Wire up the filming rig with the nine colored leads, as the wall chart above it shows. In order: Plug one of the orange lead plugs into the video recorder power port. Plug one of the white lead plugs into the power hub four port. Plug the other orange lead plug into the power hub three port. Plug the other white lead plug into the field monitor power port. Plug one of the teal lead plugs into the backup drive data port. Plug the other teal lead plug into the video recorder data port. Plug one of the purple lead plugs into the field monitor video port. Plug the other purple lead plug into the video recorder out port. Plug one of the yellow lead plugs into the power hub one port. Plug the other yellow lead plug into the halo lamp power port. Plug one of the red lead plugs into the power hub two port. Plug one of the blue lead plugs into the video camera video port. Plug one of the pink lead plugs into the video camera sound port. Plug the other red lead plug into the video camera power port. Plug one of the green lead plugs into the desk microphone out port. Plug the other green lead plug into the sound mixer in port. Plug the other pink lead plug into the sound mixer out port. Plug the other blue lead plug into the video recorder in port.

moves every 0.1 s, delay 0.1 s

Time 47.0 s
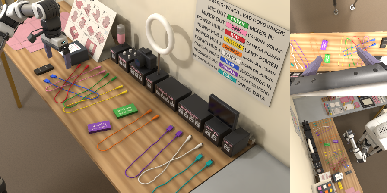C542 R416701529500600500425500566110e355678584

hold
R500501502499496501500
R501502505498491501500
R502504509496482502500
R503507513494474503500
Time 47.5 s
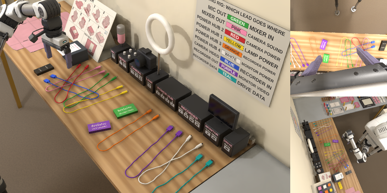C542 R416701531498600497417500556110e353678585

R504508516493468504500
R504509519492466503500
R504508519491465502500e481510509
R503509519491465501500e481516512
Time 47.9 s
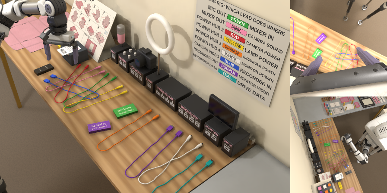C542 R418705539499599483400500507110e345680587

R504509519491465500500
R504509520491465498500e473512509
R504509520492465497500e475520511
R504510521492465496500e473520510
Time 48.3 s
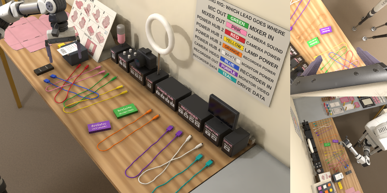C542 R420709547512596474409500458110e336686592

R504512521492465496500
R503513521493466495500
R502515521494466494500
R502517521495466493500
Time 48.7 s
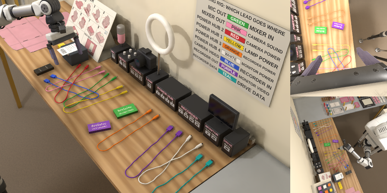C542 R421715555531592476439500421110e323690593

R502520521495466492500
R502522520496467492500
R501524520497468492500e470506494
R501525520499468492500e475507495
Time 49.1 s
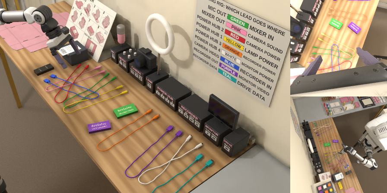C542 R422724564549586490481500402110e308691591

R500526520499468492500e479505494
R500526520500467492500e485504496
R500526520501467492500e493502498
R500526519502468492500e501508504
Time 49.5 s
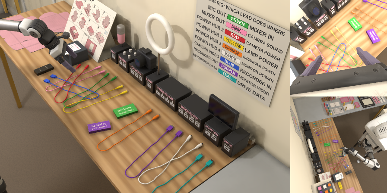C542 R422735572557580516526500404110e302693589

R500526519503468492500e509502504
R500526519504467493500e520499507
R500524518505469494500e527506512
R500521516505472494500e533508512
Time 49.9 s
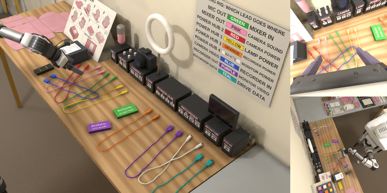C542 R422744579553574541561500421110e309695592

R499517513504478496500e529503508
R499512509503484498500
R499507505502491499500
R500503503501496499500
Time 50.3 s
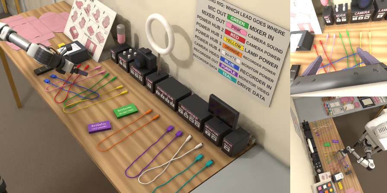C542 R422749582545570556578500437110e318696594

R500501501
R500500500500499500500
hold
hold
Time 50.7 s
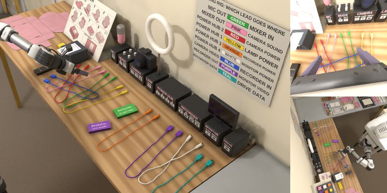C542 R422749583544569557579500439110e319696595

hold
B500498499
B502494498
B504489495
B506482492
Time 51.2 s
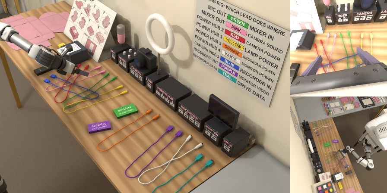C542 R424749582545569557579500438110e322696594

B507476489
B508471487
B509467485
B511463484
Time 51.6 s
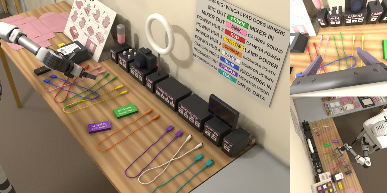C542 R439749571547569555576500435110e336696587

B512459483
B512457481
B512455480
B513455480
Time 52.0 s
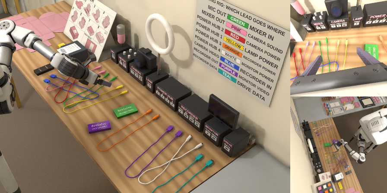C542 R460749556549569552573500431110e359696577

B513455480
B513456480
B512457481
B512460483
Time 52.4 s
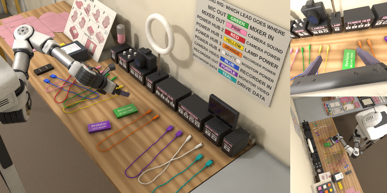C542 R482749538552569550569500428110e382696565

B511463484
B509468486
B508472488
B506478490
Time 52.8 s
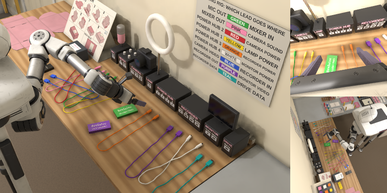C542 R496749526554569548566500425110e398696555

B505484493
B503490495
hold
hold
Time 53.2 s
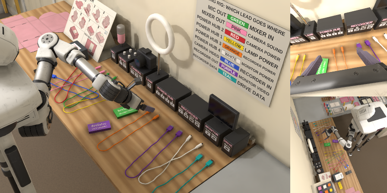C542 R503749519555569547565500424110e404696552

hold
hold
hold
R503506501498500503460
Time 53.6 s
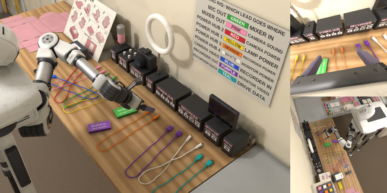C542 R503749519555569547565500424110e404696552

R506514503495499506460
R511526506491499510460
R514532508488499513460
R515534508488499514460
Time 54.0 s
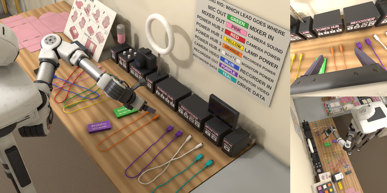C542 R506756521547578541565500424083e409700553

R513530506489499512460
R510522504492499509460
R506515503494499506460
R503508502497500503472
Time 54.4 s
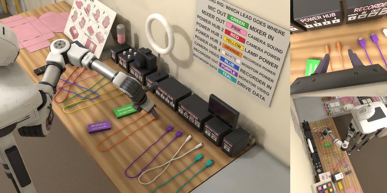C542 R511767523533589530567500425044e416705553

R501503501499500501500
hold
hold
R500500500
R501501500
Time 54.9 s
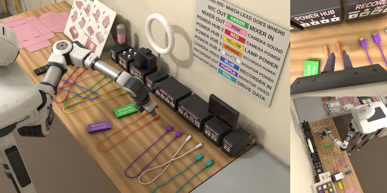C542 R511769524532591528567500425024e416706553

R503505502
R506510505500501500500
R509516507
R510519507500501500500
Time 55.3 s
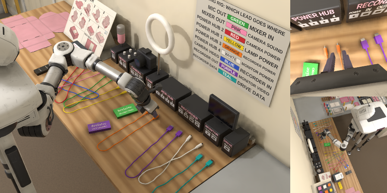C542 R513772525532591528566500425024e417708553

R507518505
R504514503
R501509501
R500505501
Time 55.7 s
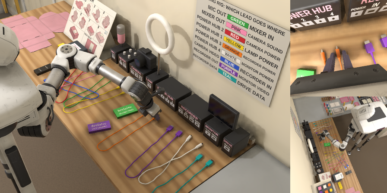C542 R515778527532591528566500425024e419711554

R500502500
hold
hold
R500502500500500500476
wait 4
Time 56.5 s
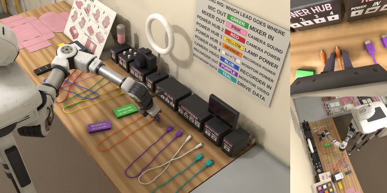C542 R515778527532590528566500425012e419711554

hold
hold
hold
R501496500499501501500
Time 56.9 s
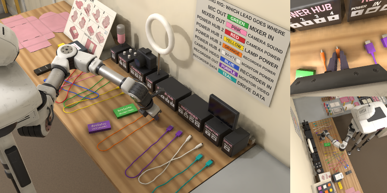C542 R515778527532590528566500425010e419711554

R502486499
R507478496499502500500
R516476490500504500500
R527484486500504500500
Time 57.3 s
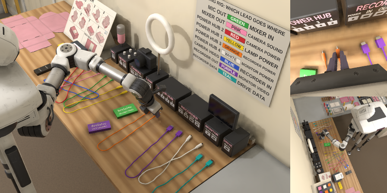C542 R518771525532591526563500423010e421708553

R537493483500504500500
R536501487
R529504497
R519504505
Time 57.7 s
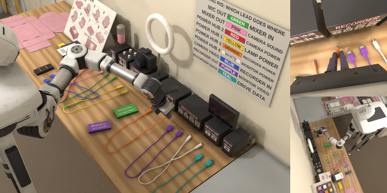C542 R533771521533591525561500420010e434709549

R511502506
R505500504
R502500502
hold
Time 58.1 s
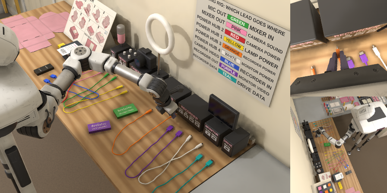C542 R535771522533591525561500420010e435710548

hold
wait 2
R505500503501501499500
R509500505
R510500506
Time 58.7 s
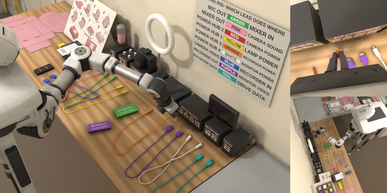C542 R537771523534591525560500420010e436710548

R508500506
R508500506
R508500507
R509500507
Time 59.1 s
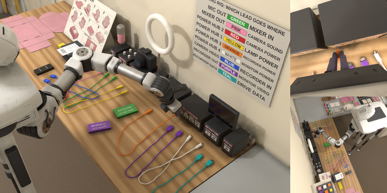C542 R540771525533591525560500420010e438710547

R510500507
R509500507
hold
R504501503
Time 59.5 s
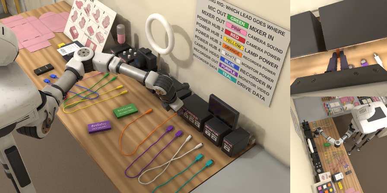C542 R541771526532591524560500420010e439711547

R502501501
R500501500
R500501499
hold
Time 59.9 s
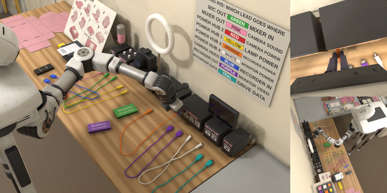C542 R541771526534591525560500420010e439711547

R500500499
hold
hold
R499500499500500500514
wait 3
R500500500
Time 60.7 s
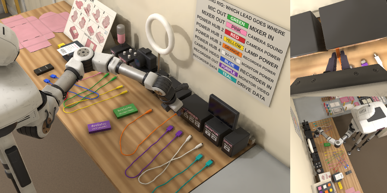C542 R541771526534590526560500420024e438711547

hold
R500495500
R498485499
R498473494
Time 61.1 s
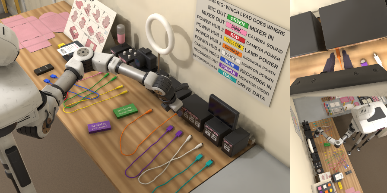C542 R540769526534591525560500420024e438709547

R499464486
R505467473
R512478459500501500500
R519490448
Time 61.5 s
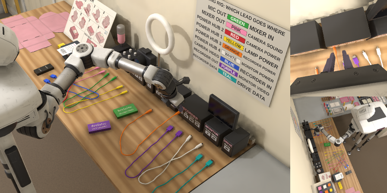C542 R542756516534590525560500420024e442703543

R522497443500501501500
R522502441500501501500
R522508442
R519516449500501500500
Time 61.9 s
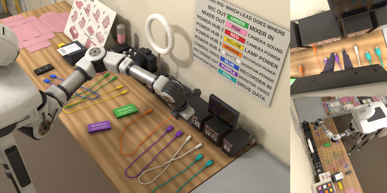C542 R552757489534591525559501419024e459702531

R515527461
R510529474
R506525485
R503515492
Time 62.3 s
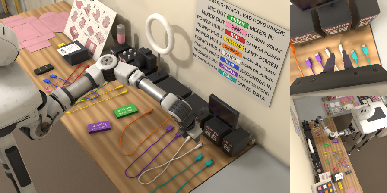C542 R555768480534591525558501419024e467707524

R501507496
R500502499
hold
hold
hold
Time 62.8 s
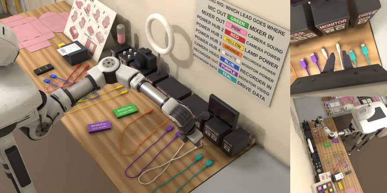C542 R555769479534591525558500419024e468708524

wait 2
R503505502
R507510505500499499500
R510516507
R509518507
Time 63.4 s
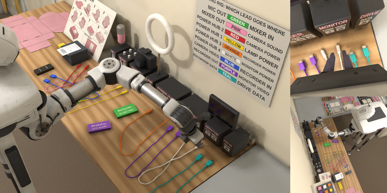C542 R558772481534590525559500419024e469710523

R507517505
R504513503
R502509502
R501505501
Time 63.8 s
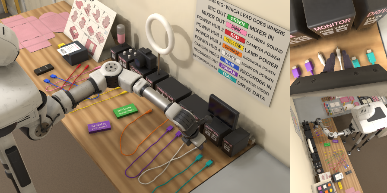C542 R560778482534590525559500419024e470713523

hold
hold
R500502500499499500476
hold
hold
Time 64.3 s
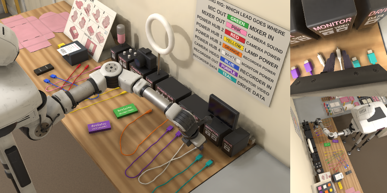C542 R560778483534591525560500420015e469714523

R501502498500501500500
hold
hold
R500495500
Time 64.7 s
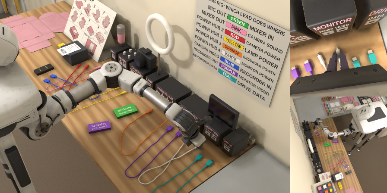C542 R560778483534591525559500419010e470714523

R499484501
R495468506
R490454511500499500500
R482453521
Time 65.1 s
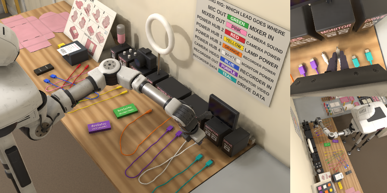C542 R558767485534591525559500420010e467708525

R473462530
R464477540500499501500
R458489546
R455497549
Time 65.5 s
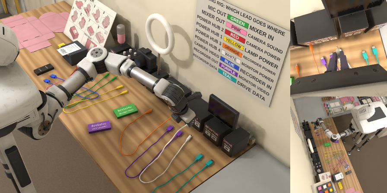C542 R542756502534591525560500420010e452701537

R454500550
R456504549
R460510549500499500500
R470520544
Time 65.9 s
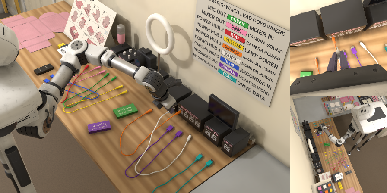C542 R526758522534591526561500421010e429702549

R482531535
R495534526
R503527519
R506516513
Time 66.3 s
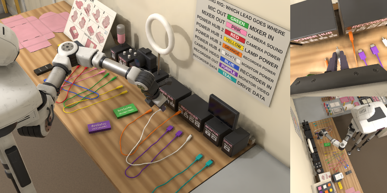C542 R524769531533591525561500421010e422708552

R506507507
R504502504
hold
R501500500
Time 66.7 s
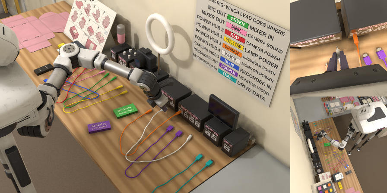C542 R525771533534591526561500421010e423709552

hold
hold
hold
R505499504
R510499507500501500500
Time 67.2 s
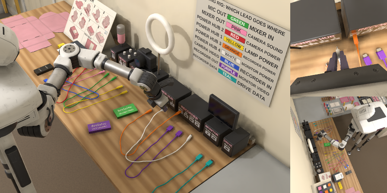C542 R526771534534591526561500421010e423710552

R511499508
R509500507
R509500507
R509500507
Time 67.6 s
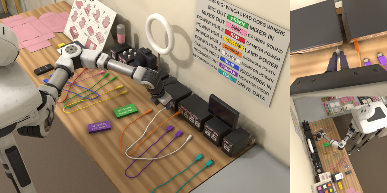C542 R530771537533591525560500420010e426710552

R509500507
R510500507
R509500507
hold
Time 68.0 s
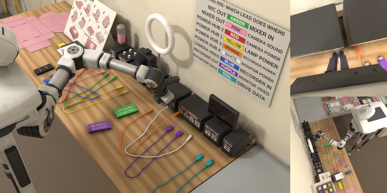C542 R532771538532591524560500420010e428711551

R503500502
R501500500
R500500499
R499500499
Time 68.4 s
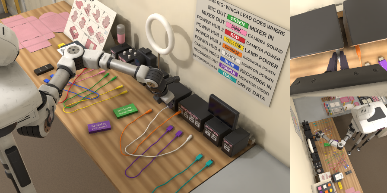C542 R532771538533591525560500420010e427710551

hold
hold
R499500499500500500514
hold
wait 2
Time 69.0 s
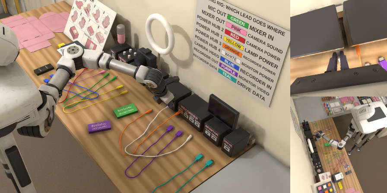C542 R532771538534591526560500420016e427711551

hold
R500500500
R499495499
R498485498
R490475496
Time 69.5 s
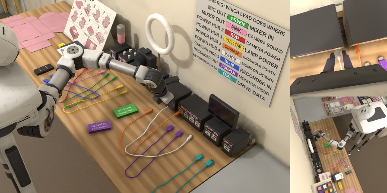C542 R532770538534591525560500420024e426709551

R479469494
R464475492500499500500
R451488492500497500500
R447505492
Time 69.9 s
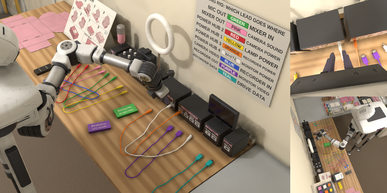C542 R521759535534590526561500421024e415703553

R453518493499498501500
R467524494
R480523496
R490515498
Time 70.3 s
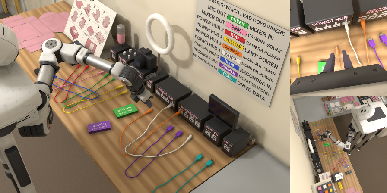C542 R504767533533591526563500422024e403705555

R495508499
hold
hold
hold
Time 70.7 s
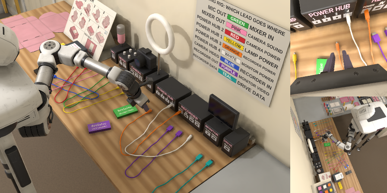C542 R503769533533591526563500422024e402706555

R503505503
R506510507501501500500
R509517509
R509519509500501500500
R507518506500501500500
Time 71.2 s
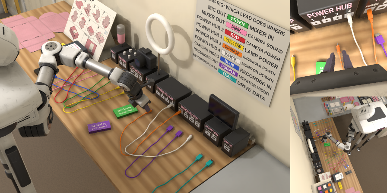C542 R506774536533591526562500422024e404710555

R504514503
R502509501
R501505501
hold
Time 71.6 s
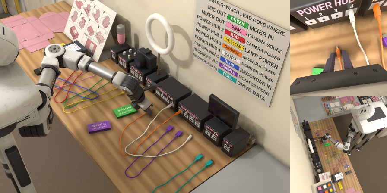C542 R507778536533591526562500421024e405712556

hold
R500502501500500500476
hold
hold
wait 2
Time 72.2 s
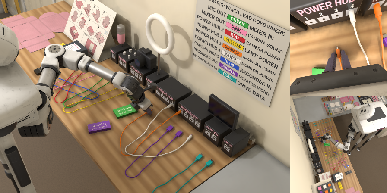C542 R507778537533591527562501421011e405712556

hold
R501494500
R501481500
R504467500499501499500
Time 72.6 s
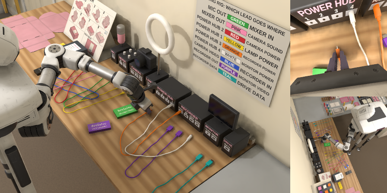C542 R507774537533591526562500421010e405710555

R508460501
R516471502500501500500
R523494503
R526512506
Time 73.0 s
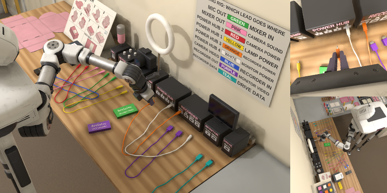C542 R514766537533591525561500420010e409706554

R522519509
R515515509
R508508506
R505502503
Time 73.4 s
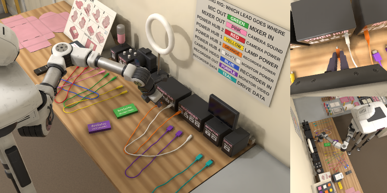C542 R520771540534591525561500420010e415709554

hold
R501500501
hold
hold
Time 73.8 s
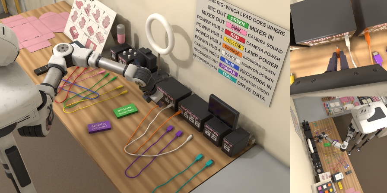C542 R520771541534591525561500420010e415710554

hold
R504500504500501500500
R508500507
R510501508
R509500507
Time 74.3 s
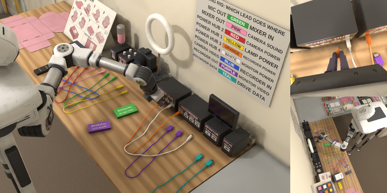C542 R522771542534591525560500420010e417710554

R508500506
R508500506
R509500507
R510500508
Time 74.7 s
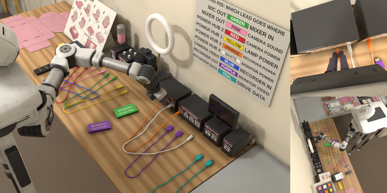C542 R525771544533591525560500420010e419711553

R509500508
hold
R504500503
R502500502
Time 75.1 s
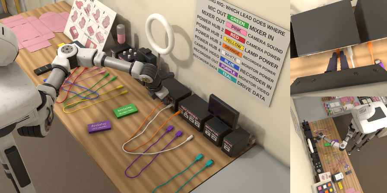C542 R526771545532591524560500420011e420711553

R500500501
R499500500
hold
hold
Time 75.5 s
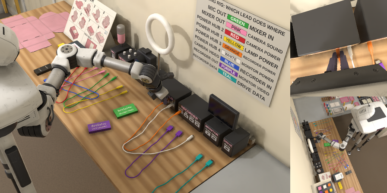C542 R526771545534591525560500420011e419711554

hold
hold
R500500500500500500513
hold
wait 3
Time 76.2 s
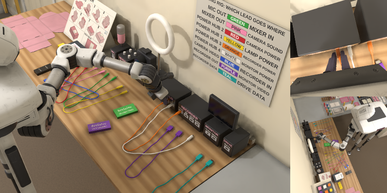C542 R526771545534591525560500420024e419711554

hold
R499494500
R498484499
R498471494
R499462488501499500500
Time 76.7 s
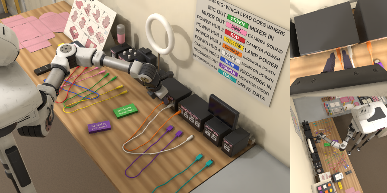C542 R526765545534591525560500420024e419708553

R505463476500497500500
R513474463500495500500
R520488451500493500500
R524496444500492500500
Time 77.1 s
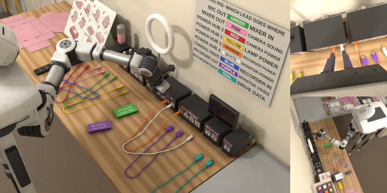C542 R530754531533590527565500424024e427700549

R525499442500492500500
R526500442500492500500
R525504443500492500500
R524510444500493500500
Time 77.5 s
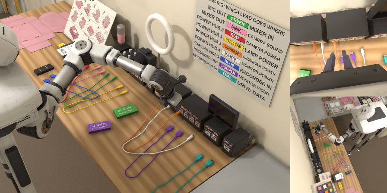C542 R540754507529590531573500432024e447698539

R521519451500495500500
R517530463500497500500
R511533476500498500500
R506527486
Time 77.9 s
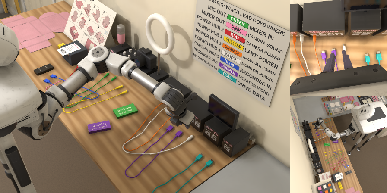C542 R547765491527590533577500436024e461702529

R503516493
R501508497
hold
hold
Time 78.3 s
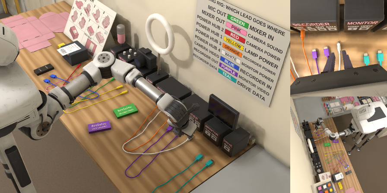C542 R547769489527590533577500436024e463705528

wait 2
R503504504500503500500
R506509507500505500500
R509516510499507501500
R509519510499507500500
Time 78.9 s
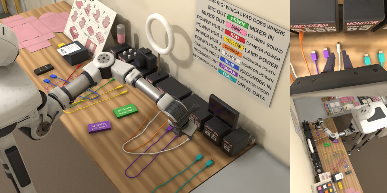C542 R549771491529590531574500433024e463707529

R506518508500505500500
R504514505
R502509501500501500500
R501505501
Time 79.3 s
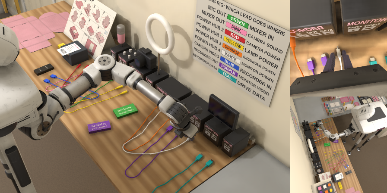C542 R552778494530591529570500428024e463710530

hold
hold
R500501501500500500477
hold
hold
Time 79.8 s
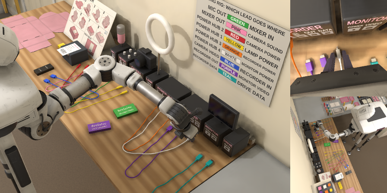C542 R551778494530591529570500428017e463710530

hold
hold
R500501499
R500496499
R500487498500502500500
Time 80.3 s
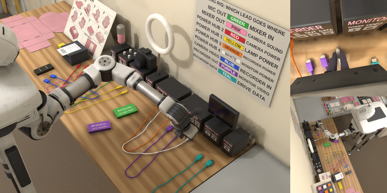C542 R552778494530591529570500428011e463710530

R503479495500504500500
R505477488500506500500
R509483481500507500500
R513492476500507500500
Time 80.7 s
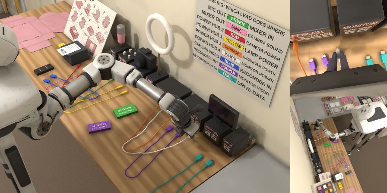C542 R553770490532591527564500423011e463707528

R516500481500505500500
R516503494
R514503504500501499500
R509502505
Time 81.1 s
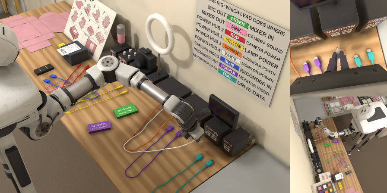C542 R559770486533591525561500420011e468708524

R505501503
hold
R501500501
hold
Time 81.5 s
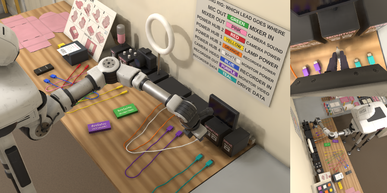C542 R561771487534591525560500420011e468708524

hold
R505500503
R509501507
R510501508
R509500507
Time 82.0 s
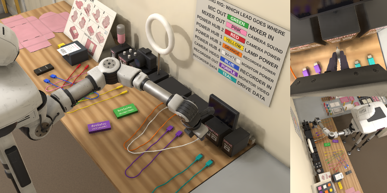C542 R564771489534591525560500420011e469709523

R509499506
R509500506
R509501507
R509500508501500500500
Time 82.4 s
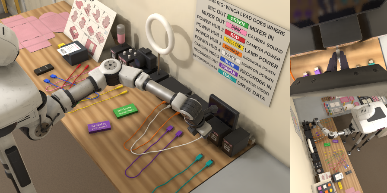C542 R566771491533591525560500420011e470710522

R509500507
hold
R503500502
R501500501
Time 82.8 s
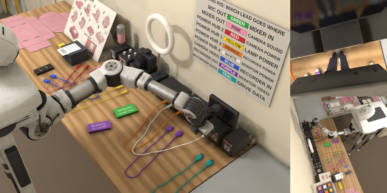C542 R567771491532591525560501420011e470710521

R499500500
R499500499
hold
hold
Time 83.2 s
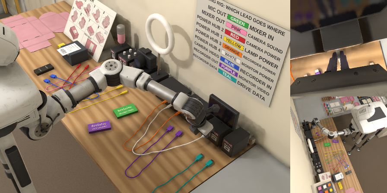C542 R567771491534590526560500420011e470710522

R499500499500500500518
hold
hold
R499500500
hold
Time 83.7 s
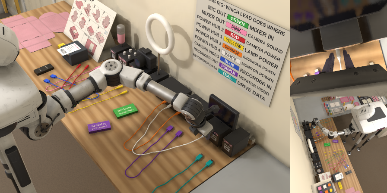C542 R567771491534590526560500420029e470710522

hold
R499495499
R498486498
R496476493499499500500
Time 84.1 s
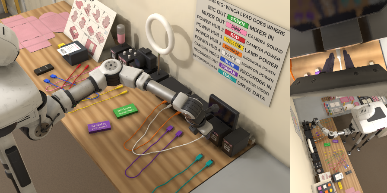C542 R566767491534590526560500420029e470709522

R495469485499498500500
R495471471500497500500
R495481457500495500500
R496493447500494500500
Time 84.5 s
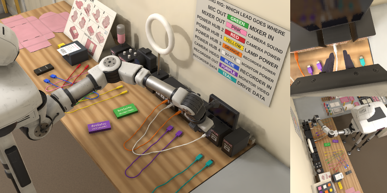C542 R564758478533591527565500424029e472703517

R497503443500493501500
R498513448500495501500
R498522458500497500500
R498525473500498500500
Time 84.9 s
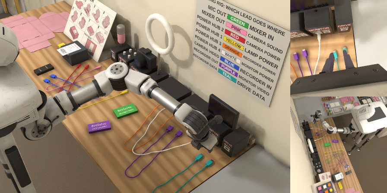C542 R563764459530591529569500428029e480704504

R499521483
R500514491
R500508496
hold
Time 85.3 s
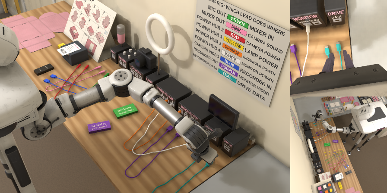C542 R563769455530591529570500428029e482708501

hold
hold
R503504503500501500500
R506510505500502499500
R509517508500503499500
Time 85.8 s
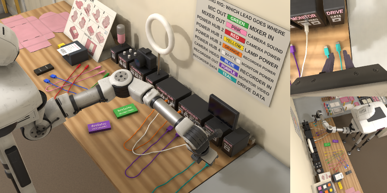C542 R565771456531591529569500427029e482709502

R510520508500503500500
R507518506
R504514503
R502508501
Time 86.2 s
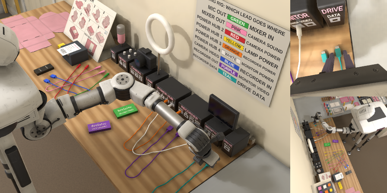C542 R567777458531591528567500426029e482712502

R501505501
hold
hold
R500502500500500500471
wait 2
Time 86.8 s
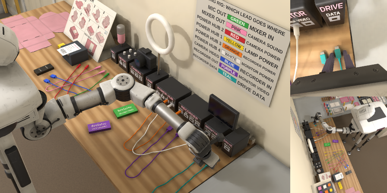C542 R567778459531591529567500426027e483713502

hold
hold
hold
R501495500499501500500
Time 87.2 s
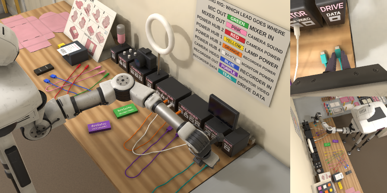C542 R567778459531591529567500426016e483713502

R501483500499502500500
R506475503500504499500
R514477507500507500500
R520488512500507500500
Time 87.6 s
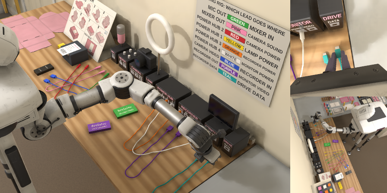C542 R571770460533591526562500421016e482710502

R522497514
R518502512
R511502508
R505501504
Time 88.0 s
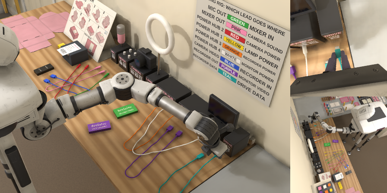C542 R577770465534591525560499420016e483711501

R502500502
hold
hold
hold
R505500504
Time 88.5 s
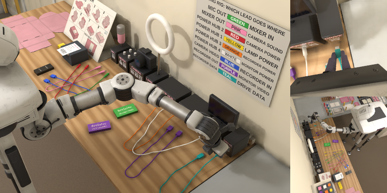C542 R577770465534591525560499420016e483711501

R509501508501500500500
R510501509
R509501507
R508500506
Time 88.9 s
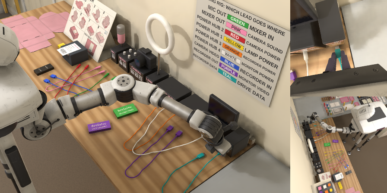C542 R581771468534591526560500420016e484712499

R508500506
R509500507
R510500508
R509500507
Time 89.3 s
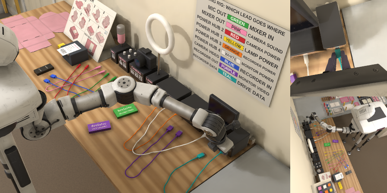C542 R583771469533591525560501420016e484713497

R507500505
R504500503
R502500502
R501500501
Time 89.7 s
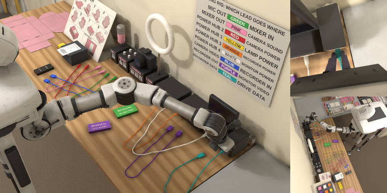C542 R583771469533591525560500420016e484713497

R500500500
hold
hold
R500500500500500500513
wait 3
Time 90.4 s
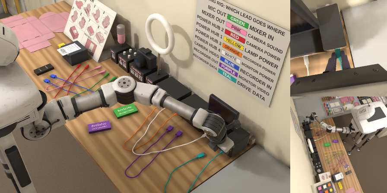C542 R583771469534591525560500420016e484713498

hold
hold
R500498500
R498490499
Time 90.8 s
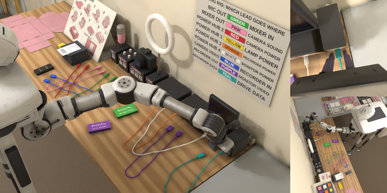C542 R583770469534591526560500420029e484713498

R495480498
R485473496500501500500
R474472495500503500500
R459482494500505500500
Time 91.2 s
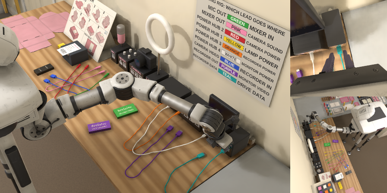C542 R578761468535590525558500419029e481707502

R449495495500506501500
R450512496499505501500
R460522497499504501500
R474525497
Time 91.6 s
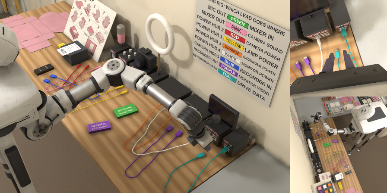C542 R559763467537590522552500415029e473704516

R485519498
R494511499
R498505500
hold
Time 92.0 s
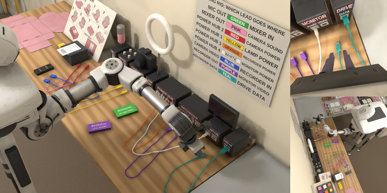C542 R555769466536591522552500415029e472705518

hold
hold
R503505502500502500500
R507510504500504500500
R510516507500505500500
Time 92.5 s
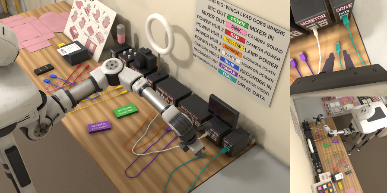C542 R557771467537591521549500413029e472707518

R510519507500505500500
R507518505
R504514502500502499500
R502508500
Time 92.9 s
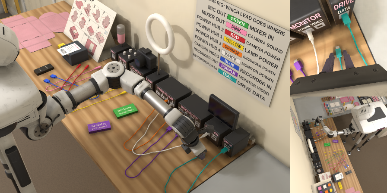C542 R560777469538591519546500411029e473711518

R501505501
hold
hold
R500502500500500500471
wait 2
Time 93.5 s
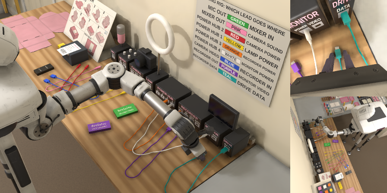C542 R560778469538590519545500411029e473711519

hold
hold
hold
R500496500500499501500
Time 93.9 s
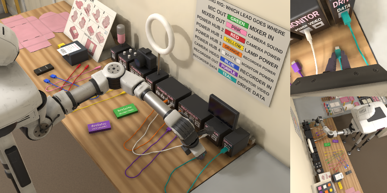C542 R560778469538590519545500411016e473711519

R500487501500498501500
R498474504500496500500
R495465509500494500500
R490465518500493500500
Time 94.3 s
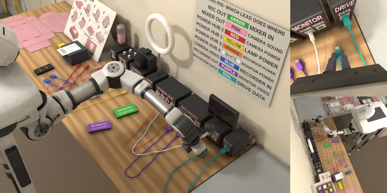C542 R559770471537591521550500413016e472707519

R483473531500493501500
R477485542500493500500
R475496547500493500500
R479508544500494500500
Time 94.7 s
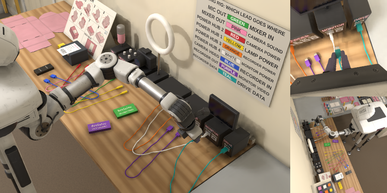C542 R551762486535590524558500418016e462702529

R488517537
R497521527
R505517519
R508511512
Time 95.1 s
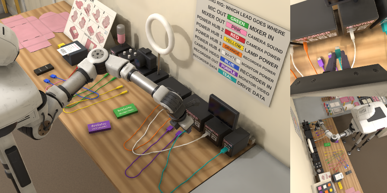C542 R549769498534591525560500420016e456705534

R507505507
R504502503
R502500501
hold
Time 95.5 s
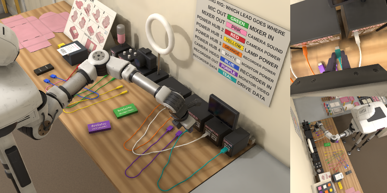C542 R551770500534591526560500420016e457706534

hold
hold
R505500504500499500500
R510501508
R511501509
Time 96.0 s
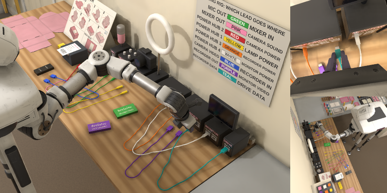C542 R553771502533591526561500421016e458707534

R509501507
R508499506
R508500507
R508500507
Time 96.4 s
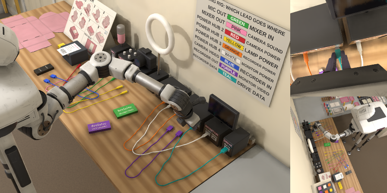C542 R556771503533591525561500421016e459707533

R510500508
R509500507
hold
R503500503
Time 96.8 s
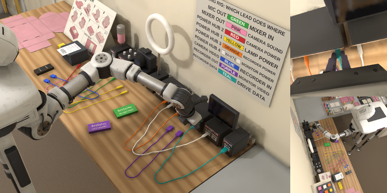C542 R557771504532591525560501420016e460708532

R501500501
R500500500
R499500500
hold
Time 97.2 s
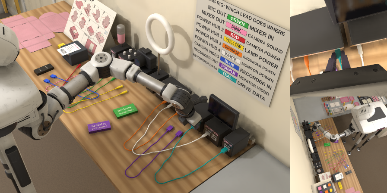C542 R557771504534591526561500420016e459708533

hold
R499500500500500500514
hold
hold
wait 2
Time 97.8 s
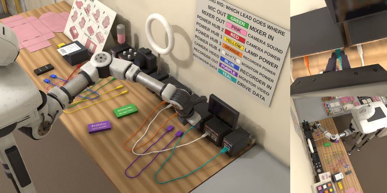C542 R557771504534591526560500420030e459708533

R500500500
R500499500
R499491499
R496482497
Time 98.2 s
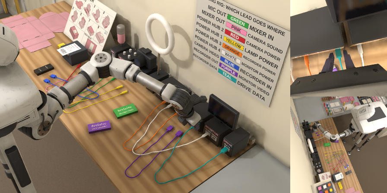C542 R557769504534591526561500420030e459707533

R489475494500497500500
R480474491500494500500
R469483487500490500500
R463495485500488500500
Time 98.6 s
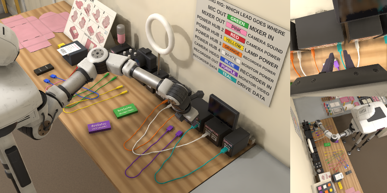C542 R547760500532590529568500427030e455701534

R464511486500489501500
R471520489500493501500
R481522493
R489517496
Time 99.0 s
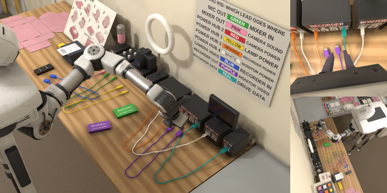C542 R537767496529590532574500433030e453700536

R495510498
R498505499
R500501499500499500500
hold
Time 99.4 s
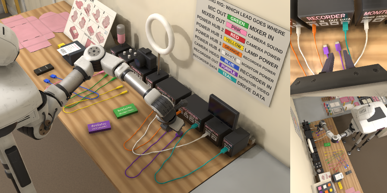C542 R536769496528590532574500433030e453701536

hold
R500500501
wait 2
R503505503
R506510507499499500500
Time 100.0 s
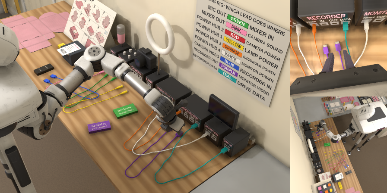C542 R537770497528590532575500433030e453702536

R509516510499498500500
R509519510500498500500
R506518507
R503514504
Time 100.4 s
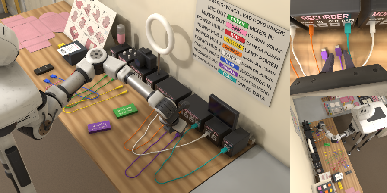C542 R540776500527591532576500435030e454706536

R501508502
R501505500
R501502500
hold
hold
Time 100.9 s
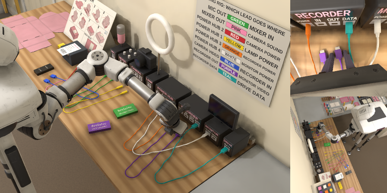C542 R540778500527591532576500435030e455707536

R501502500499500500470
hold
hold
hold
R501502500500500500500
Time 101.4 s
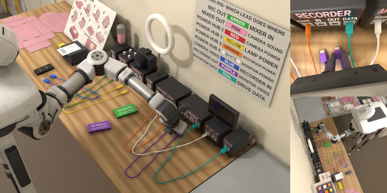C542 R540778501527591532576500435019e455707536

hold
R501496499
R502487499500502500500
R504474496500504499500
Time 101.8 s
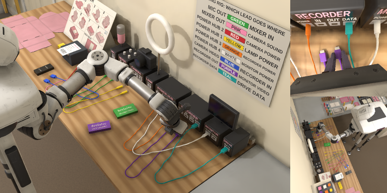C542 R541776500527591532575500434019e455706536

R507464492500507500500
R515464482500509500500
R525473471500509500500
R533486461500509500500
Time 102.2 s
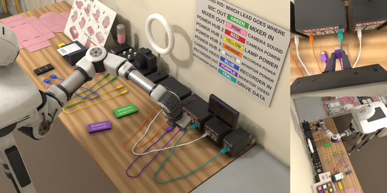C542 R546763494531591528568500427019e457701532

R537496457500508500500
R536507463500506499500
R531517475500504499500
R525521488
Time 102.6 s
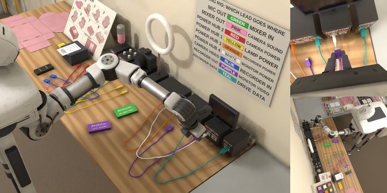C542 R561766478533591525561500421019e470704520

R519519499
R514512504
R509506505
R505501503
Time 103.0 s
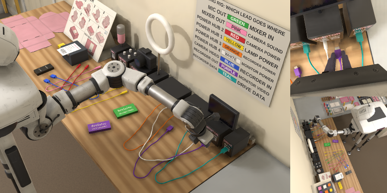C542 R566770479533591525561500421019e474708516

R502500502
R501500501500501500500
hold
hold
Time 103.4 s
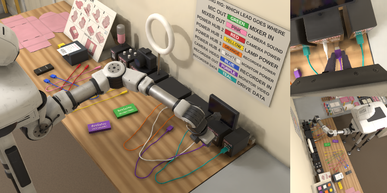C542 R567771480533591525560500420019e474709516

hold
R504500503
R508500507
R510500508
R508500506500500499500
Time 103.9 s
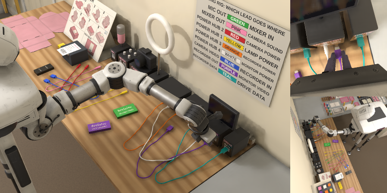C542 R569771482533591525560500420019e474709516

R508500506
R508500507
R509500507
R509500507
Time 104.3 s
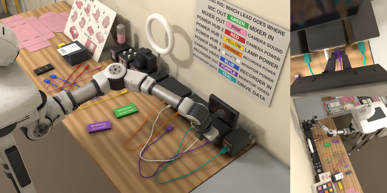C542 R572771483533591525560500420019e475710515

R508500507501500499500
hold
R503500502
R500500501
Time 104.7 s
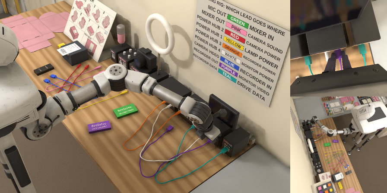C542 R573771484533591525560500420019e475710514

R499500500
R498500499
hold
hold
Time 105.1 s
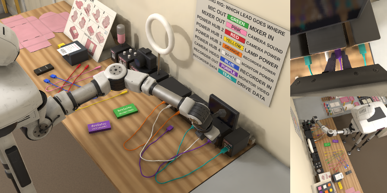C542 R573771484535590525560500420019e475710515

R500500500500500500500
hold
hold
hold
R500500500500500500511
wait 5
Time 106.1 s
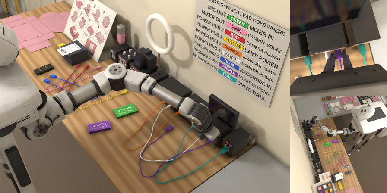C542 R573771484535590525560500420030e475710515

R499499500
R498491499
R495481498500500501500
R489469499500499501500
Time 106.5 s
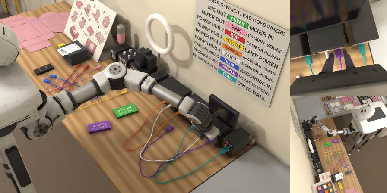C542 R572767484534590525560500420030e474708515

R481464503500497501500
R468469511500495500500
R456482519500493500500
R447493525500491501500
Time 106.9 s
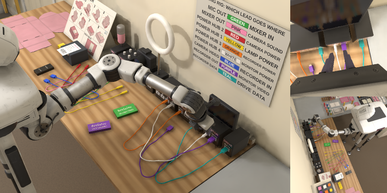C542 R557755489532590528566500425030e467700522

R444499526500490501500
R443504527499490501500
R444509526499490501500
R452519523500492501500
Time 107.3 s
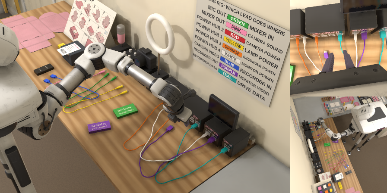C542 R535757500528591532575500434030e450696536

R463529517500495501500
R477531510
R487524506
R494513503
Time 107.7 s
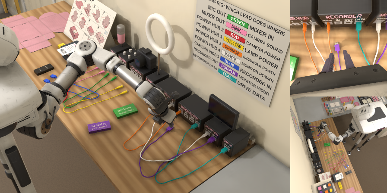C542 R527768504527591532577500436030e443699541

R497506501
hold
hold
R500500500
hold
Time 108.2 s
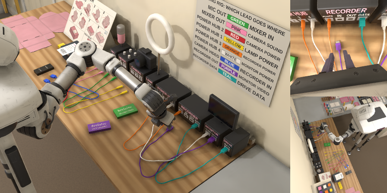C542 R526768504526591532577500436030e443699542

hold
R503505504500501500500
R507511507500502500500
R510517510500503500500
R510520510500504500500
R507518508
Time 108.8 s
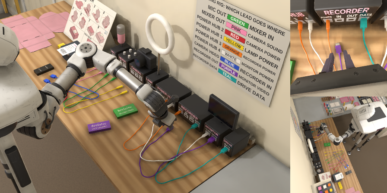C542 R530774507527591531575500433030e443703543

R504515505
R502509502
R501505501
hold
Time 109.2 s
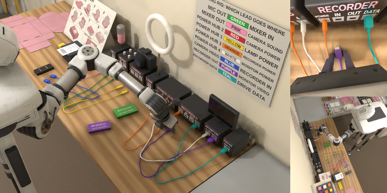C542 R531778508528591531574500433030e444706543

R500502500
hold
hold
R500502500500500500470
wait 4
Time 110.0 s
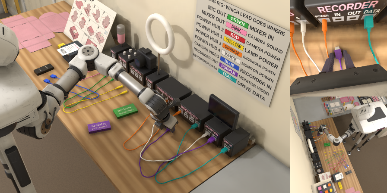C542 R531778508528591532574500433019e444705543

hold
R500497501500501500500
R501487500500502499500
R503474500500504499500
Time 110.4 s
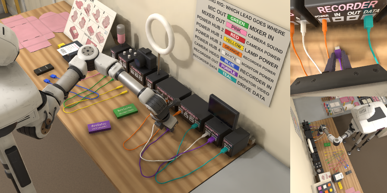C542 R531775508529590531573500431019e443705543

R506463498500506499500
R513465497500509500500
R524476495500510500500
R530491495500509500500
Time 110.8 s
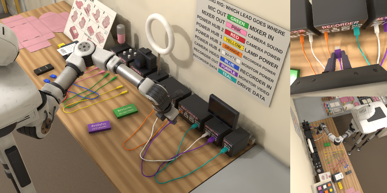C542 R538763507533591527564500423019e443700542

R530504498500507500500
R523512501500504500500
R513517502
R506516501
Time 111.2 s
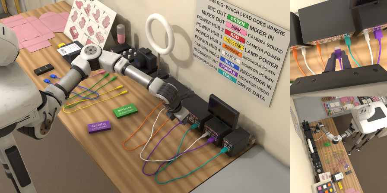C542 R546767507534591525560500420019e450703539

R501512501
hold
R500502500
hold
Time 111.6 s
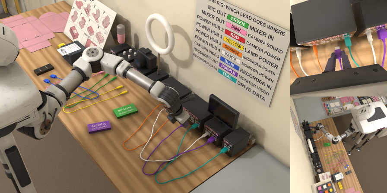C542 R546770507534591525560500420019e450705539

hold
hold
R504500503
R509500507
R510501508
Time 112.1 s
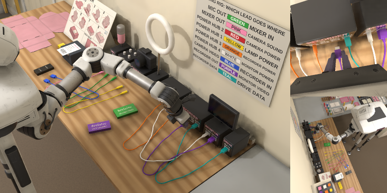C542 R547771508534591525560500420019e451705539

R509500506
R508500506
R508500506
R508500507
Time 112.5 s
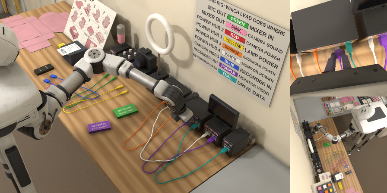C542 R550771510534591525560500420019e452706538

R510500508
R509500507
hold
R503500502
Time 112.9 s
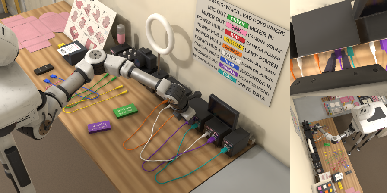C542 R552771512532591525560500420019e453707537

R501500501
R500500500
R499500499
hold
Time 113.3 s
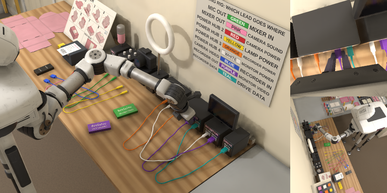C542 R552771512534591525560500420019e453707538

R499500499
hold
hold
R499500499500500500510
R499500499500500500509
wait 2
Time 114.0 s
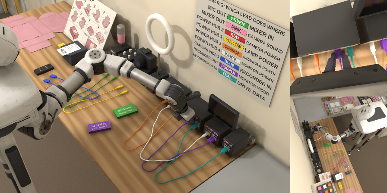C542 R552771512534590526560500420021e452707538

hold
hold
R499494500
R498483499
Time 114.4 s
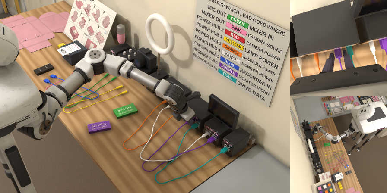C542 R551769511534591526560500420028e452706538

R496468499
R492454500
R482453507500501500500
R470464517
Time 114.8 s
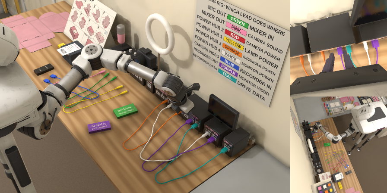C542 R546752513535590525560500420028e448698539

R459480529500502501500
R451492536500503501500
R446498540
R444501541500502500500
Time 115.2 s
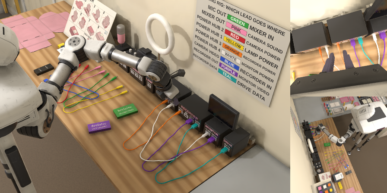C542 R529749525535590524557500418028e426695548

R445501542500503500500
R445501542
R445501542499502501500
R445500541499503501500
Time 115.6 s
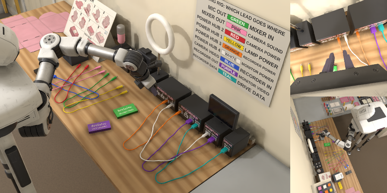C542 R504749544536591523554500416028e399697552

R445500541500503501500
R445500541500502500500
R448506539500502500500
R452517536500502500500e450523489
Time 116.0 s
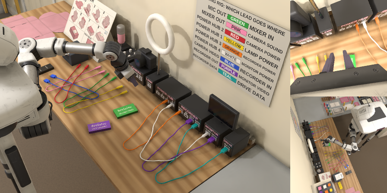C542 R483750561537590521551500414028e374703550

R461530529e462527491
R473541521
R484540512
R491532506
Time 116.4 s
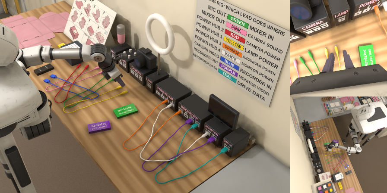C542 R473765569537591521550499414028e362713547

R495519503
R497509502
hold
hold
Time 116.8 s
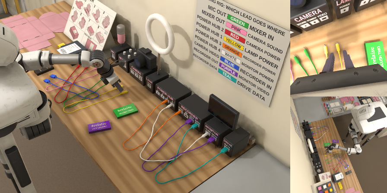C542 R472769569537591521550500414028e361716547

hold
R504505502500500500496
R507510505
R510516507
R510518507500499501500
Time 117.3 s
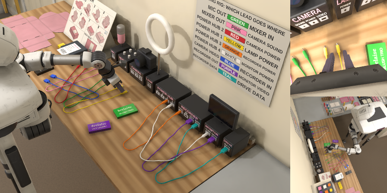C542 R475773571537591521550500414028e363718548

R507518505
R504514503
R502509501
R501504500
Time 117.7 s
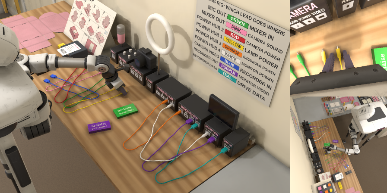C542 R476778572536591521551500414024e366720550

R500502500
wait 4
R500501500500500500476
hold
hold
hold
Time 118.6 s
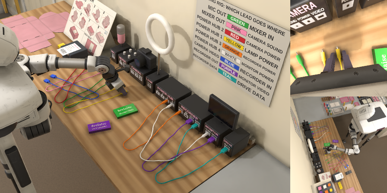C542 R476778572536591522551500414012e366720550

hold
hold
R500495500
R501484499500499499500
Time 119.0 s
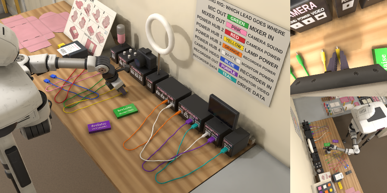C542 R476777572536591522551500414010e366720550

R506471497500497499500
R511461493500496500500
R523463486500496500500
R537472478500496500500
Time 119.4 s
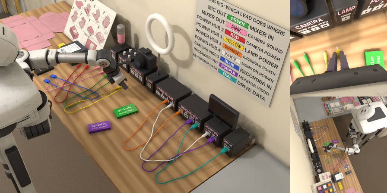C542 R481765569535591523555500417010e370713551

R548485472500496500500
R553495469500496500500
R550504473
R543512480500498500500
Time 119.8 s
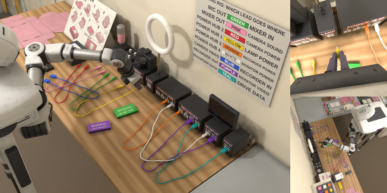C542 R503762557534591525559500420010e391708555

R530518489
R517521496
R507518500
R502512500
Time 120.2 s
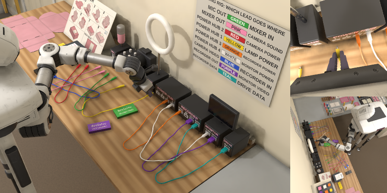C542 R509769555534591525560500420010e401711556

R500507500
hold
hold
hold
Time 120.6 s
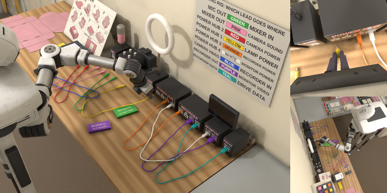C542 R509771555534591525560500420010e401712556

R505501504
R509502507
R510502508
R508501506
R508500506
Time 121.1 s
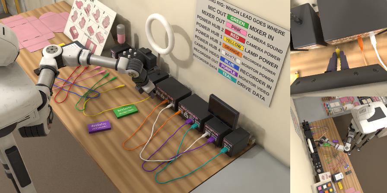C542 R513771558534591525560500420010e404713556

R508500506
R509500507
R510500508501500499500
R509500507
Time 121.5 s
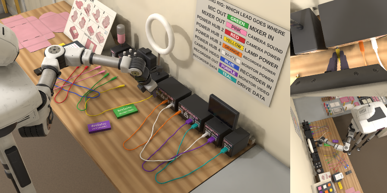C542 R515771559533591525560500420010e407713556

R506500505
R503500503
R501500501
R500500500
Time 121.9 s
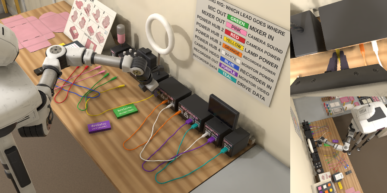C542 R516771560533591525560500420010e407713556

R499500499
hold
hold
R499500499500500500514
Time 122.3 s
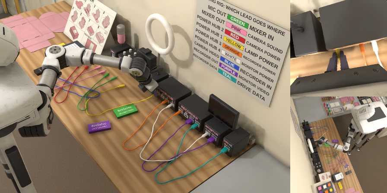C542 R516771560534590526560500420010e406713556

hold
hold
hold
R499500500
hold
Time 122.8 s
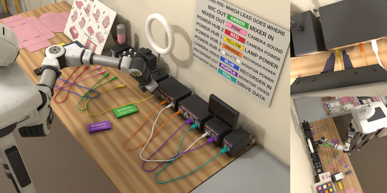C542 R515771559534590526560500420024e406713556

R500499500
R499489499
R496477499
R488465501500501500500
R478461506500503500500
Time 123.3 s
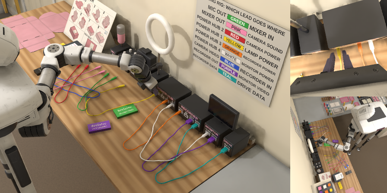C542 R513763559534590526560500420024e404709555

R463470514499506500500
R451484522499508501500
R444495528500509501500
R443499529500510500500
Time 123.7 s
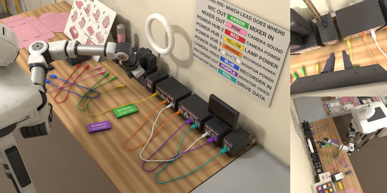C542 R493755569537591522550500413024e384708554

R442504529500510500500
R444510528499509500500
R453522523500506501500
R465532517500503501500
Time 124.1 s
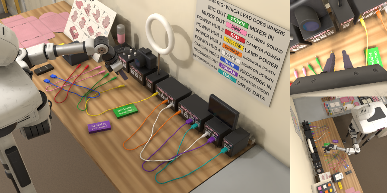C542 R472761579539591517540500409024e363715548

R479531510
R488524506
R495513503500500500500
hold
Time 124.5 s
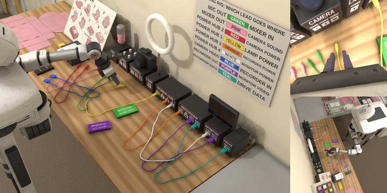C542 R467769581539591517540500408024e358720546

hold
R500500500
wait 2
R504504502500502500500
R508510505500503500500
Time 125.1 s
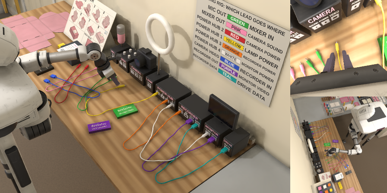C542 R468769582539591516539500408024e359721547

R511516507500503500500
R512519507500503500500
R509517505
R505514503
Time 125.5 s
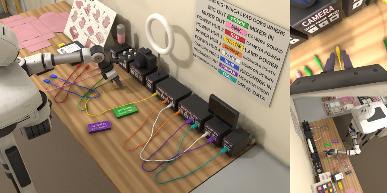C542 R472777584539591515535500406024e363725549

R502509501
R501505501
hold
R500502500
hold
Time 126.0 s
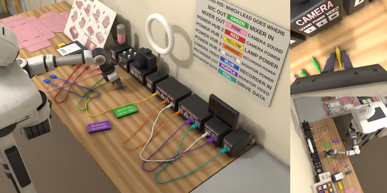C542 R473778585539591515535500407024e364726549

hold
R500502500500500500476
hold
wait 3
R500502501
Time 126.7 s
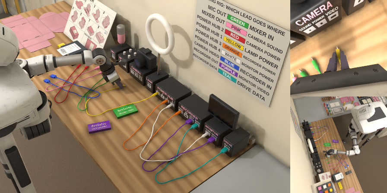C542 R473778584539591515535500406010e364726549

R500496501
R501487500500498499500e500496500
R504474498500494499500e502490501
R508464494500491500500
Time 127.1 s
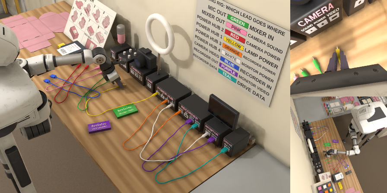C542 R473774584540590516539500408010e364724549

R517465488500489500500
R528474479500488500500
R538485472500488500500
R543494469500490500500
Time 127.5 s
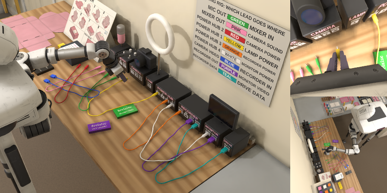C542 R483762577536590523553500415010e373715552

R541503473500492500500
R535510482500495500500
R525515491
R514518497
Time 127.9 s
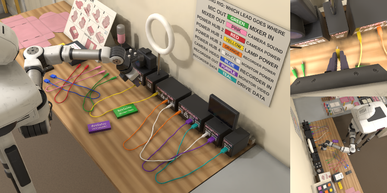C542 R496765569534591525560500420010e387714555

R505517499
R501512500
R501506500
R500502500
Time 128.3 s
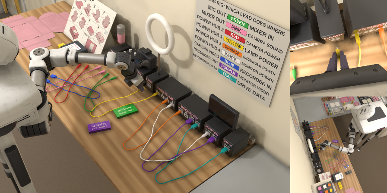C542 R499771569534590526560500420010e389716556

R500501500
hold
hold
hold
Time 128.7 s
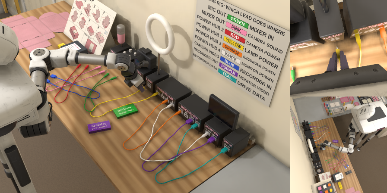C542 R499771569534590525560500420010e389717556

R504500504500499500500
R508500508
R510500508
R509500507
R508500507
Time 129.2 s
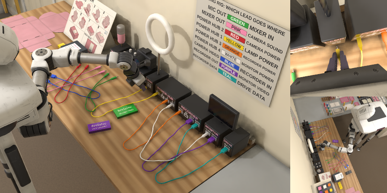C542 R502771571534591526560500420010e392717556

R509500507
R509500507
R509500508
R508500507
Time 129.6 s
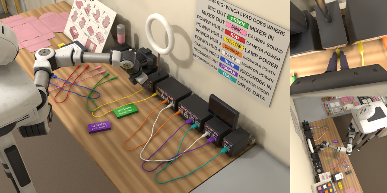C542 R504771573533591525560500420010e395717556

hold
R503500503
R501500501
R500500500
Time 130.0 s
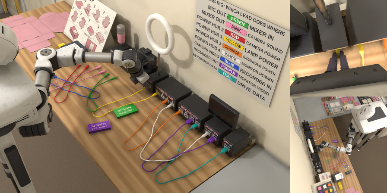C542 R505771573533591525560500420010e396717556

R499500500
hold
R499500500
hold
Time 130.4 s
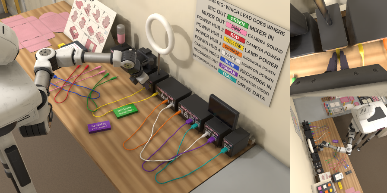C542 R505771574534590526560500420010e395717556

hold
R499500499499499501514
hold
hold
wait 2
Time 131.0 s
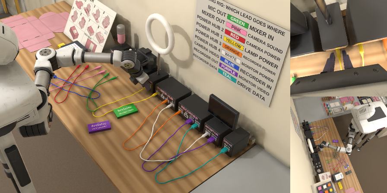C542 R505771573533591525561500421024e395717556

hold
R500494500
R499483499
R495467499
R491453500
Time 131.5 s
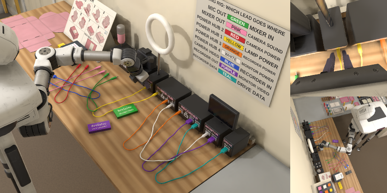C542 R504764573533591525561500421024e394714556

R481452506500497500500
R468464515500494500500
R456481524500492500500
R447492531500490500500
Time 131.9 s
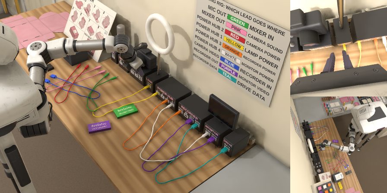C542 R492750578532591528566500425024e385706554

R443498534500489500500
R441500535500489500500
R441501534500489501500
R441500534500489501500
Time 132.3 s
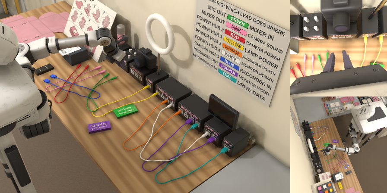C542 R469749592527591532577500436024e367707549

R441500535500489500500
R441500535500489500500
R441501535500489500500
R441500534500489501500
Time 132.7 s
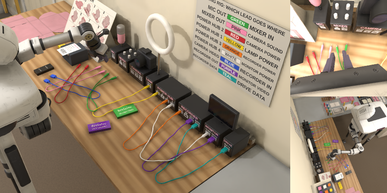C542 R445749606522591536586500448024e354708543

R443506533500489501500
R448515530500490501500
R458529525500493500500
R470540517
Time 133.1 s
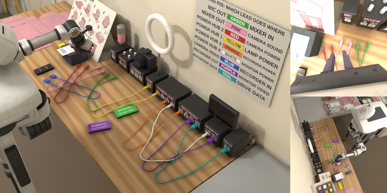C542 R425755619517591538592500460024e347712538

R481542510
R489533505e494520497
R495519503e498513499
R498509501e500506500
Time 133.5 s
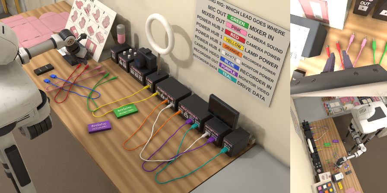C542 R419768622517591538592500460024e344720537

Re500501500
hold
hold
R500501500
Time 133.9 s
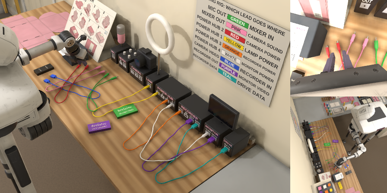C542 R419769622517591538592500460024e344720537

hold
R500501501500499500500
R502504504
R505510508501499500500
R507516512501499500500
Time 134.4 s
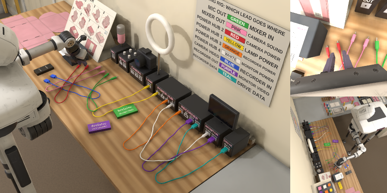C542 R420771623516591539592500462024e345721538

R507519513
R505518510500499500500
R503514505
R501508502
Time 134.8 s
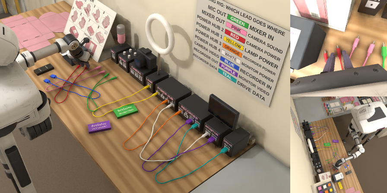C542 R422777627516591539593500463024e349725541

R500505501
hold
hold
R500502500500500500476
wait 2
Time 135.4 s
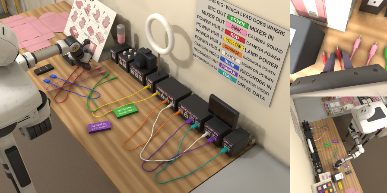C542 R422778627516591540593500463024e349725541

hold
hold
hold
R499496500
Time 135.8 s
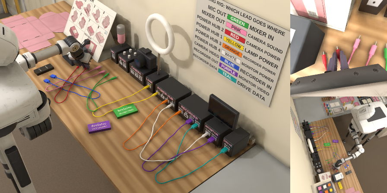C542 R422778627516590540593500463010e349725541

R500485499500502500500
R503468498500504500500
R506452495500506500500
R510443492500507500500
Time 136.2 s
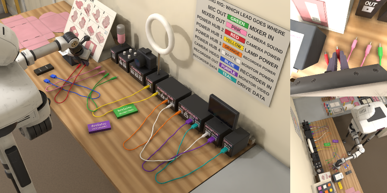C542 R424764626518590539590500457010e349720540

R514441488500508500500
R522448480499508500500
R532461471499509500500
R542477464500508500500
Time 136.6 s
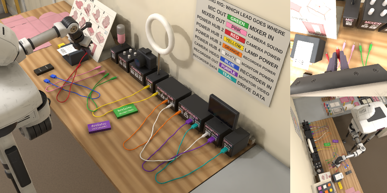C542 R434745617522591536585500447010e351709540

R547490460500508500500
R549498458500507500500
R549500457499507500500
R549500456499507500500
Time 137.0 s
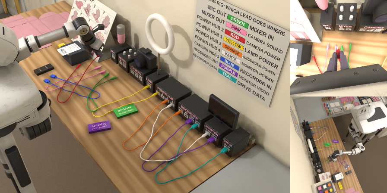C542 R451744602525591534580501440010e356706543

R549500456499507500500e523497512
R549500457500507499500
R549500457500507499500
R549500456500507500500
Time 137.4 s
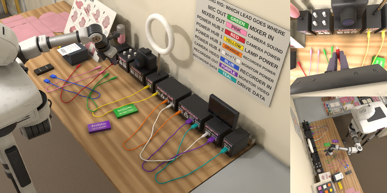C542 R473744582529590531573500432010e366704547

R549500456500507500500
R549501457500507500500
R549500457500507500500
R549501457500507500500
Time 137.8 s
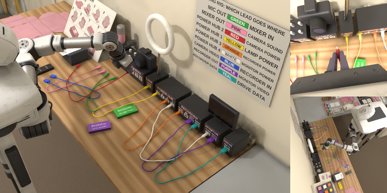C542 R492744564531591528566501425010e382700551

R549504457499506499500
R545515462499506499500
R539529470500504500500
R530542480500503500500
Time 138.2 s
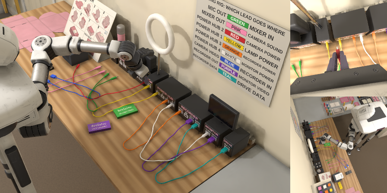C542 R508750551533591526561500421010e400701553

R522548488
R513545495
R507534498
R503522499
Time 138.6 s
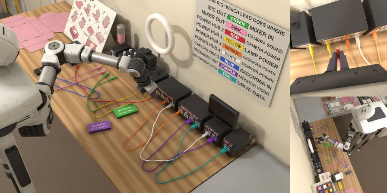C542 R515767548534591525560500420010e408708555

R501512500
R500506501
hold
R500501500
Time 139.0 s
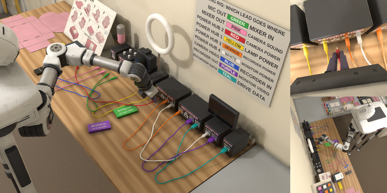C542 R515771548534591525560500420010e408710555

hold
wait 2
R504500504
R509500507
R510501508
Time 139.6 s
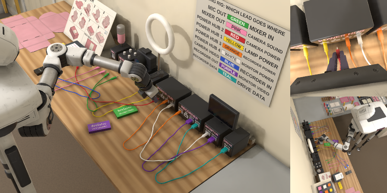C542 R517771550534591525560500420010e409710555

R509501506
R508500506
R509499506
R509500507
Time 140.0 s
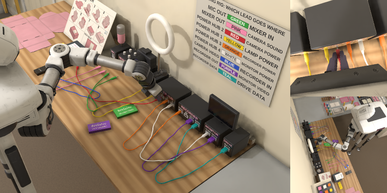C542 R520771552533591525560500420010e412711555

R510500508
R509500507
hold
R503500503
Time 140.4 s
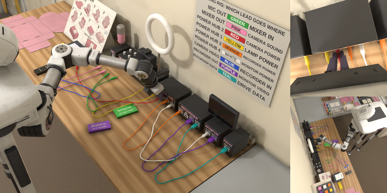C542 R521771553532591524560500420010e414711555

R501500501
R500500500
R499500499
hold
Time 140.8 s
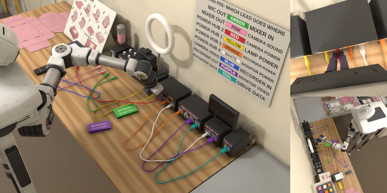C542 R521771553534591525560500420010e413711555

hold
R499500499500500500520
hold
hold
hold
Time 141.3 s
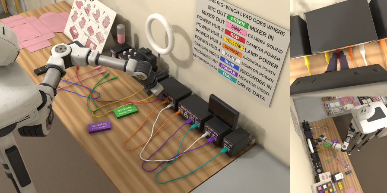C542 R521771552534591525560500420029e413711555

hold
hold
R500498500
R499488500
R498476499
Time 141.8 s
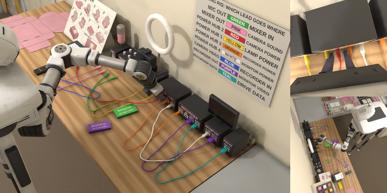C542 R521770552534591525560500420030e413710555

R494460499500499500500
R488451499500497500500
R476457505500492500500
R464472511500486501500
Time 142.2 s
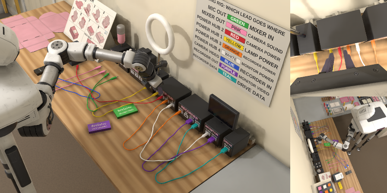C542 R517754552533590526562500422030e408702553

R454487517500482501500
R448496521500480500500
R445500522500479500500
R444500522500478500500
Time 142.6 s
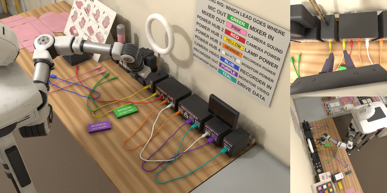C542 R496749560525590535582500443030e392697552

R444500522500478501500
R444500522500478501500
R444500521500478501500e462499489
R444500521500478500500e463501488
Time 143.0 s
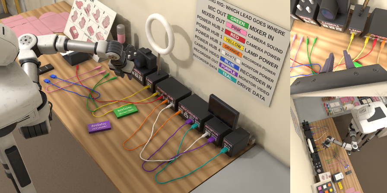C542 R476749568514590540594500467030e376695548

R444500521500478500500e464499486
R445500522500478500500e466496484
R445501521499478501500
R444501521499478501500
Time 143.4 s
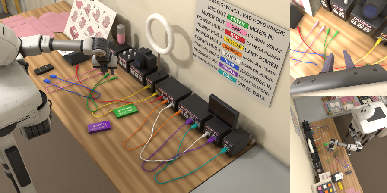C542 R451749578500591542600500501030e361695542

R444500520500478500500
R444499520500478500500
R444499520500478501500
R444500521500479501500
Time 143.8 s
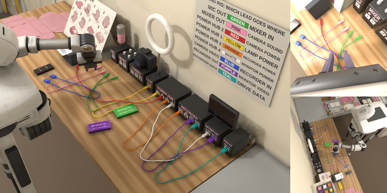C542 R428749586487591540595500531030e350694535

R445500520500479500500
R444500520500478500500
R445500520500478501500
R446502520501479501500
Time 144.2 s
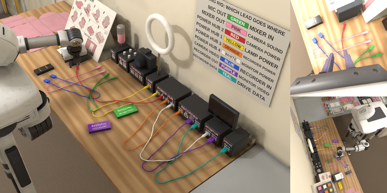C542 R406749595476591534581500558030e342694529

R449510518501481500500
R454522516500485500500
R465535513500491500500
R476542509500496500500
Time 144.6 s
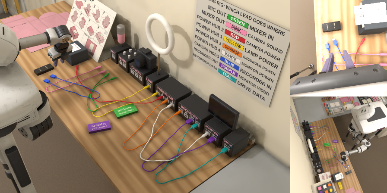C542 R389755601469591529568500573030e338698526

R487537505
R493526503
R496513501
R498506500
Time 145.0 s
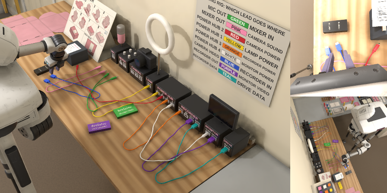C542 R383768603469591528567500575030e336704526

hold
hold
hold
R498503504500494501500
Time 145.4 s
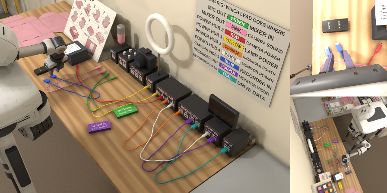C542 R383769603468591528566500575030e336704526

R495508507500488501500
R493515509500485500500
R493519508500487500500
R495519506500492500500
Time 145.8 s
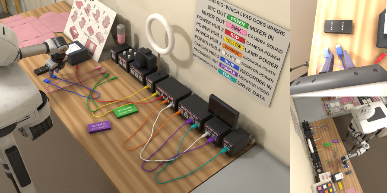C542 R381775606463590522551500586030e339707530

R498516503
R499510501500499500500
R500505500
R500502500
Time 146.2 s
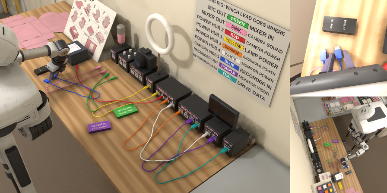C542 R380778607463590521550500587030e340709532

hold
hold
R500501500500500500470
hold
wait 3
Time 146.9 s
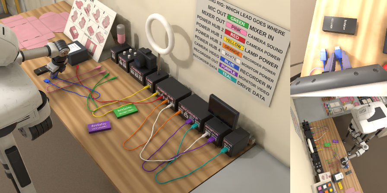C542 R380778607463590521550500587019e340709532

hold
R500495500500501500500
R501484500500503499500
R504468500500505499500
R508452499500506500500
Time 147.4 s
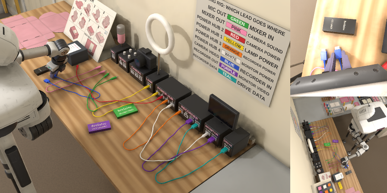C542 R380774607464591522552500585019e339706530

R514444497500509500500
R520444496500512500500
R528454494500516500500e505482497
R538469493500521500500
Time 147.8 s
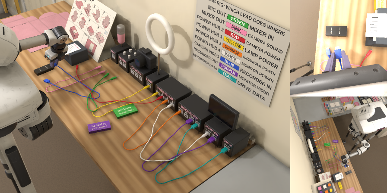C542 R388751605468591528566500575019e340696528

R545485491500525500500
R547494491500527500500
R548498490500527500500
R548500490500527500500
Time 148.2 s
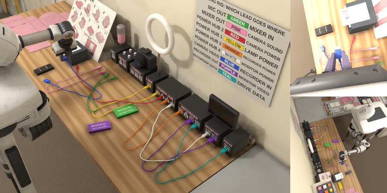C542 R404747602478591536586500551019e343695530

R549500490500527500500
R548500489500527499500
R548501489500527499500
R548501489500526499500
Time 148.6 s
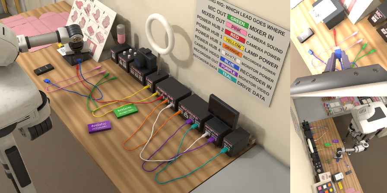C542 R424747597493591542599500516019e347697534

R549500489500526500500
R549499489500527500500
R548500489500527500500
R548500489500527499500
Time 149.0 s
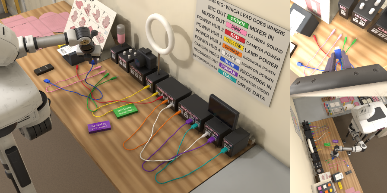C542 R443747593509591541598500478019e354699540

R548500488500527499500
R548499488500527500500
R548501488500526500500
R548503488500526500500
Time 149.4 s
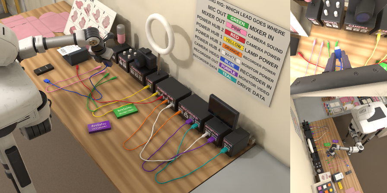C542 R463747588523591535583500444019e364703546

R546510489500523499500
R542521491500519499500
R535534494500512499500
R527544498501506500500
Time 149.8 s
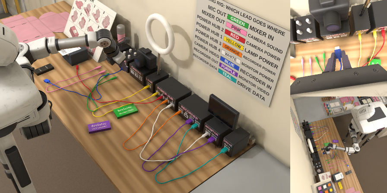C542 R482755584533591525561500421019e375709551

R518542500
R510534501
R504522501
R502512500
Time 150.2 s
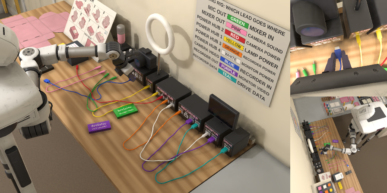C542 R487768584534591526560500420019e379716554

R500506500
hold
R500501500
R500500500
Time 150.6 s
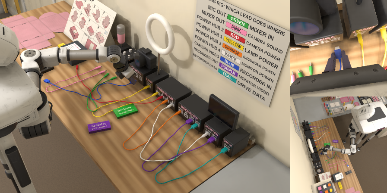C542 R488770584534590526560500420019e379716554

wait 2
R505501504499500500500
R510502507
R511502508
R509500507
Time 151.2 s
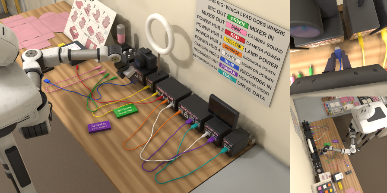C542 R491771586534591525560500420019e382717555

R508499507
R508500507
R508501506
R509501507
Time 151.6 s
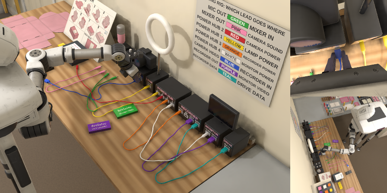C542 R493771588533591525560500420019e386717555

R508501507
hold
R503501503
R501501501
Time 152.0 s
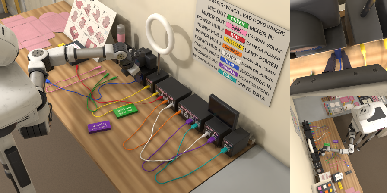C542 R494771588533591524560500420019e387717555

R500501500
R499501499
hold
hold
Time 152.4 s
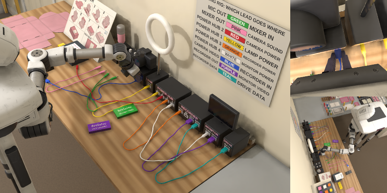C542 R494771588534591525560500420019e386717555

R499500499500500500510
R499500499499500500509
hold
hold
hold
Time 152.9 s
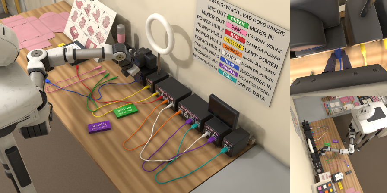C542 R494771588534591525560499420028e386718555

hold
R500498500
R499489499
R496478499
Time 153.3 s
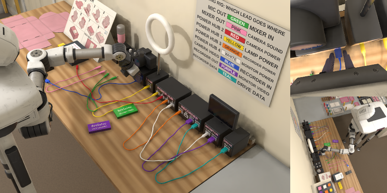C542 R494768588534591525560499420028e385717555

R489466501
R480461505
R465468512501501500500
R452482520
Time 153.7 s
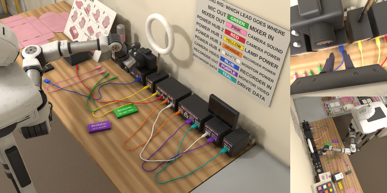C542 R483755591534590525559500420028e379710553

R443492527500502500500
R441495529
R440495529500502501500
R441494528500502501500
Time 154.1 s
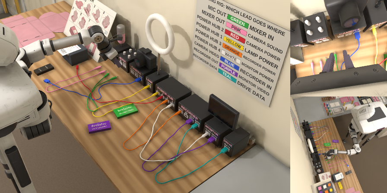C542 R462753601535591524558500418028e362712547

R446503526
R453516523500501500500e477519489
R466531516
R477539511
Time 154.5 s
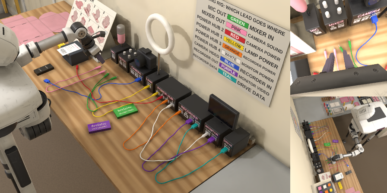C542 R443758610535591524556500417028e352719542

R487535506
R492525504
R497513501
R499505500
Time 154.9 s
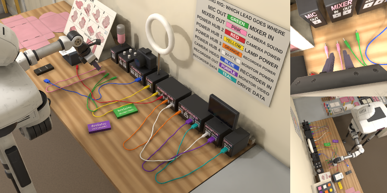C542 R440769612535591524556500417028e350724541

hold
hold
R504505503500501500496
R508510505
R511516507
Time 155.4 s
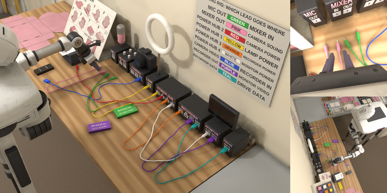C542 R440770613535591523555500417028e351726542

R511518507
R509517505
R505514503
R501509501
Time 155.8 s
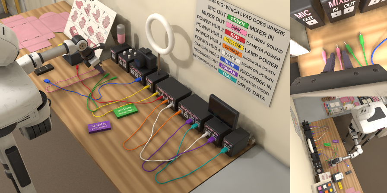C542 R444778615535591523555500417024e354729544

R501505500
hold
hold
R501502500500500500476
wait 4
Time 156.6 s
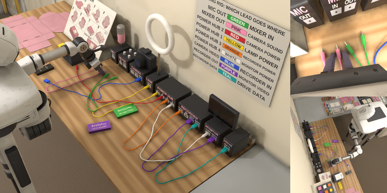C542 R444778615535591524555500417024e354729544

hold
hold
hold
R501496500
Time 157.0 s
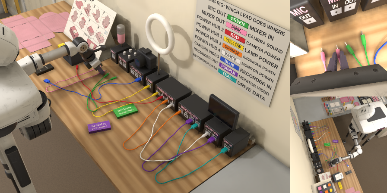C542 R444778615535591524555500417010e355729544

R501486500
R503470499500499500500
R505455497
R510450493500499500500
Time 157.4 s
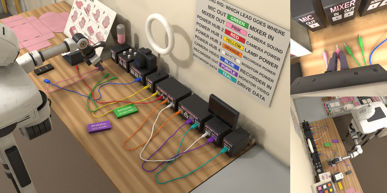C542 R446768615535591524556500417010e355723545

R514453490499498500500
R523468484499498500500
R534487478500498500500
R543506472
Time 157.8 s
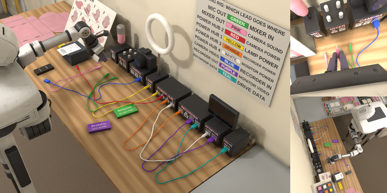C542 R454754609534591524558500419010e359715546

R546517470500498500500
R544523473
R538526480
R528525489
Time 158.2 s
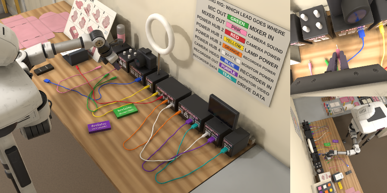C542 R472763598534591525560500420010e368716550

R516523496
R506517500
R501512501
R500506500
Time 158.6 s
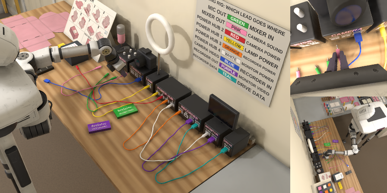C542 R476771597534591525560500420010e371719552

R500503500
hold
hold
hold
R504500504
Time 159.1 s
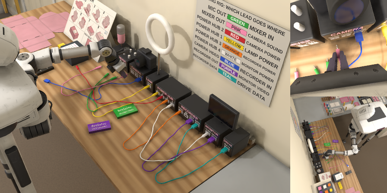C542 R476771597534591525560500420010e371720552

R508500507500499500500
R509501507
R508500506
R509500507
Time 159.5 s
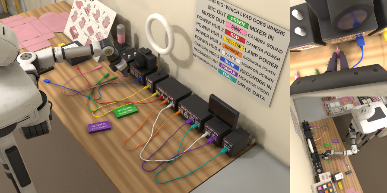C542 R479771600534591525561500420010e375720553

R511500508
R512500509
R511500509
R509500507
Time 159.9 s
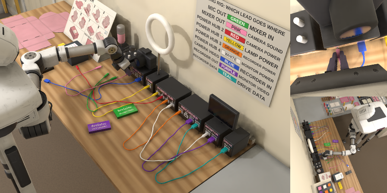C542 R483771603533591524560500420010e380720554

hold
R503500503
R500500501
R499500500
R499500499
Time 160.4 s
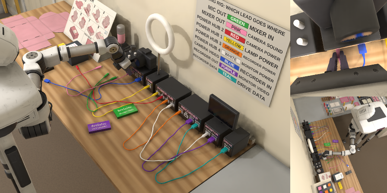C542 R483771603533591525560500420010e380720554

R499500499
hold
hold
R499500499500500500514
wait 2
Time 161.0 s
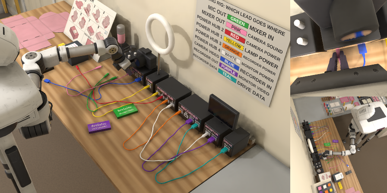C542 R483771603534591526561500420010e379720554

hold
hold
hold
R499494500
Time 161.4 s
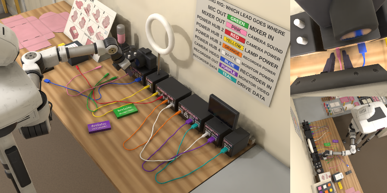C542 R483771602534591526561500420024e379720554

R498483499
R494469498500499500500
R489457498500496500500
R481459502500490500500
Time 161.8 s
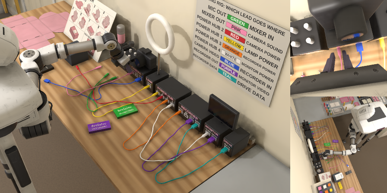C542 R480758602533591527563500423024e377714553

R471471506500482500500
R462487511499476500500
R457494513499472500500
R454498514500471501500e481492491
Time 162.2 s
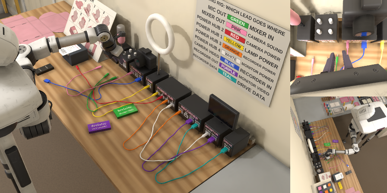C542 R466752606524591535583499444024e370707550

R454498513500470501500
R454497513500470500500
R454495514500470500500
R454495513500470500500
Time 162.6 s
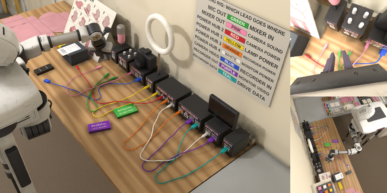C542 R448751611508591542598500483024e363704546

R454497513500470501500
R454498513500470501500
R454499512500470500500
R455505511500472500500
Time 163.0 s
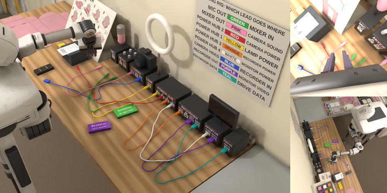C542 R429750616490591541597500524024e360701543

R458514511500476500500
R465527509500483501500
R473540507500490501500
R482541505
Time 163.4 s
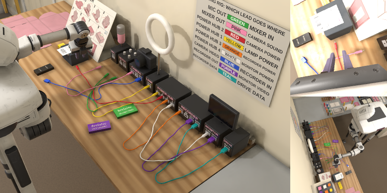C542 R415759620479591537587500549024e356704543

R489532503
R495518501
R498508500
R499503500
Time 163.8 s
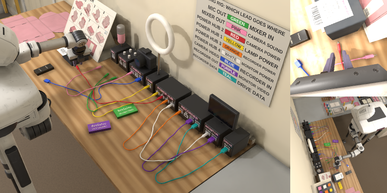C542 R412769621479590537587500549024e354709543

hold
R500500500
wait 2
R499504504500501499500
R497510508500503499500
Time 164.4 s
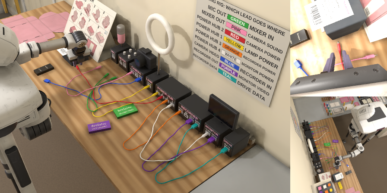C542 R412769621479591537587500549024e354709543

R495517511499503499500
R496519512500503500500
R497517509500502500500
R498514505
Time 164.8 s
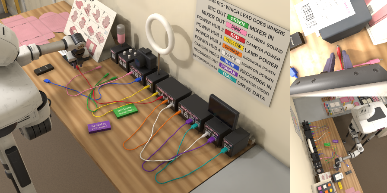C542 R410776626481591537589500545024e355713543

R499508502500501500500
R500505500
hold
hold
R500502500500500500476
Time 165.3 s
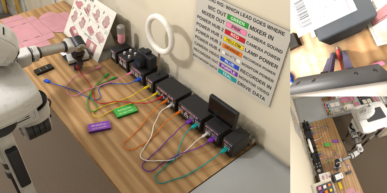C542 R410778626481591538590500544024e355715544

hold
hold
hold
hold
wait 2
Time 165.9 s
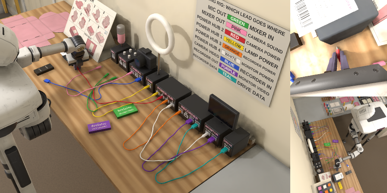C542 R409778626481591538590500544011e355714544

hold
R501495500500501500500
R503483499500502500500
R505465498501505500500
R509449496501507500500
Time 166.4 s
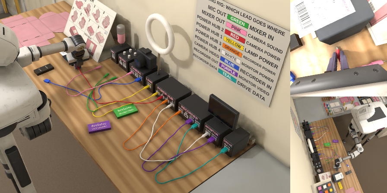C542 R411772626483591539591500541011e354711543

R516444492500511500500
R526447488500516500500
R534461483500521500500
R541478480500525500500
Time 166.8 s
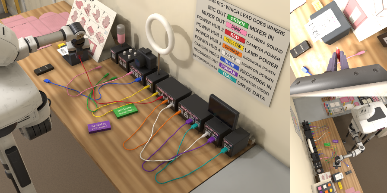C542 R420751621491590542598500521011e355702541

R546493477500527500500
R548501476500528500500
R547504476500528500500
R547505476499527500500
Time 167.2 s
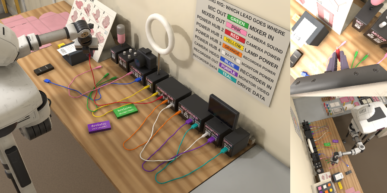C542 R436750613505590542599500488011e356702542

R547506476499527500500
R547506475500528500500
R547504475500528499500
R547502475500528499500
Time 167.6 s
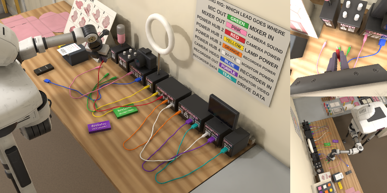C542 R457752602522591536585500447011e362706546

R547504476500526500500
R546510477500524500500
R541520482500518500500
R533532488500510500500
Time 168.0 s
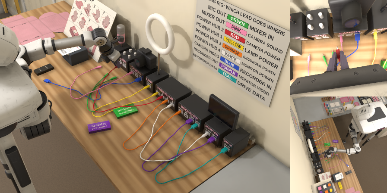C542 R474755593532591528565500424011e371710550

R523536494500504500500
R514533498
R506523500
R502513500
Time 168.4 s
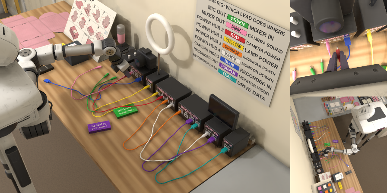C542 R482769591533591526560500420011e376716553

R500506500
R500502500
hold
R500500500
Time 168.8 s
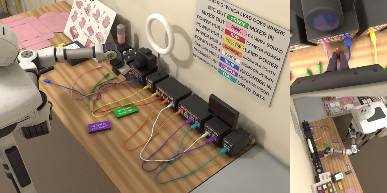C542 R483771591533591526560500420011e376717553

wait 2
R505500503500500499500
R509500507
R510500508
R508500507
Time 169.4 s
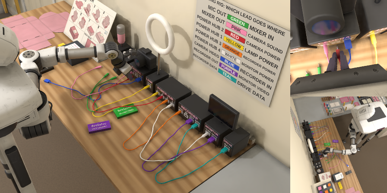C542 R486771593534590526560500420011e378718554

R508500506
R508500506
R509500507
R510500507
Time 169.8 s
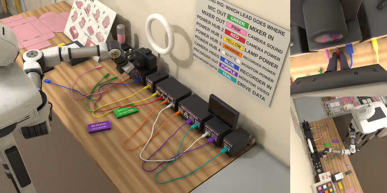C542 R488771595533591525560500420011e382718554

R509500507
hold
R503500503
R501500501
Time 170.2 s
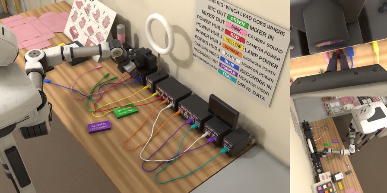C542 R489771596533591525560500420011e383718555

R500500500
R499500499
hold
hold
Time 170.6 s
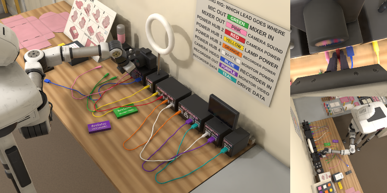C542 R489771596534590526561500420011e382718555

R499499499499501500513
hold
hold
hold
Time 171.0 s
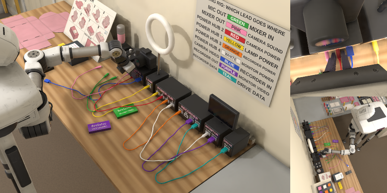C542 R488771595534591525560499420024e382718555

R500498500
R499489499
R495477498500499500500
R485467500500497500500
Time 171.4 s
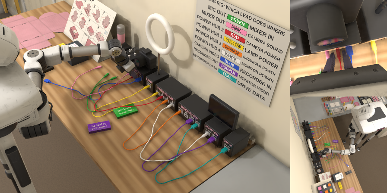C542 R487765595534591525561499420024e381716554

R474466502500494500500e480485493
R459475507500490500500
R447489512500486501500
R440500516500484501500
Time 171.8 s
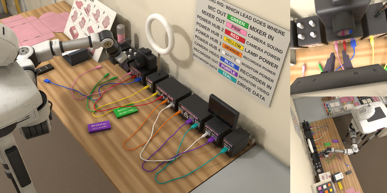C542 R473756598531591530570500429024e370711550

R440506515499484500500
R448518513499488500500
R459528510500492500500
R474529506500497501500
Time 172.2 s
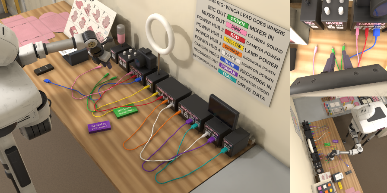C542 R450764603525591534582499442024e356713544

R485522503
R494512502
R498505501
R500501500
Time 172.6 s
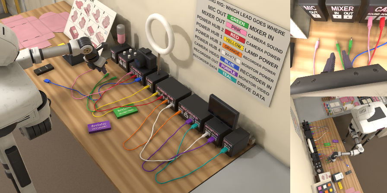C542 R448769604524591534582500442024e353716543

hold
hold
R502505504500499500500
R505511507501498500500
R508517510501497500500
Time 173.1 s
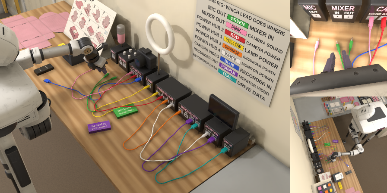C542 R449772606524591535583500444024e354717544

R508519510500497500500
R506518507
R503514504
R501508502
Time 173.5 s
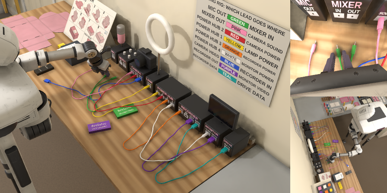C542 R451778609523591535584500446024e358720546

R500505501
hold
hold
R500502500500499500476
hold
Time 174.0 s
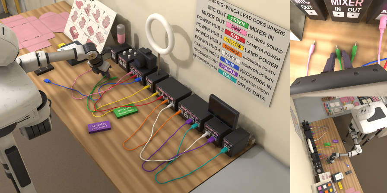C542 R451778609523590536584500446024e358721546

hold
hold
hold
hold
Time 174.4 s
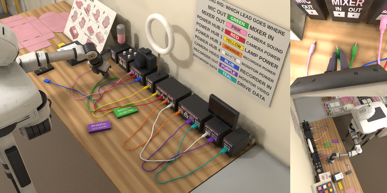C542 R451778609523591536584500446011e358721546

R500496500500501500500
R500486500500502500500
R500468502500504500500
R499452503500505500500
R499442503500505500500
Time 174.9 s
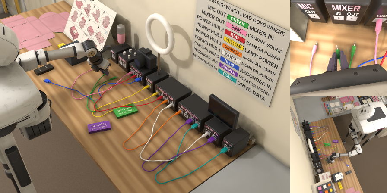C542 R451770609524591535582500443011e358716545

R499437503500505500500
R498436505500506500500
R497437509500507500500
R494444517500509500500
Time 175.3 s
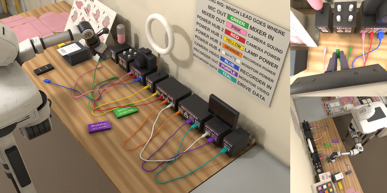C542 R450742611527591533577500436011e359705544

R490454527500512500500
R487473533500513500500
R487494534501512500500
R490519529501509500500
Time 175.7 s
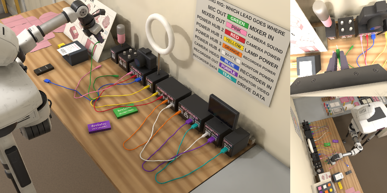C542 R446729623533591527565499424011e365703547

R495541522501505500500
R499556514500502500500
R502563509500501500500
R502562507
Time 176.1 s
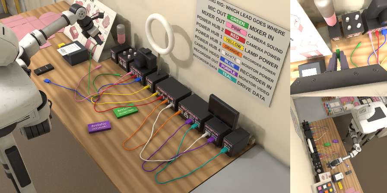C542 R445746629534591525561499421011e365714549

R504557506
R505546506
R506533506
R506519506
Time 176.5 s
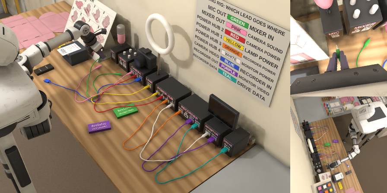C542 R446768632534590525560499420011e367723550

R505508505
R504502503
R502500502
hold
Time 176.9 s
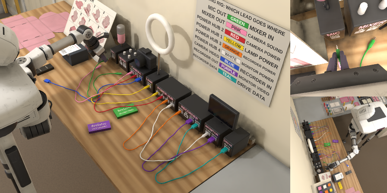C542 R448771634534590526561500420011e369724551

hold
hold
hold
hold
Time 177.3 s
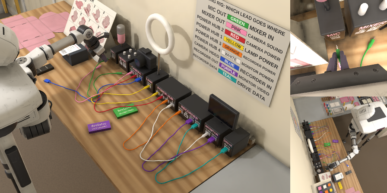C542 R448771634534590526561500420011e369724551

hold
hold
hold
hold
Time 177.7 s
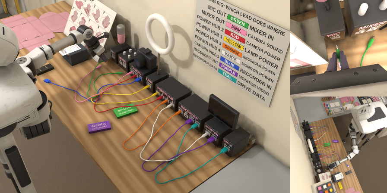C542 R448771634534590526561500420011e369724551

R505500502
R510500505500501501500
R512500506
R509500506
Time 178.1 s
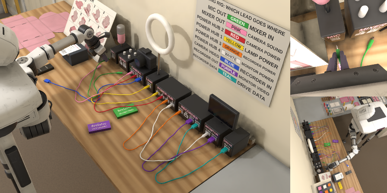C542 R451771635534591525560500420011e373724552

R509499507
R510499509
R512500509
R512500508
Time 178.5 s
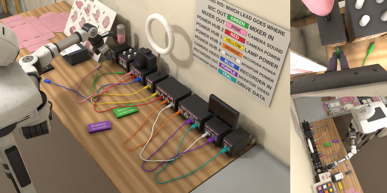C542 R455771638533591525560500420011e378724554

R509500507
hold
R503500502
R501500500
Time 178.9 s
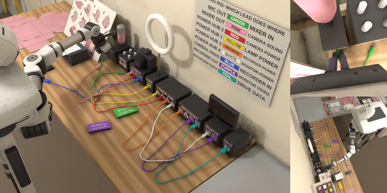C542 R456771639533591524560500420011e381724554

R500500499
R499500499
hold
hold
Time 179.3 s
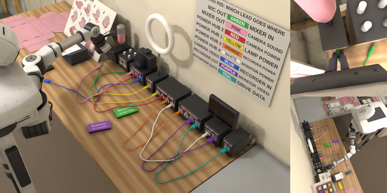C542 R456771639533591526560500420011e379724554

R499500499500500500513
hold
hold
hold
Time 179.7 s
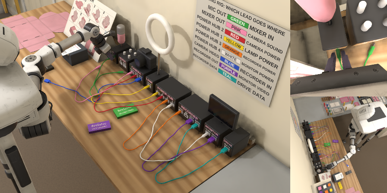C542 R455771639534591526560500420024e379724554

R500494499
R499483499
R498467499
R497451499
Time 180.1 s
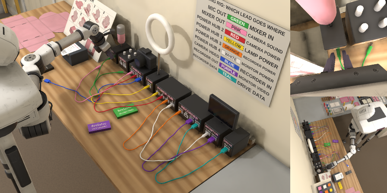C542 R455762638534591526560500420024e378721554

R498439498
R497433498
R498436496500501500500
R499442494500504500500
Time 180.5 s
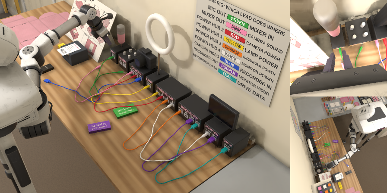C542 R454739637534591526560500420024e381708553

R503455488500511500500
R507472481500520500500
R510488474500527500500
R511497470500531500500
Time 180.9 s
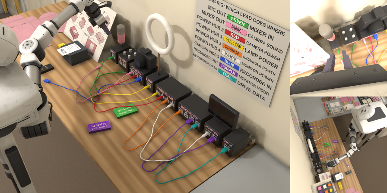C542 R456726630539590517538501408024e382703552

R511503470500531500500
R511509471499529500500
R510523476499523500500
R507541482499515500500
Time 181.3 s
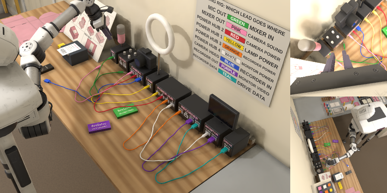C542 R460730619543590500500500400024e381707553

R505556488500507500500
R504564491
R503563492e486537499
R502557493
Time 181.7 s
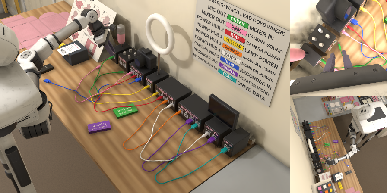C542 R462754615542591498494501400024e376721553

R502546495
R502532497
R501519498
R500508499
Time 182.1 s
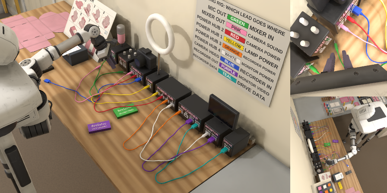C542 R463769613542590498494500400024e374729553

hold
R500500500
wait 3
R506504502500498500500
R512508504499496500500
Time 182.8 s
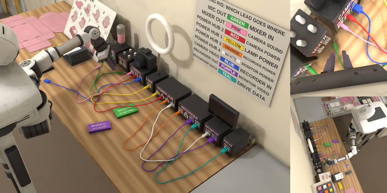C542 R463769613542590498494500400024e374729553

R517515505499495500500
R516519505500495501500
R512519503501496500500
R506516501
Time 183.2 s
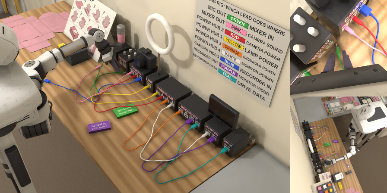C542 R470776615542591500501500400024e379732554

R501511500
R500505500
R500502500
hold
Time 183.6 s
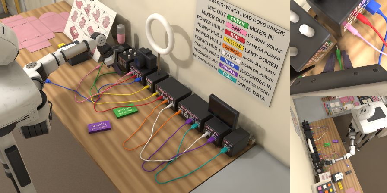C542 R470778615543590501502500400024e379733554

hold
R500502500500500501476
hold
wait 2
R501502501500500500500
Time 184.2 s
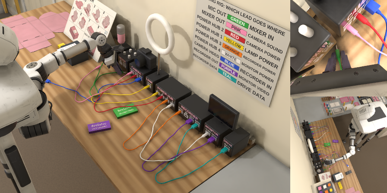C542 R470778615542591501502500400011e379733554

hold
R500496500500499500500
R500485500500498500500
R499467501500495500500
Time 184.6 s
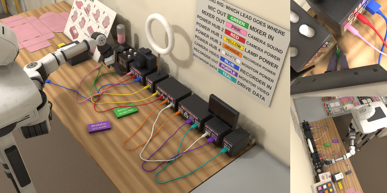C542 R470776615542591501503500400010e379732554

R498451501500493500500
R495445501500489500500
R491447502500484500500
R486460503500478500500
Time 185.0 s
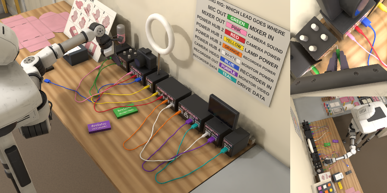C542 R468759615541591506515500401010e377721553

R481477503500472500500
R480496503499471500500
R482512504500474500500
R488527504500482500500
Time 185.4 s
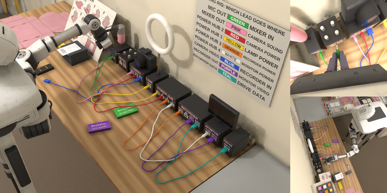C542 R460752617535591522553500415010e369716551

R495540504500491500500e494519499
R500542504e499523501
R502535503e501519501
R501522501e500512501
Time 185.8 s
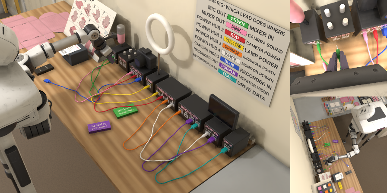C542 R459766618534591525560500420010e368723551

R501512500
R501505500
R500503500
hold
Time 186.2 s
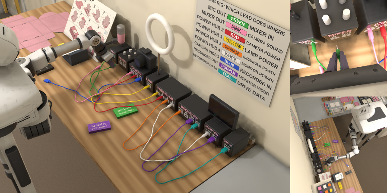C542 R460771618534591525560500420010e368725551

hold
hold
R504500504
R509501507
R510501508
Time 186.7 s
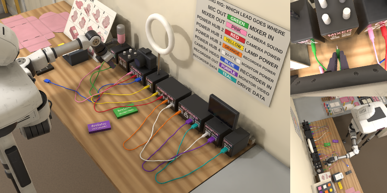C542 R461771619534591525560500420010e370725551

R508500507501499500500
R509499507
R511500508
R512500509
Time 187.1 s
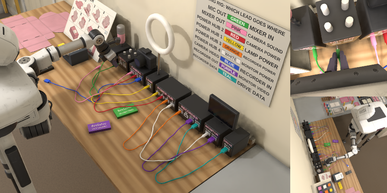C542 R465771623533591526560500420010e374725553

R511500509
R509501507
hold
R502501502
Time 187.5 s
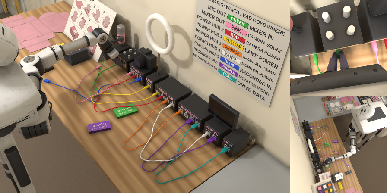C542 R467771624532591525560500420010e378724554

R500501500
R499501499
hold
R499500499
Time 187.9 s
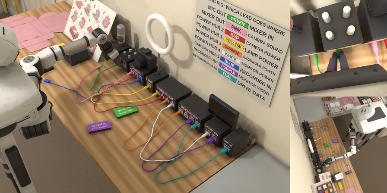C542 R467771624533591526561501420010e377725553

hold
hold
R499500499499500500514
hold
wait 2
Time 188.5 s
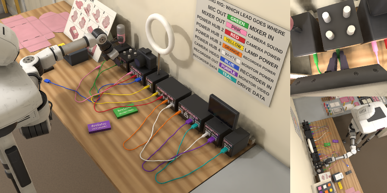C542 R467771624534591525561500420024e376725553

R499500500
hold
R499494499
R498482499
R495466498
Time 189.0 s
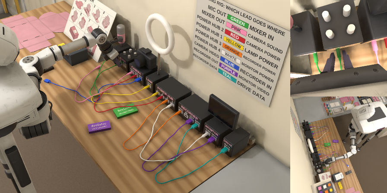C542 R466770624534591525561500420024e376723553

R490453497
R478453498500497500500
R461466499500494500500
R448488501500492500500
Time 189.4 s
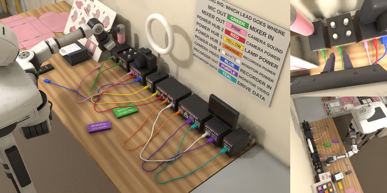C542 R460753623533591526563500422024e370715551

R444507501499491500500
R451526501499493500500
R463540501499496500500
R477541501
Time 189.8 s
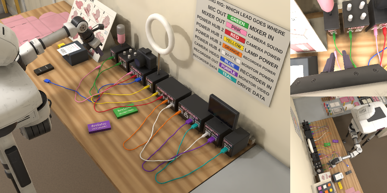C542 R439757623530591529570500429024e356719545

R487533500
R494519500
R497509500
R499503500
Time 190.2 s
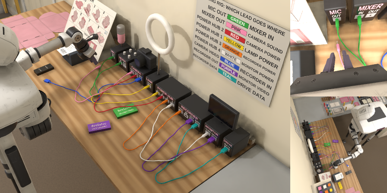C542 R434769624530591529571499429024e353724543

hold
hold
hold
R504505503501500500500
R507510506
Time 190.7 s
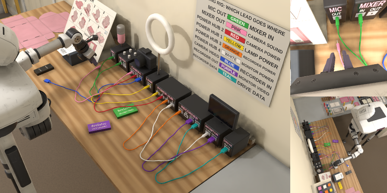C542 R434769624530591530571500429024e353725543

R510516508501501500500
R509518509
R507518507
R504514504500501500500
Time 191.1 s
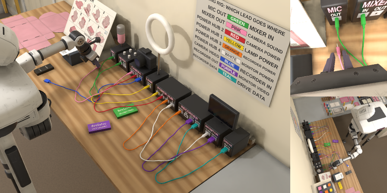C542 R438775627530591530570500429024e357728546

R502509502
R501504501
R500502500
hold
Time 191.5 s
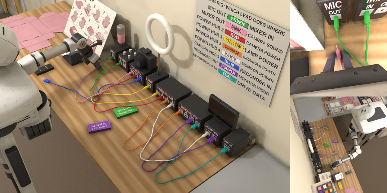C542 R439778628531590530570500428024e358729546

hold
R500502500500500500476
hold
hold
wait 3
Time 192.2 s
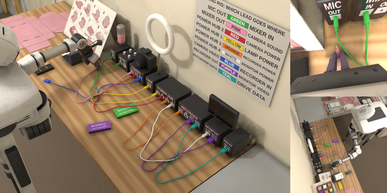C542 R439778627531590530569500428010e358729546

R497498499
R493491495
R494475492500501500500
R499458493500502500500
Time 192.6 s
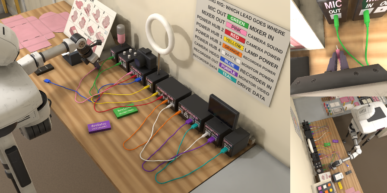C542 R437774626531590530569500428010e355727545

R508447493500504500500
R516444491499505500500
R526453485499505500500
R539469478500505500500
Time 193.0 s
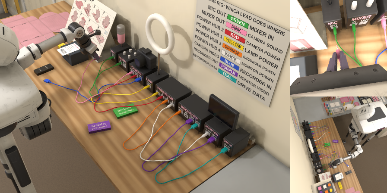C542 R441755623532591528566500424010e358716546

R547491474500505500500e519494509
R548509475500504500500e520503510
R539527482e517512509
R528540491500501500500e514519508
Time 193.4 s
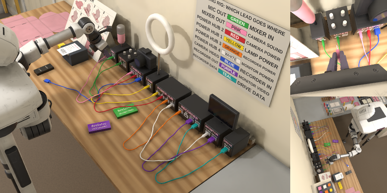C542 R460755612533591526561500421010e366716549

R516542497
R508535500
R504523500
R502512500
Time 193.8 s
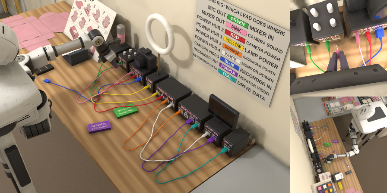C542 R465769612534591526561500420010e368723551

R500506500
hold
R500501500
hold
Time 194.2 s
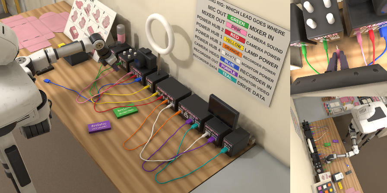C542 R465771612533591526561500420010e368724551

R500500500
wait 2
R505500504500501500500
R509500507
R510501507
R509500506
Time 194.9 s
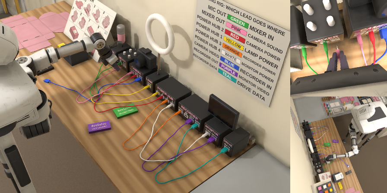C542 R467771613534591525560500420010e371724552

R509500507
R511500508
R511500509
R512500509
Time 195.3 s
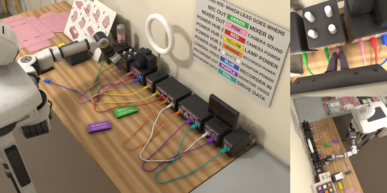C542 R471771616533591525560500420011e376724553

R509500507
hold
R503500502
R501500501
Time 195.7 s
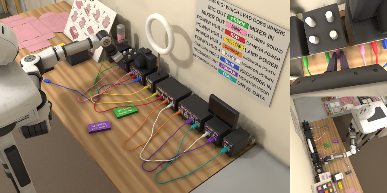C542 R472771617533591524560500420011e378724554

R500500500
R499500499
hold
hold
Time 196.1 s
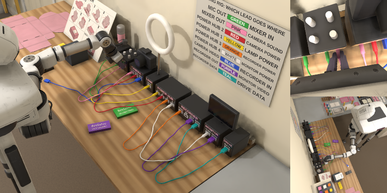C542 R472771617534591525560500420011e377724554

R499500499500500500519
hold
hold
hold
hold
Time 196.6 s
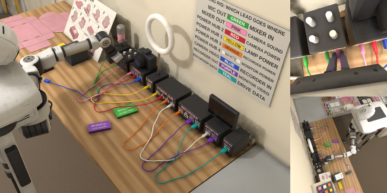C542 R472771617534591526560500420030e377724553

R500500500
R500498500
R499489499
R497476498
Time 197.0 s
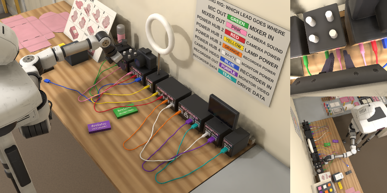C542 R472770617534591526560500420030e376723553

R494460497500499500500
R489451496500497500500
R479457493500491500500
R468471491499485500500
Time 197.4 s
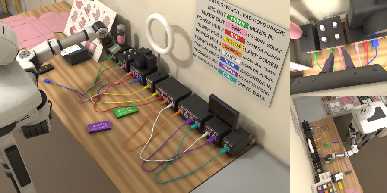C542 R467753615532590528564500423030e373714552

R458487490499479500500
R454495489499475500500
R451500488500473500500
R450501488500473500500
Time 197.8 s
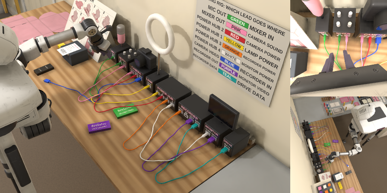C542 R449749611522591536586500448030e359709545

R450501487499474500500
R450501487499474500500
R450500487499473500500
R449500487500473500500
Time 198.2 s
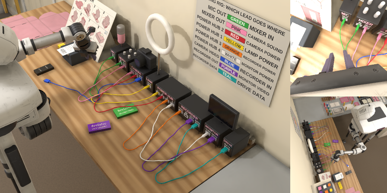C542 R429749606508591542599499483030e347705537

R450500487500473500500
R450501487499474501500
R450501487499474501500
R450501487499473500500
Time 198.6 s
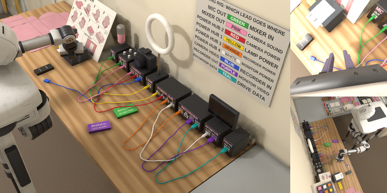C542 R406749600490591541597500525030e338702528

R450500486500473500500
R450502486499474500500e484499479
R454511487499477500500
R459523488499482500500
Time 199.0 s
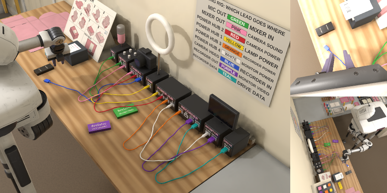C542 R389751595479591536585499553030e330702519

R469535491500489501500
R478542493500495501500
R487537496
R492525498500500500500
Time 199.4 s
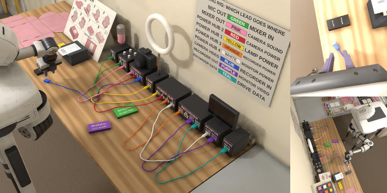C542 R379766592474591533579500562030e325708514

R496512499
R499505499
hold
hold
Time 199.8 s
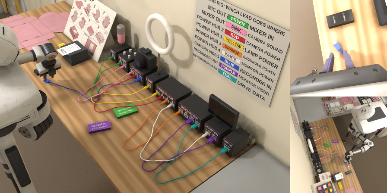C542 R378769592474591533579500562030e325710514

hold
R498502503500494500500
R496504506500486500500
R494507509500478500500
R492509510500474500500
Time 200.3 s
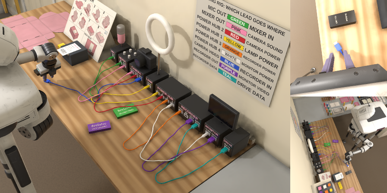C542 R377770593470591530571500571030e327710518

R492512509500478500500
R494515507500484500500
R496516504500492500500
R498514502
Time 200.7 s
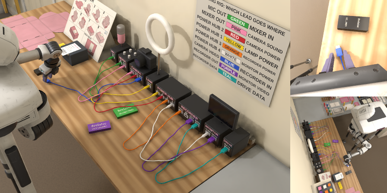C542 R374775597464591520548500588030e331713523

R499509501
R500505501500500500500
hold
R500502500
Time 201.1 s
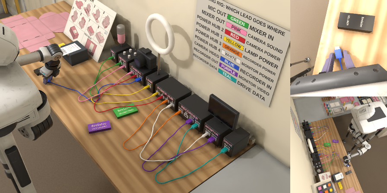C542 R374778597463591520547500588030e331715523

R500502500500500500500
hold
hold
R500502500500500500470
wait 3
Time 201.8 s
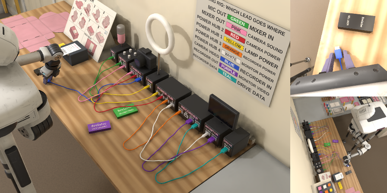C542 R374778597463591520547500588021e331714524

hold
hold
R501496501500501500500
R501485500501503500500
R504468499501504500500
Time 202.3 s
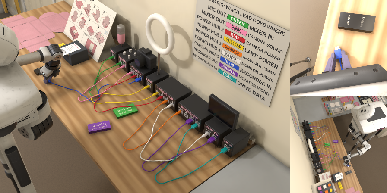C542 R374777597463591520548500588019e331713523

R507451497500506500500
R511442495500507500500
R515440492500509500500
R524448488500511500500
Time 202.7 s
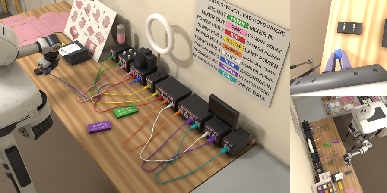C542 R377758595465591524555499583019e331702520

R536461483499515500500
R546477478499517500500
R551490476500518500500
R552497475500518500500e512498513
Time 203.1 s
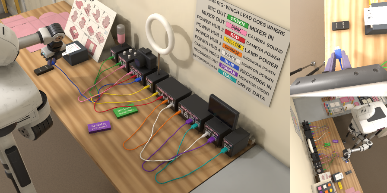C542 R395743587471591531574500568019e335696522

R553500474500519500500e514501516
R553501474499519500500
R554501474500518500500
R554500474500518500500
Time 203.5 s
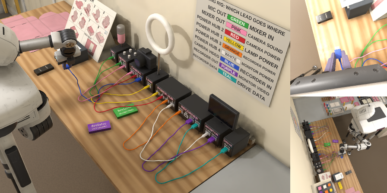C542 R416743576480590538589500546019e342695529

R553500473500518499500
R553500473499519499500
R553501473499519500500
R554501474500519500500
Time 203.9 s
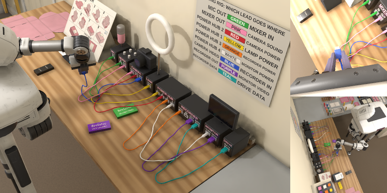C542 R438743565490591541598500522019e353694537

R553500474500518500500
R553500473500518499500
R553500473499518499500
R554501473500519500500
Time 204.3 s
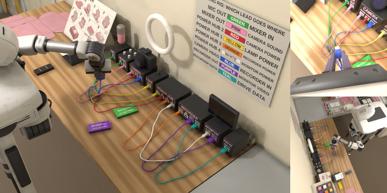C542 R459743554501591542600500497019e369692545

R553500473500519500500
R553500473500519500500
R553499473500518499500e547504511
R554500473500518499500e548503508
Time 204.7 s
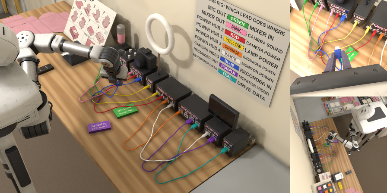C542 R478744544510591541597501474019e389691549

R554500473500518499500e548503505
R553500472500519500500
R553500472500519500500
R553500472500519499500
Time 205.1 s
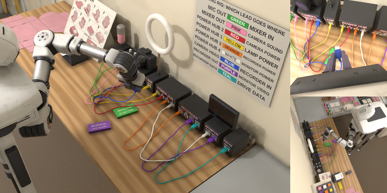C542 R499744533520591537587501450019e409692550

R553500472500518499500
R553502473500518499500
R553505473500518500500
R549515476500516500500
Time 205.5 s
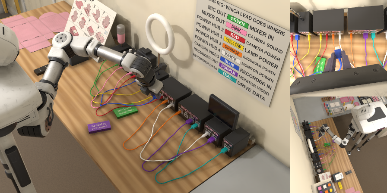C542 R521744522529591531571501430019e427694547

R543529481500512499500
R534542488499507499500
R524549494
R515546497
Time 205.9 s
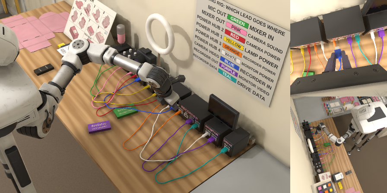C542 R538759514533591525560500420019e440703544

R507536499
R503523500
R501513501
R500506501
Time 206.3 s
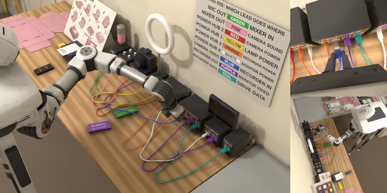C542 R540770514534591525560500420019e443708544

R500503501
hold
hold
hold
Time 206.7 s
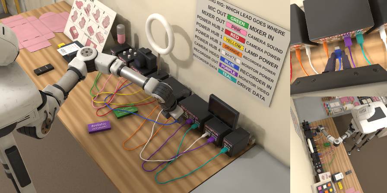C542 R540771514534591525560500420019e443708544

R505499503
R509499507
R510500508
R509501507
R509500506501500499500
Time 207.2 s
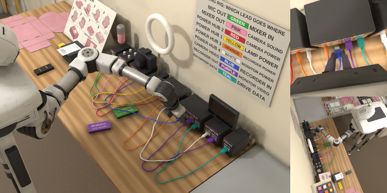C542 R544771517533591525560500420019e444709544

R509500507
R508500507
R509500508
R509500507
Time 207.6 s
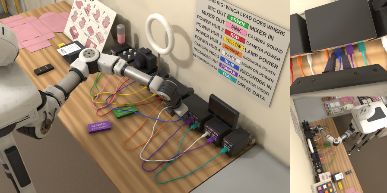C542 R546771518533591525560500420019e446710543

R506500505
R503500503
R501500501
R500500500
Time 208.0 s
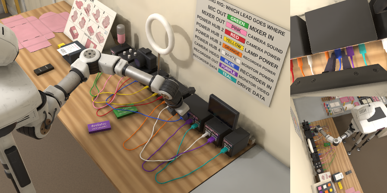C542 R546771519533591525560500420019e446710543

R499500500
hold
hold
R499500500500500501515
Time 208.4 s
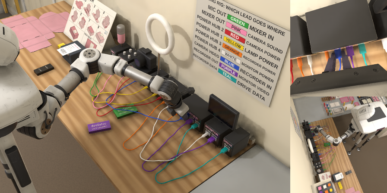C542 R546771519534590526560500420019e446710543

hold
hold
hold
hold
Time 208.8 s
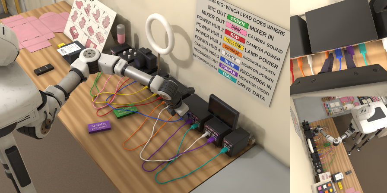C542 R546771519533591526560501420034e446709543

hold
R500498499
R499490498
R498479497
R494466495
R488459491499500500500
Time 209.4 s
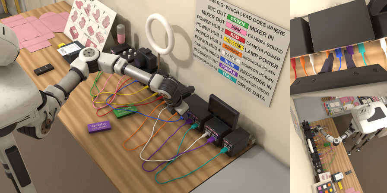C542 R545763518534591526560501420034e445706543

R477464483
R467475475
R460484469
R456487466
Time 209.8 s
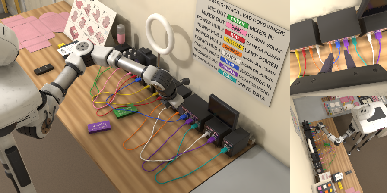C542 R533752509534591525560500420034e438698544

R454489465
R453490464e487492502
R454490464e494506504
R455490465e497507504
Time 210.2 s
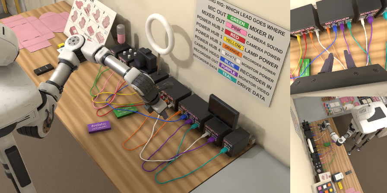C542 R517747497534590526560500420034e432695545

R459491468e498498500
R463492472e499491497
R472494478
R482496485
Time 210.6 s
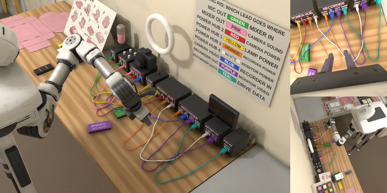C542 R501744485534590526560500420034e432693545

R491498492
R496499497
hold
hold
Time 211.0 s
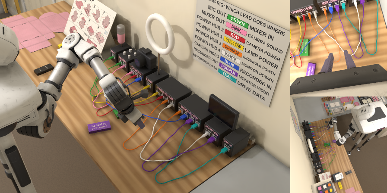C542 R497743482534591525560500420034e432692545

hold
hold
hold
hold
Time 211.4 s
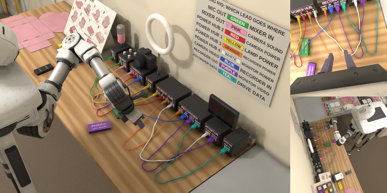C542 R497743482534591525560500420034e432692545

hold
hold
hold
hold
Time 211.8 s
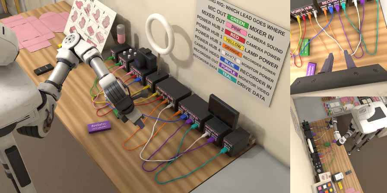C542 R497743482534591525560500420034e432692545

done
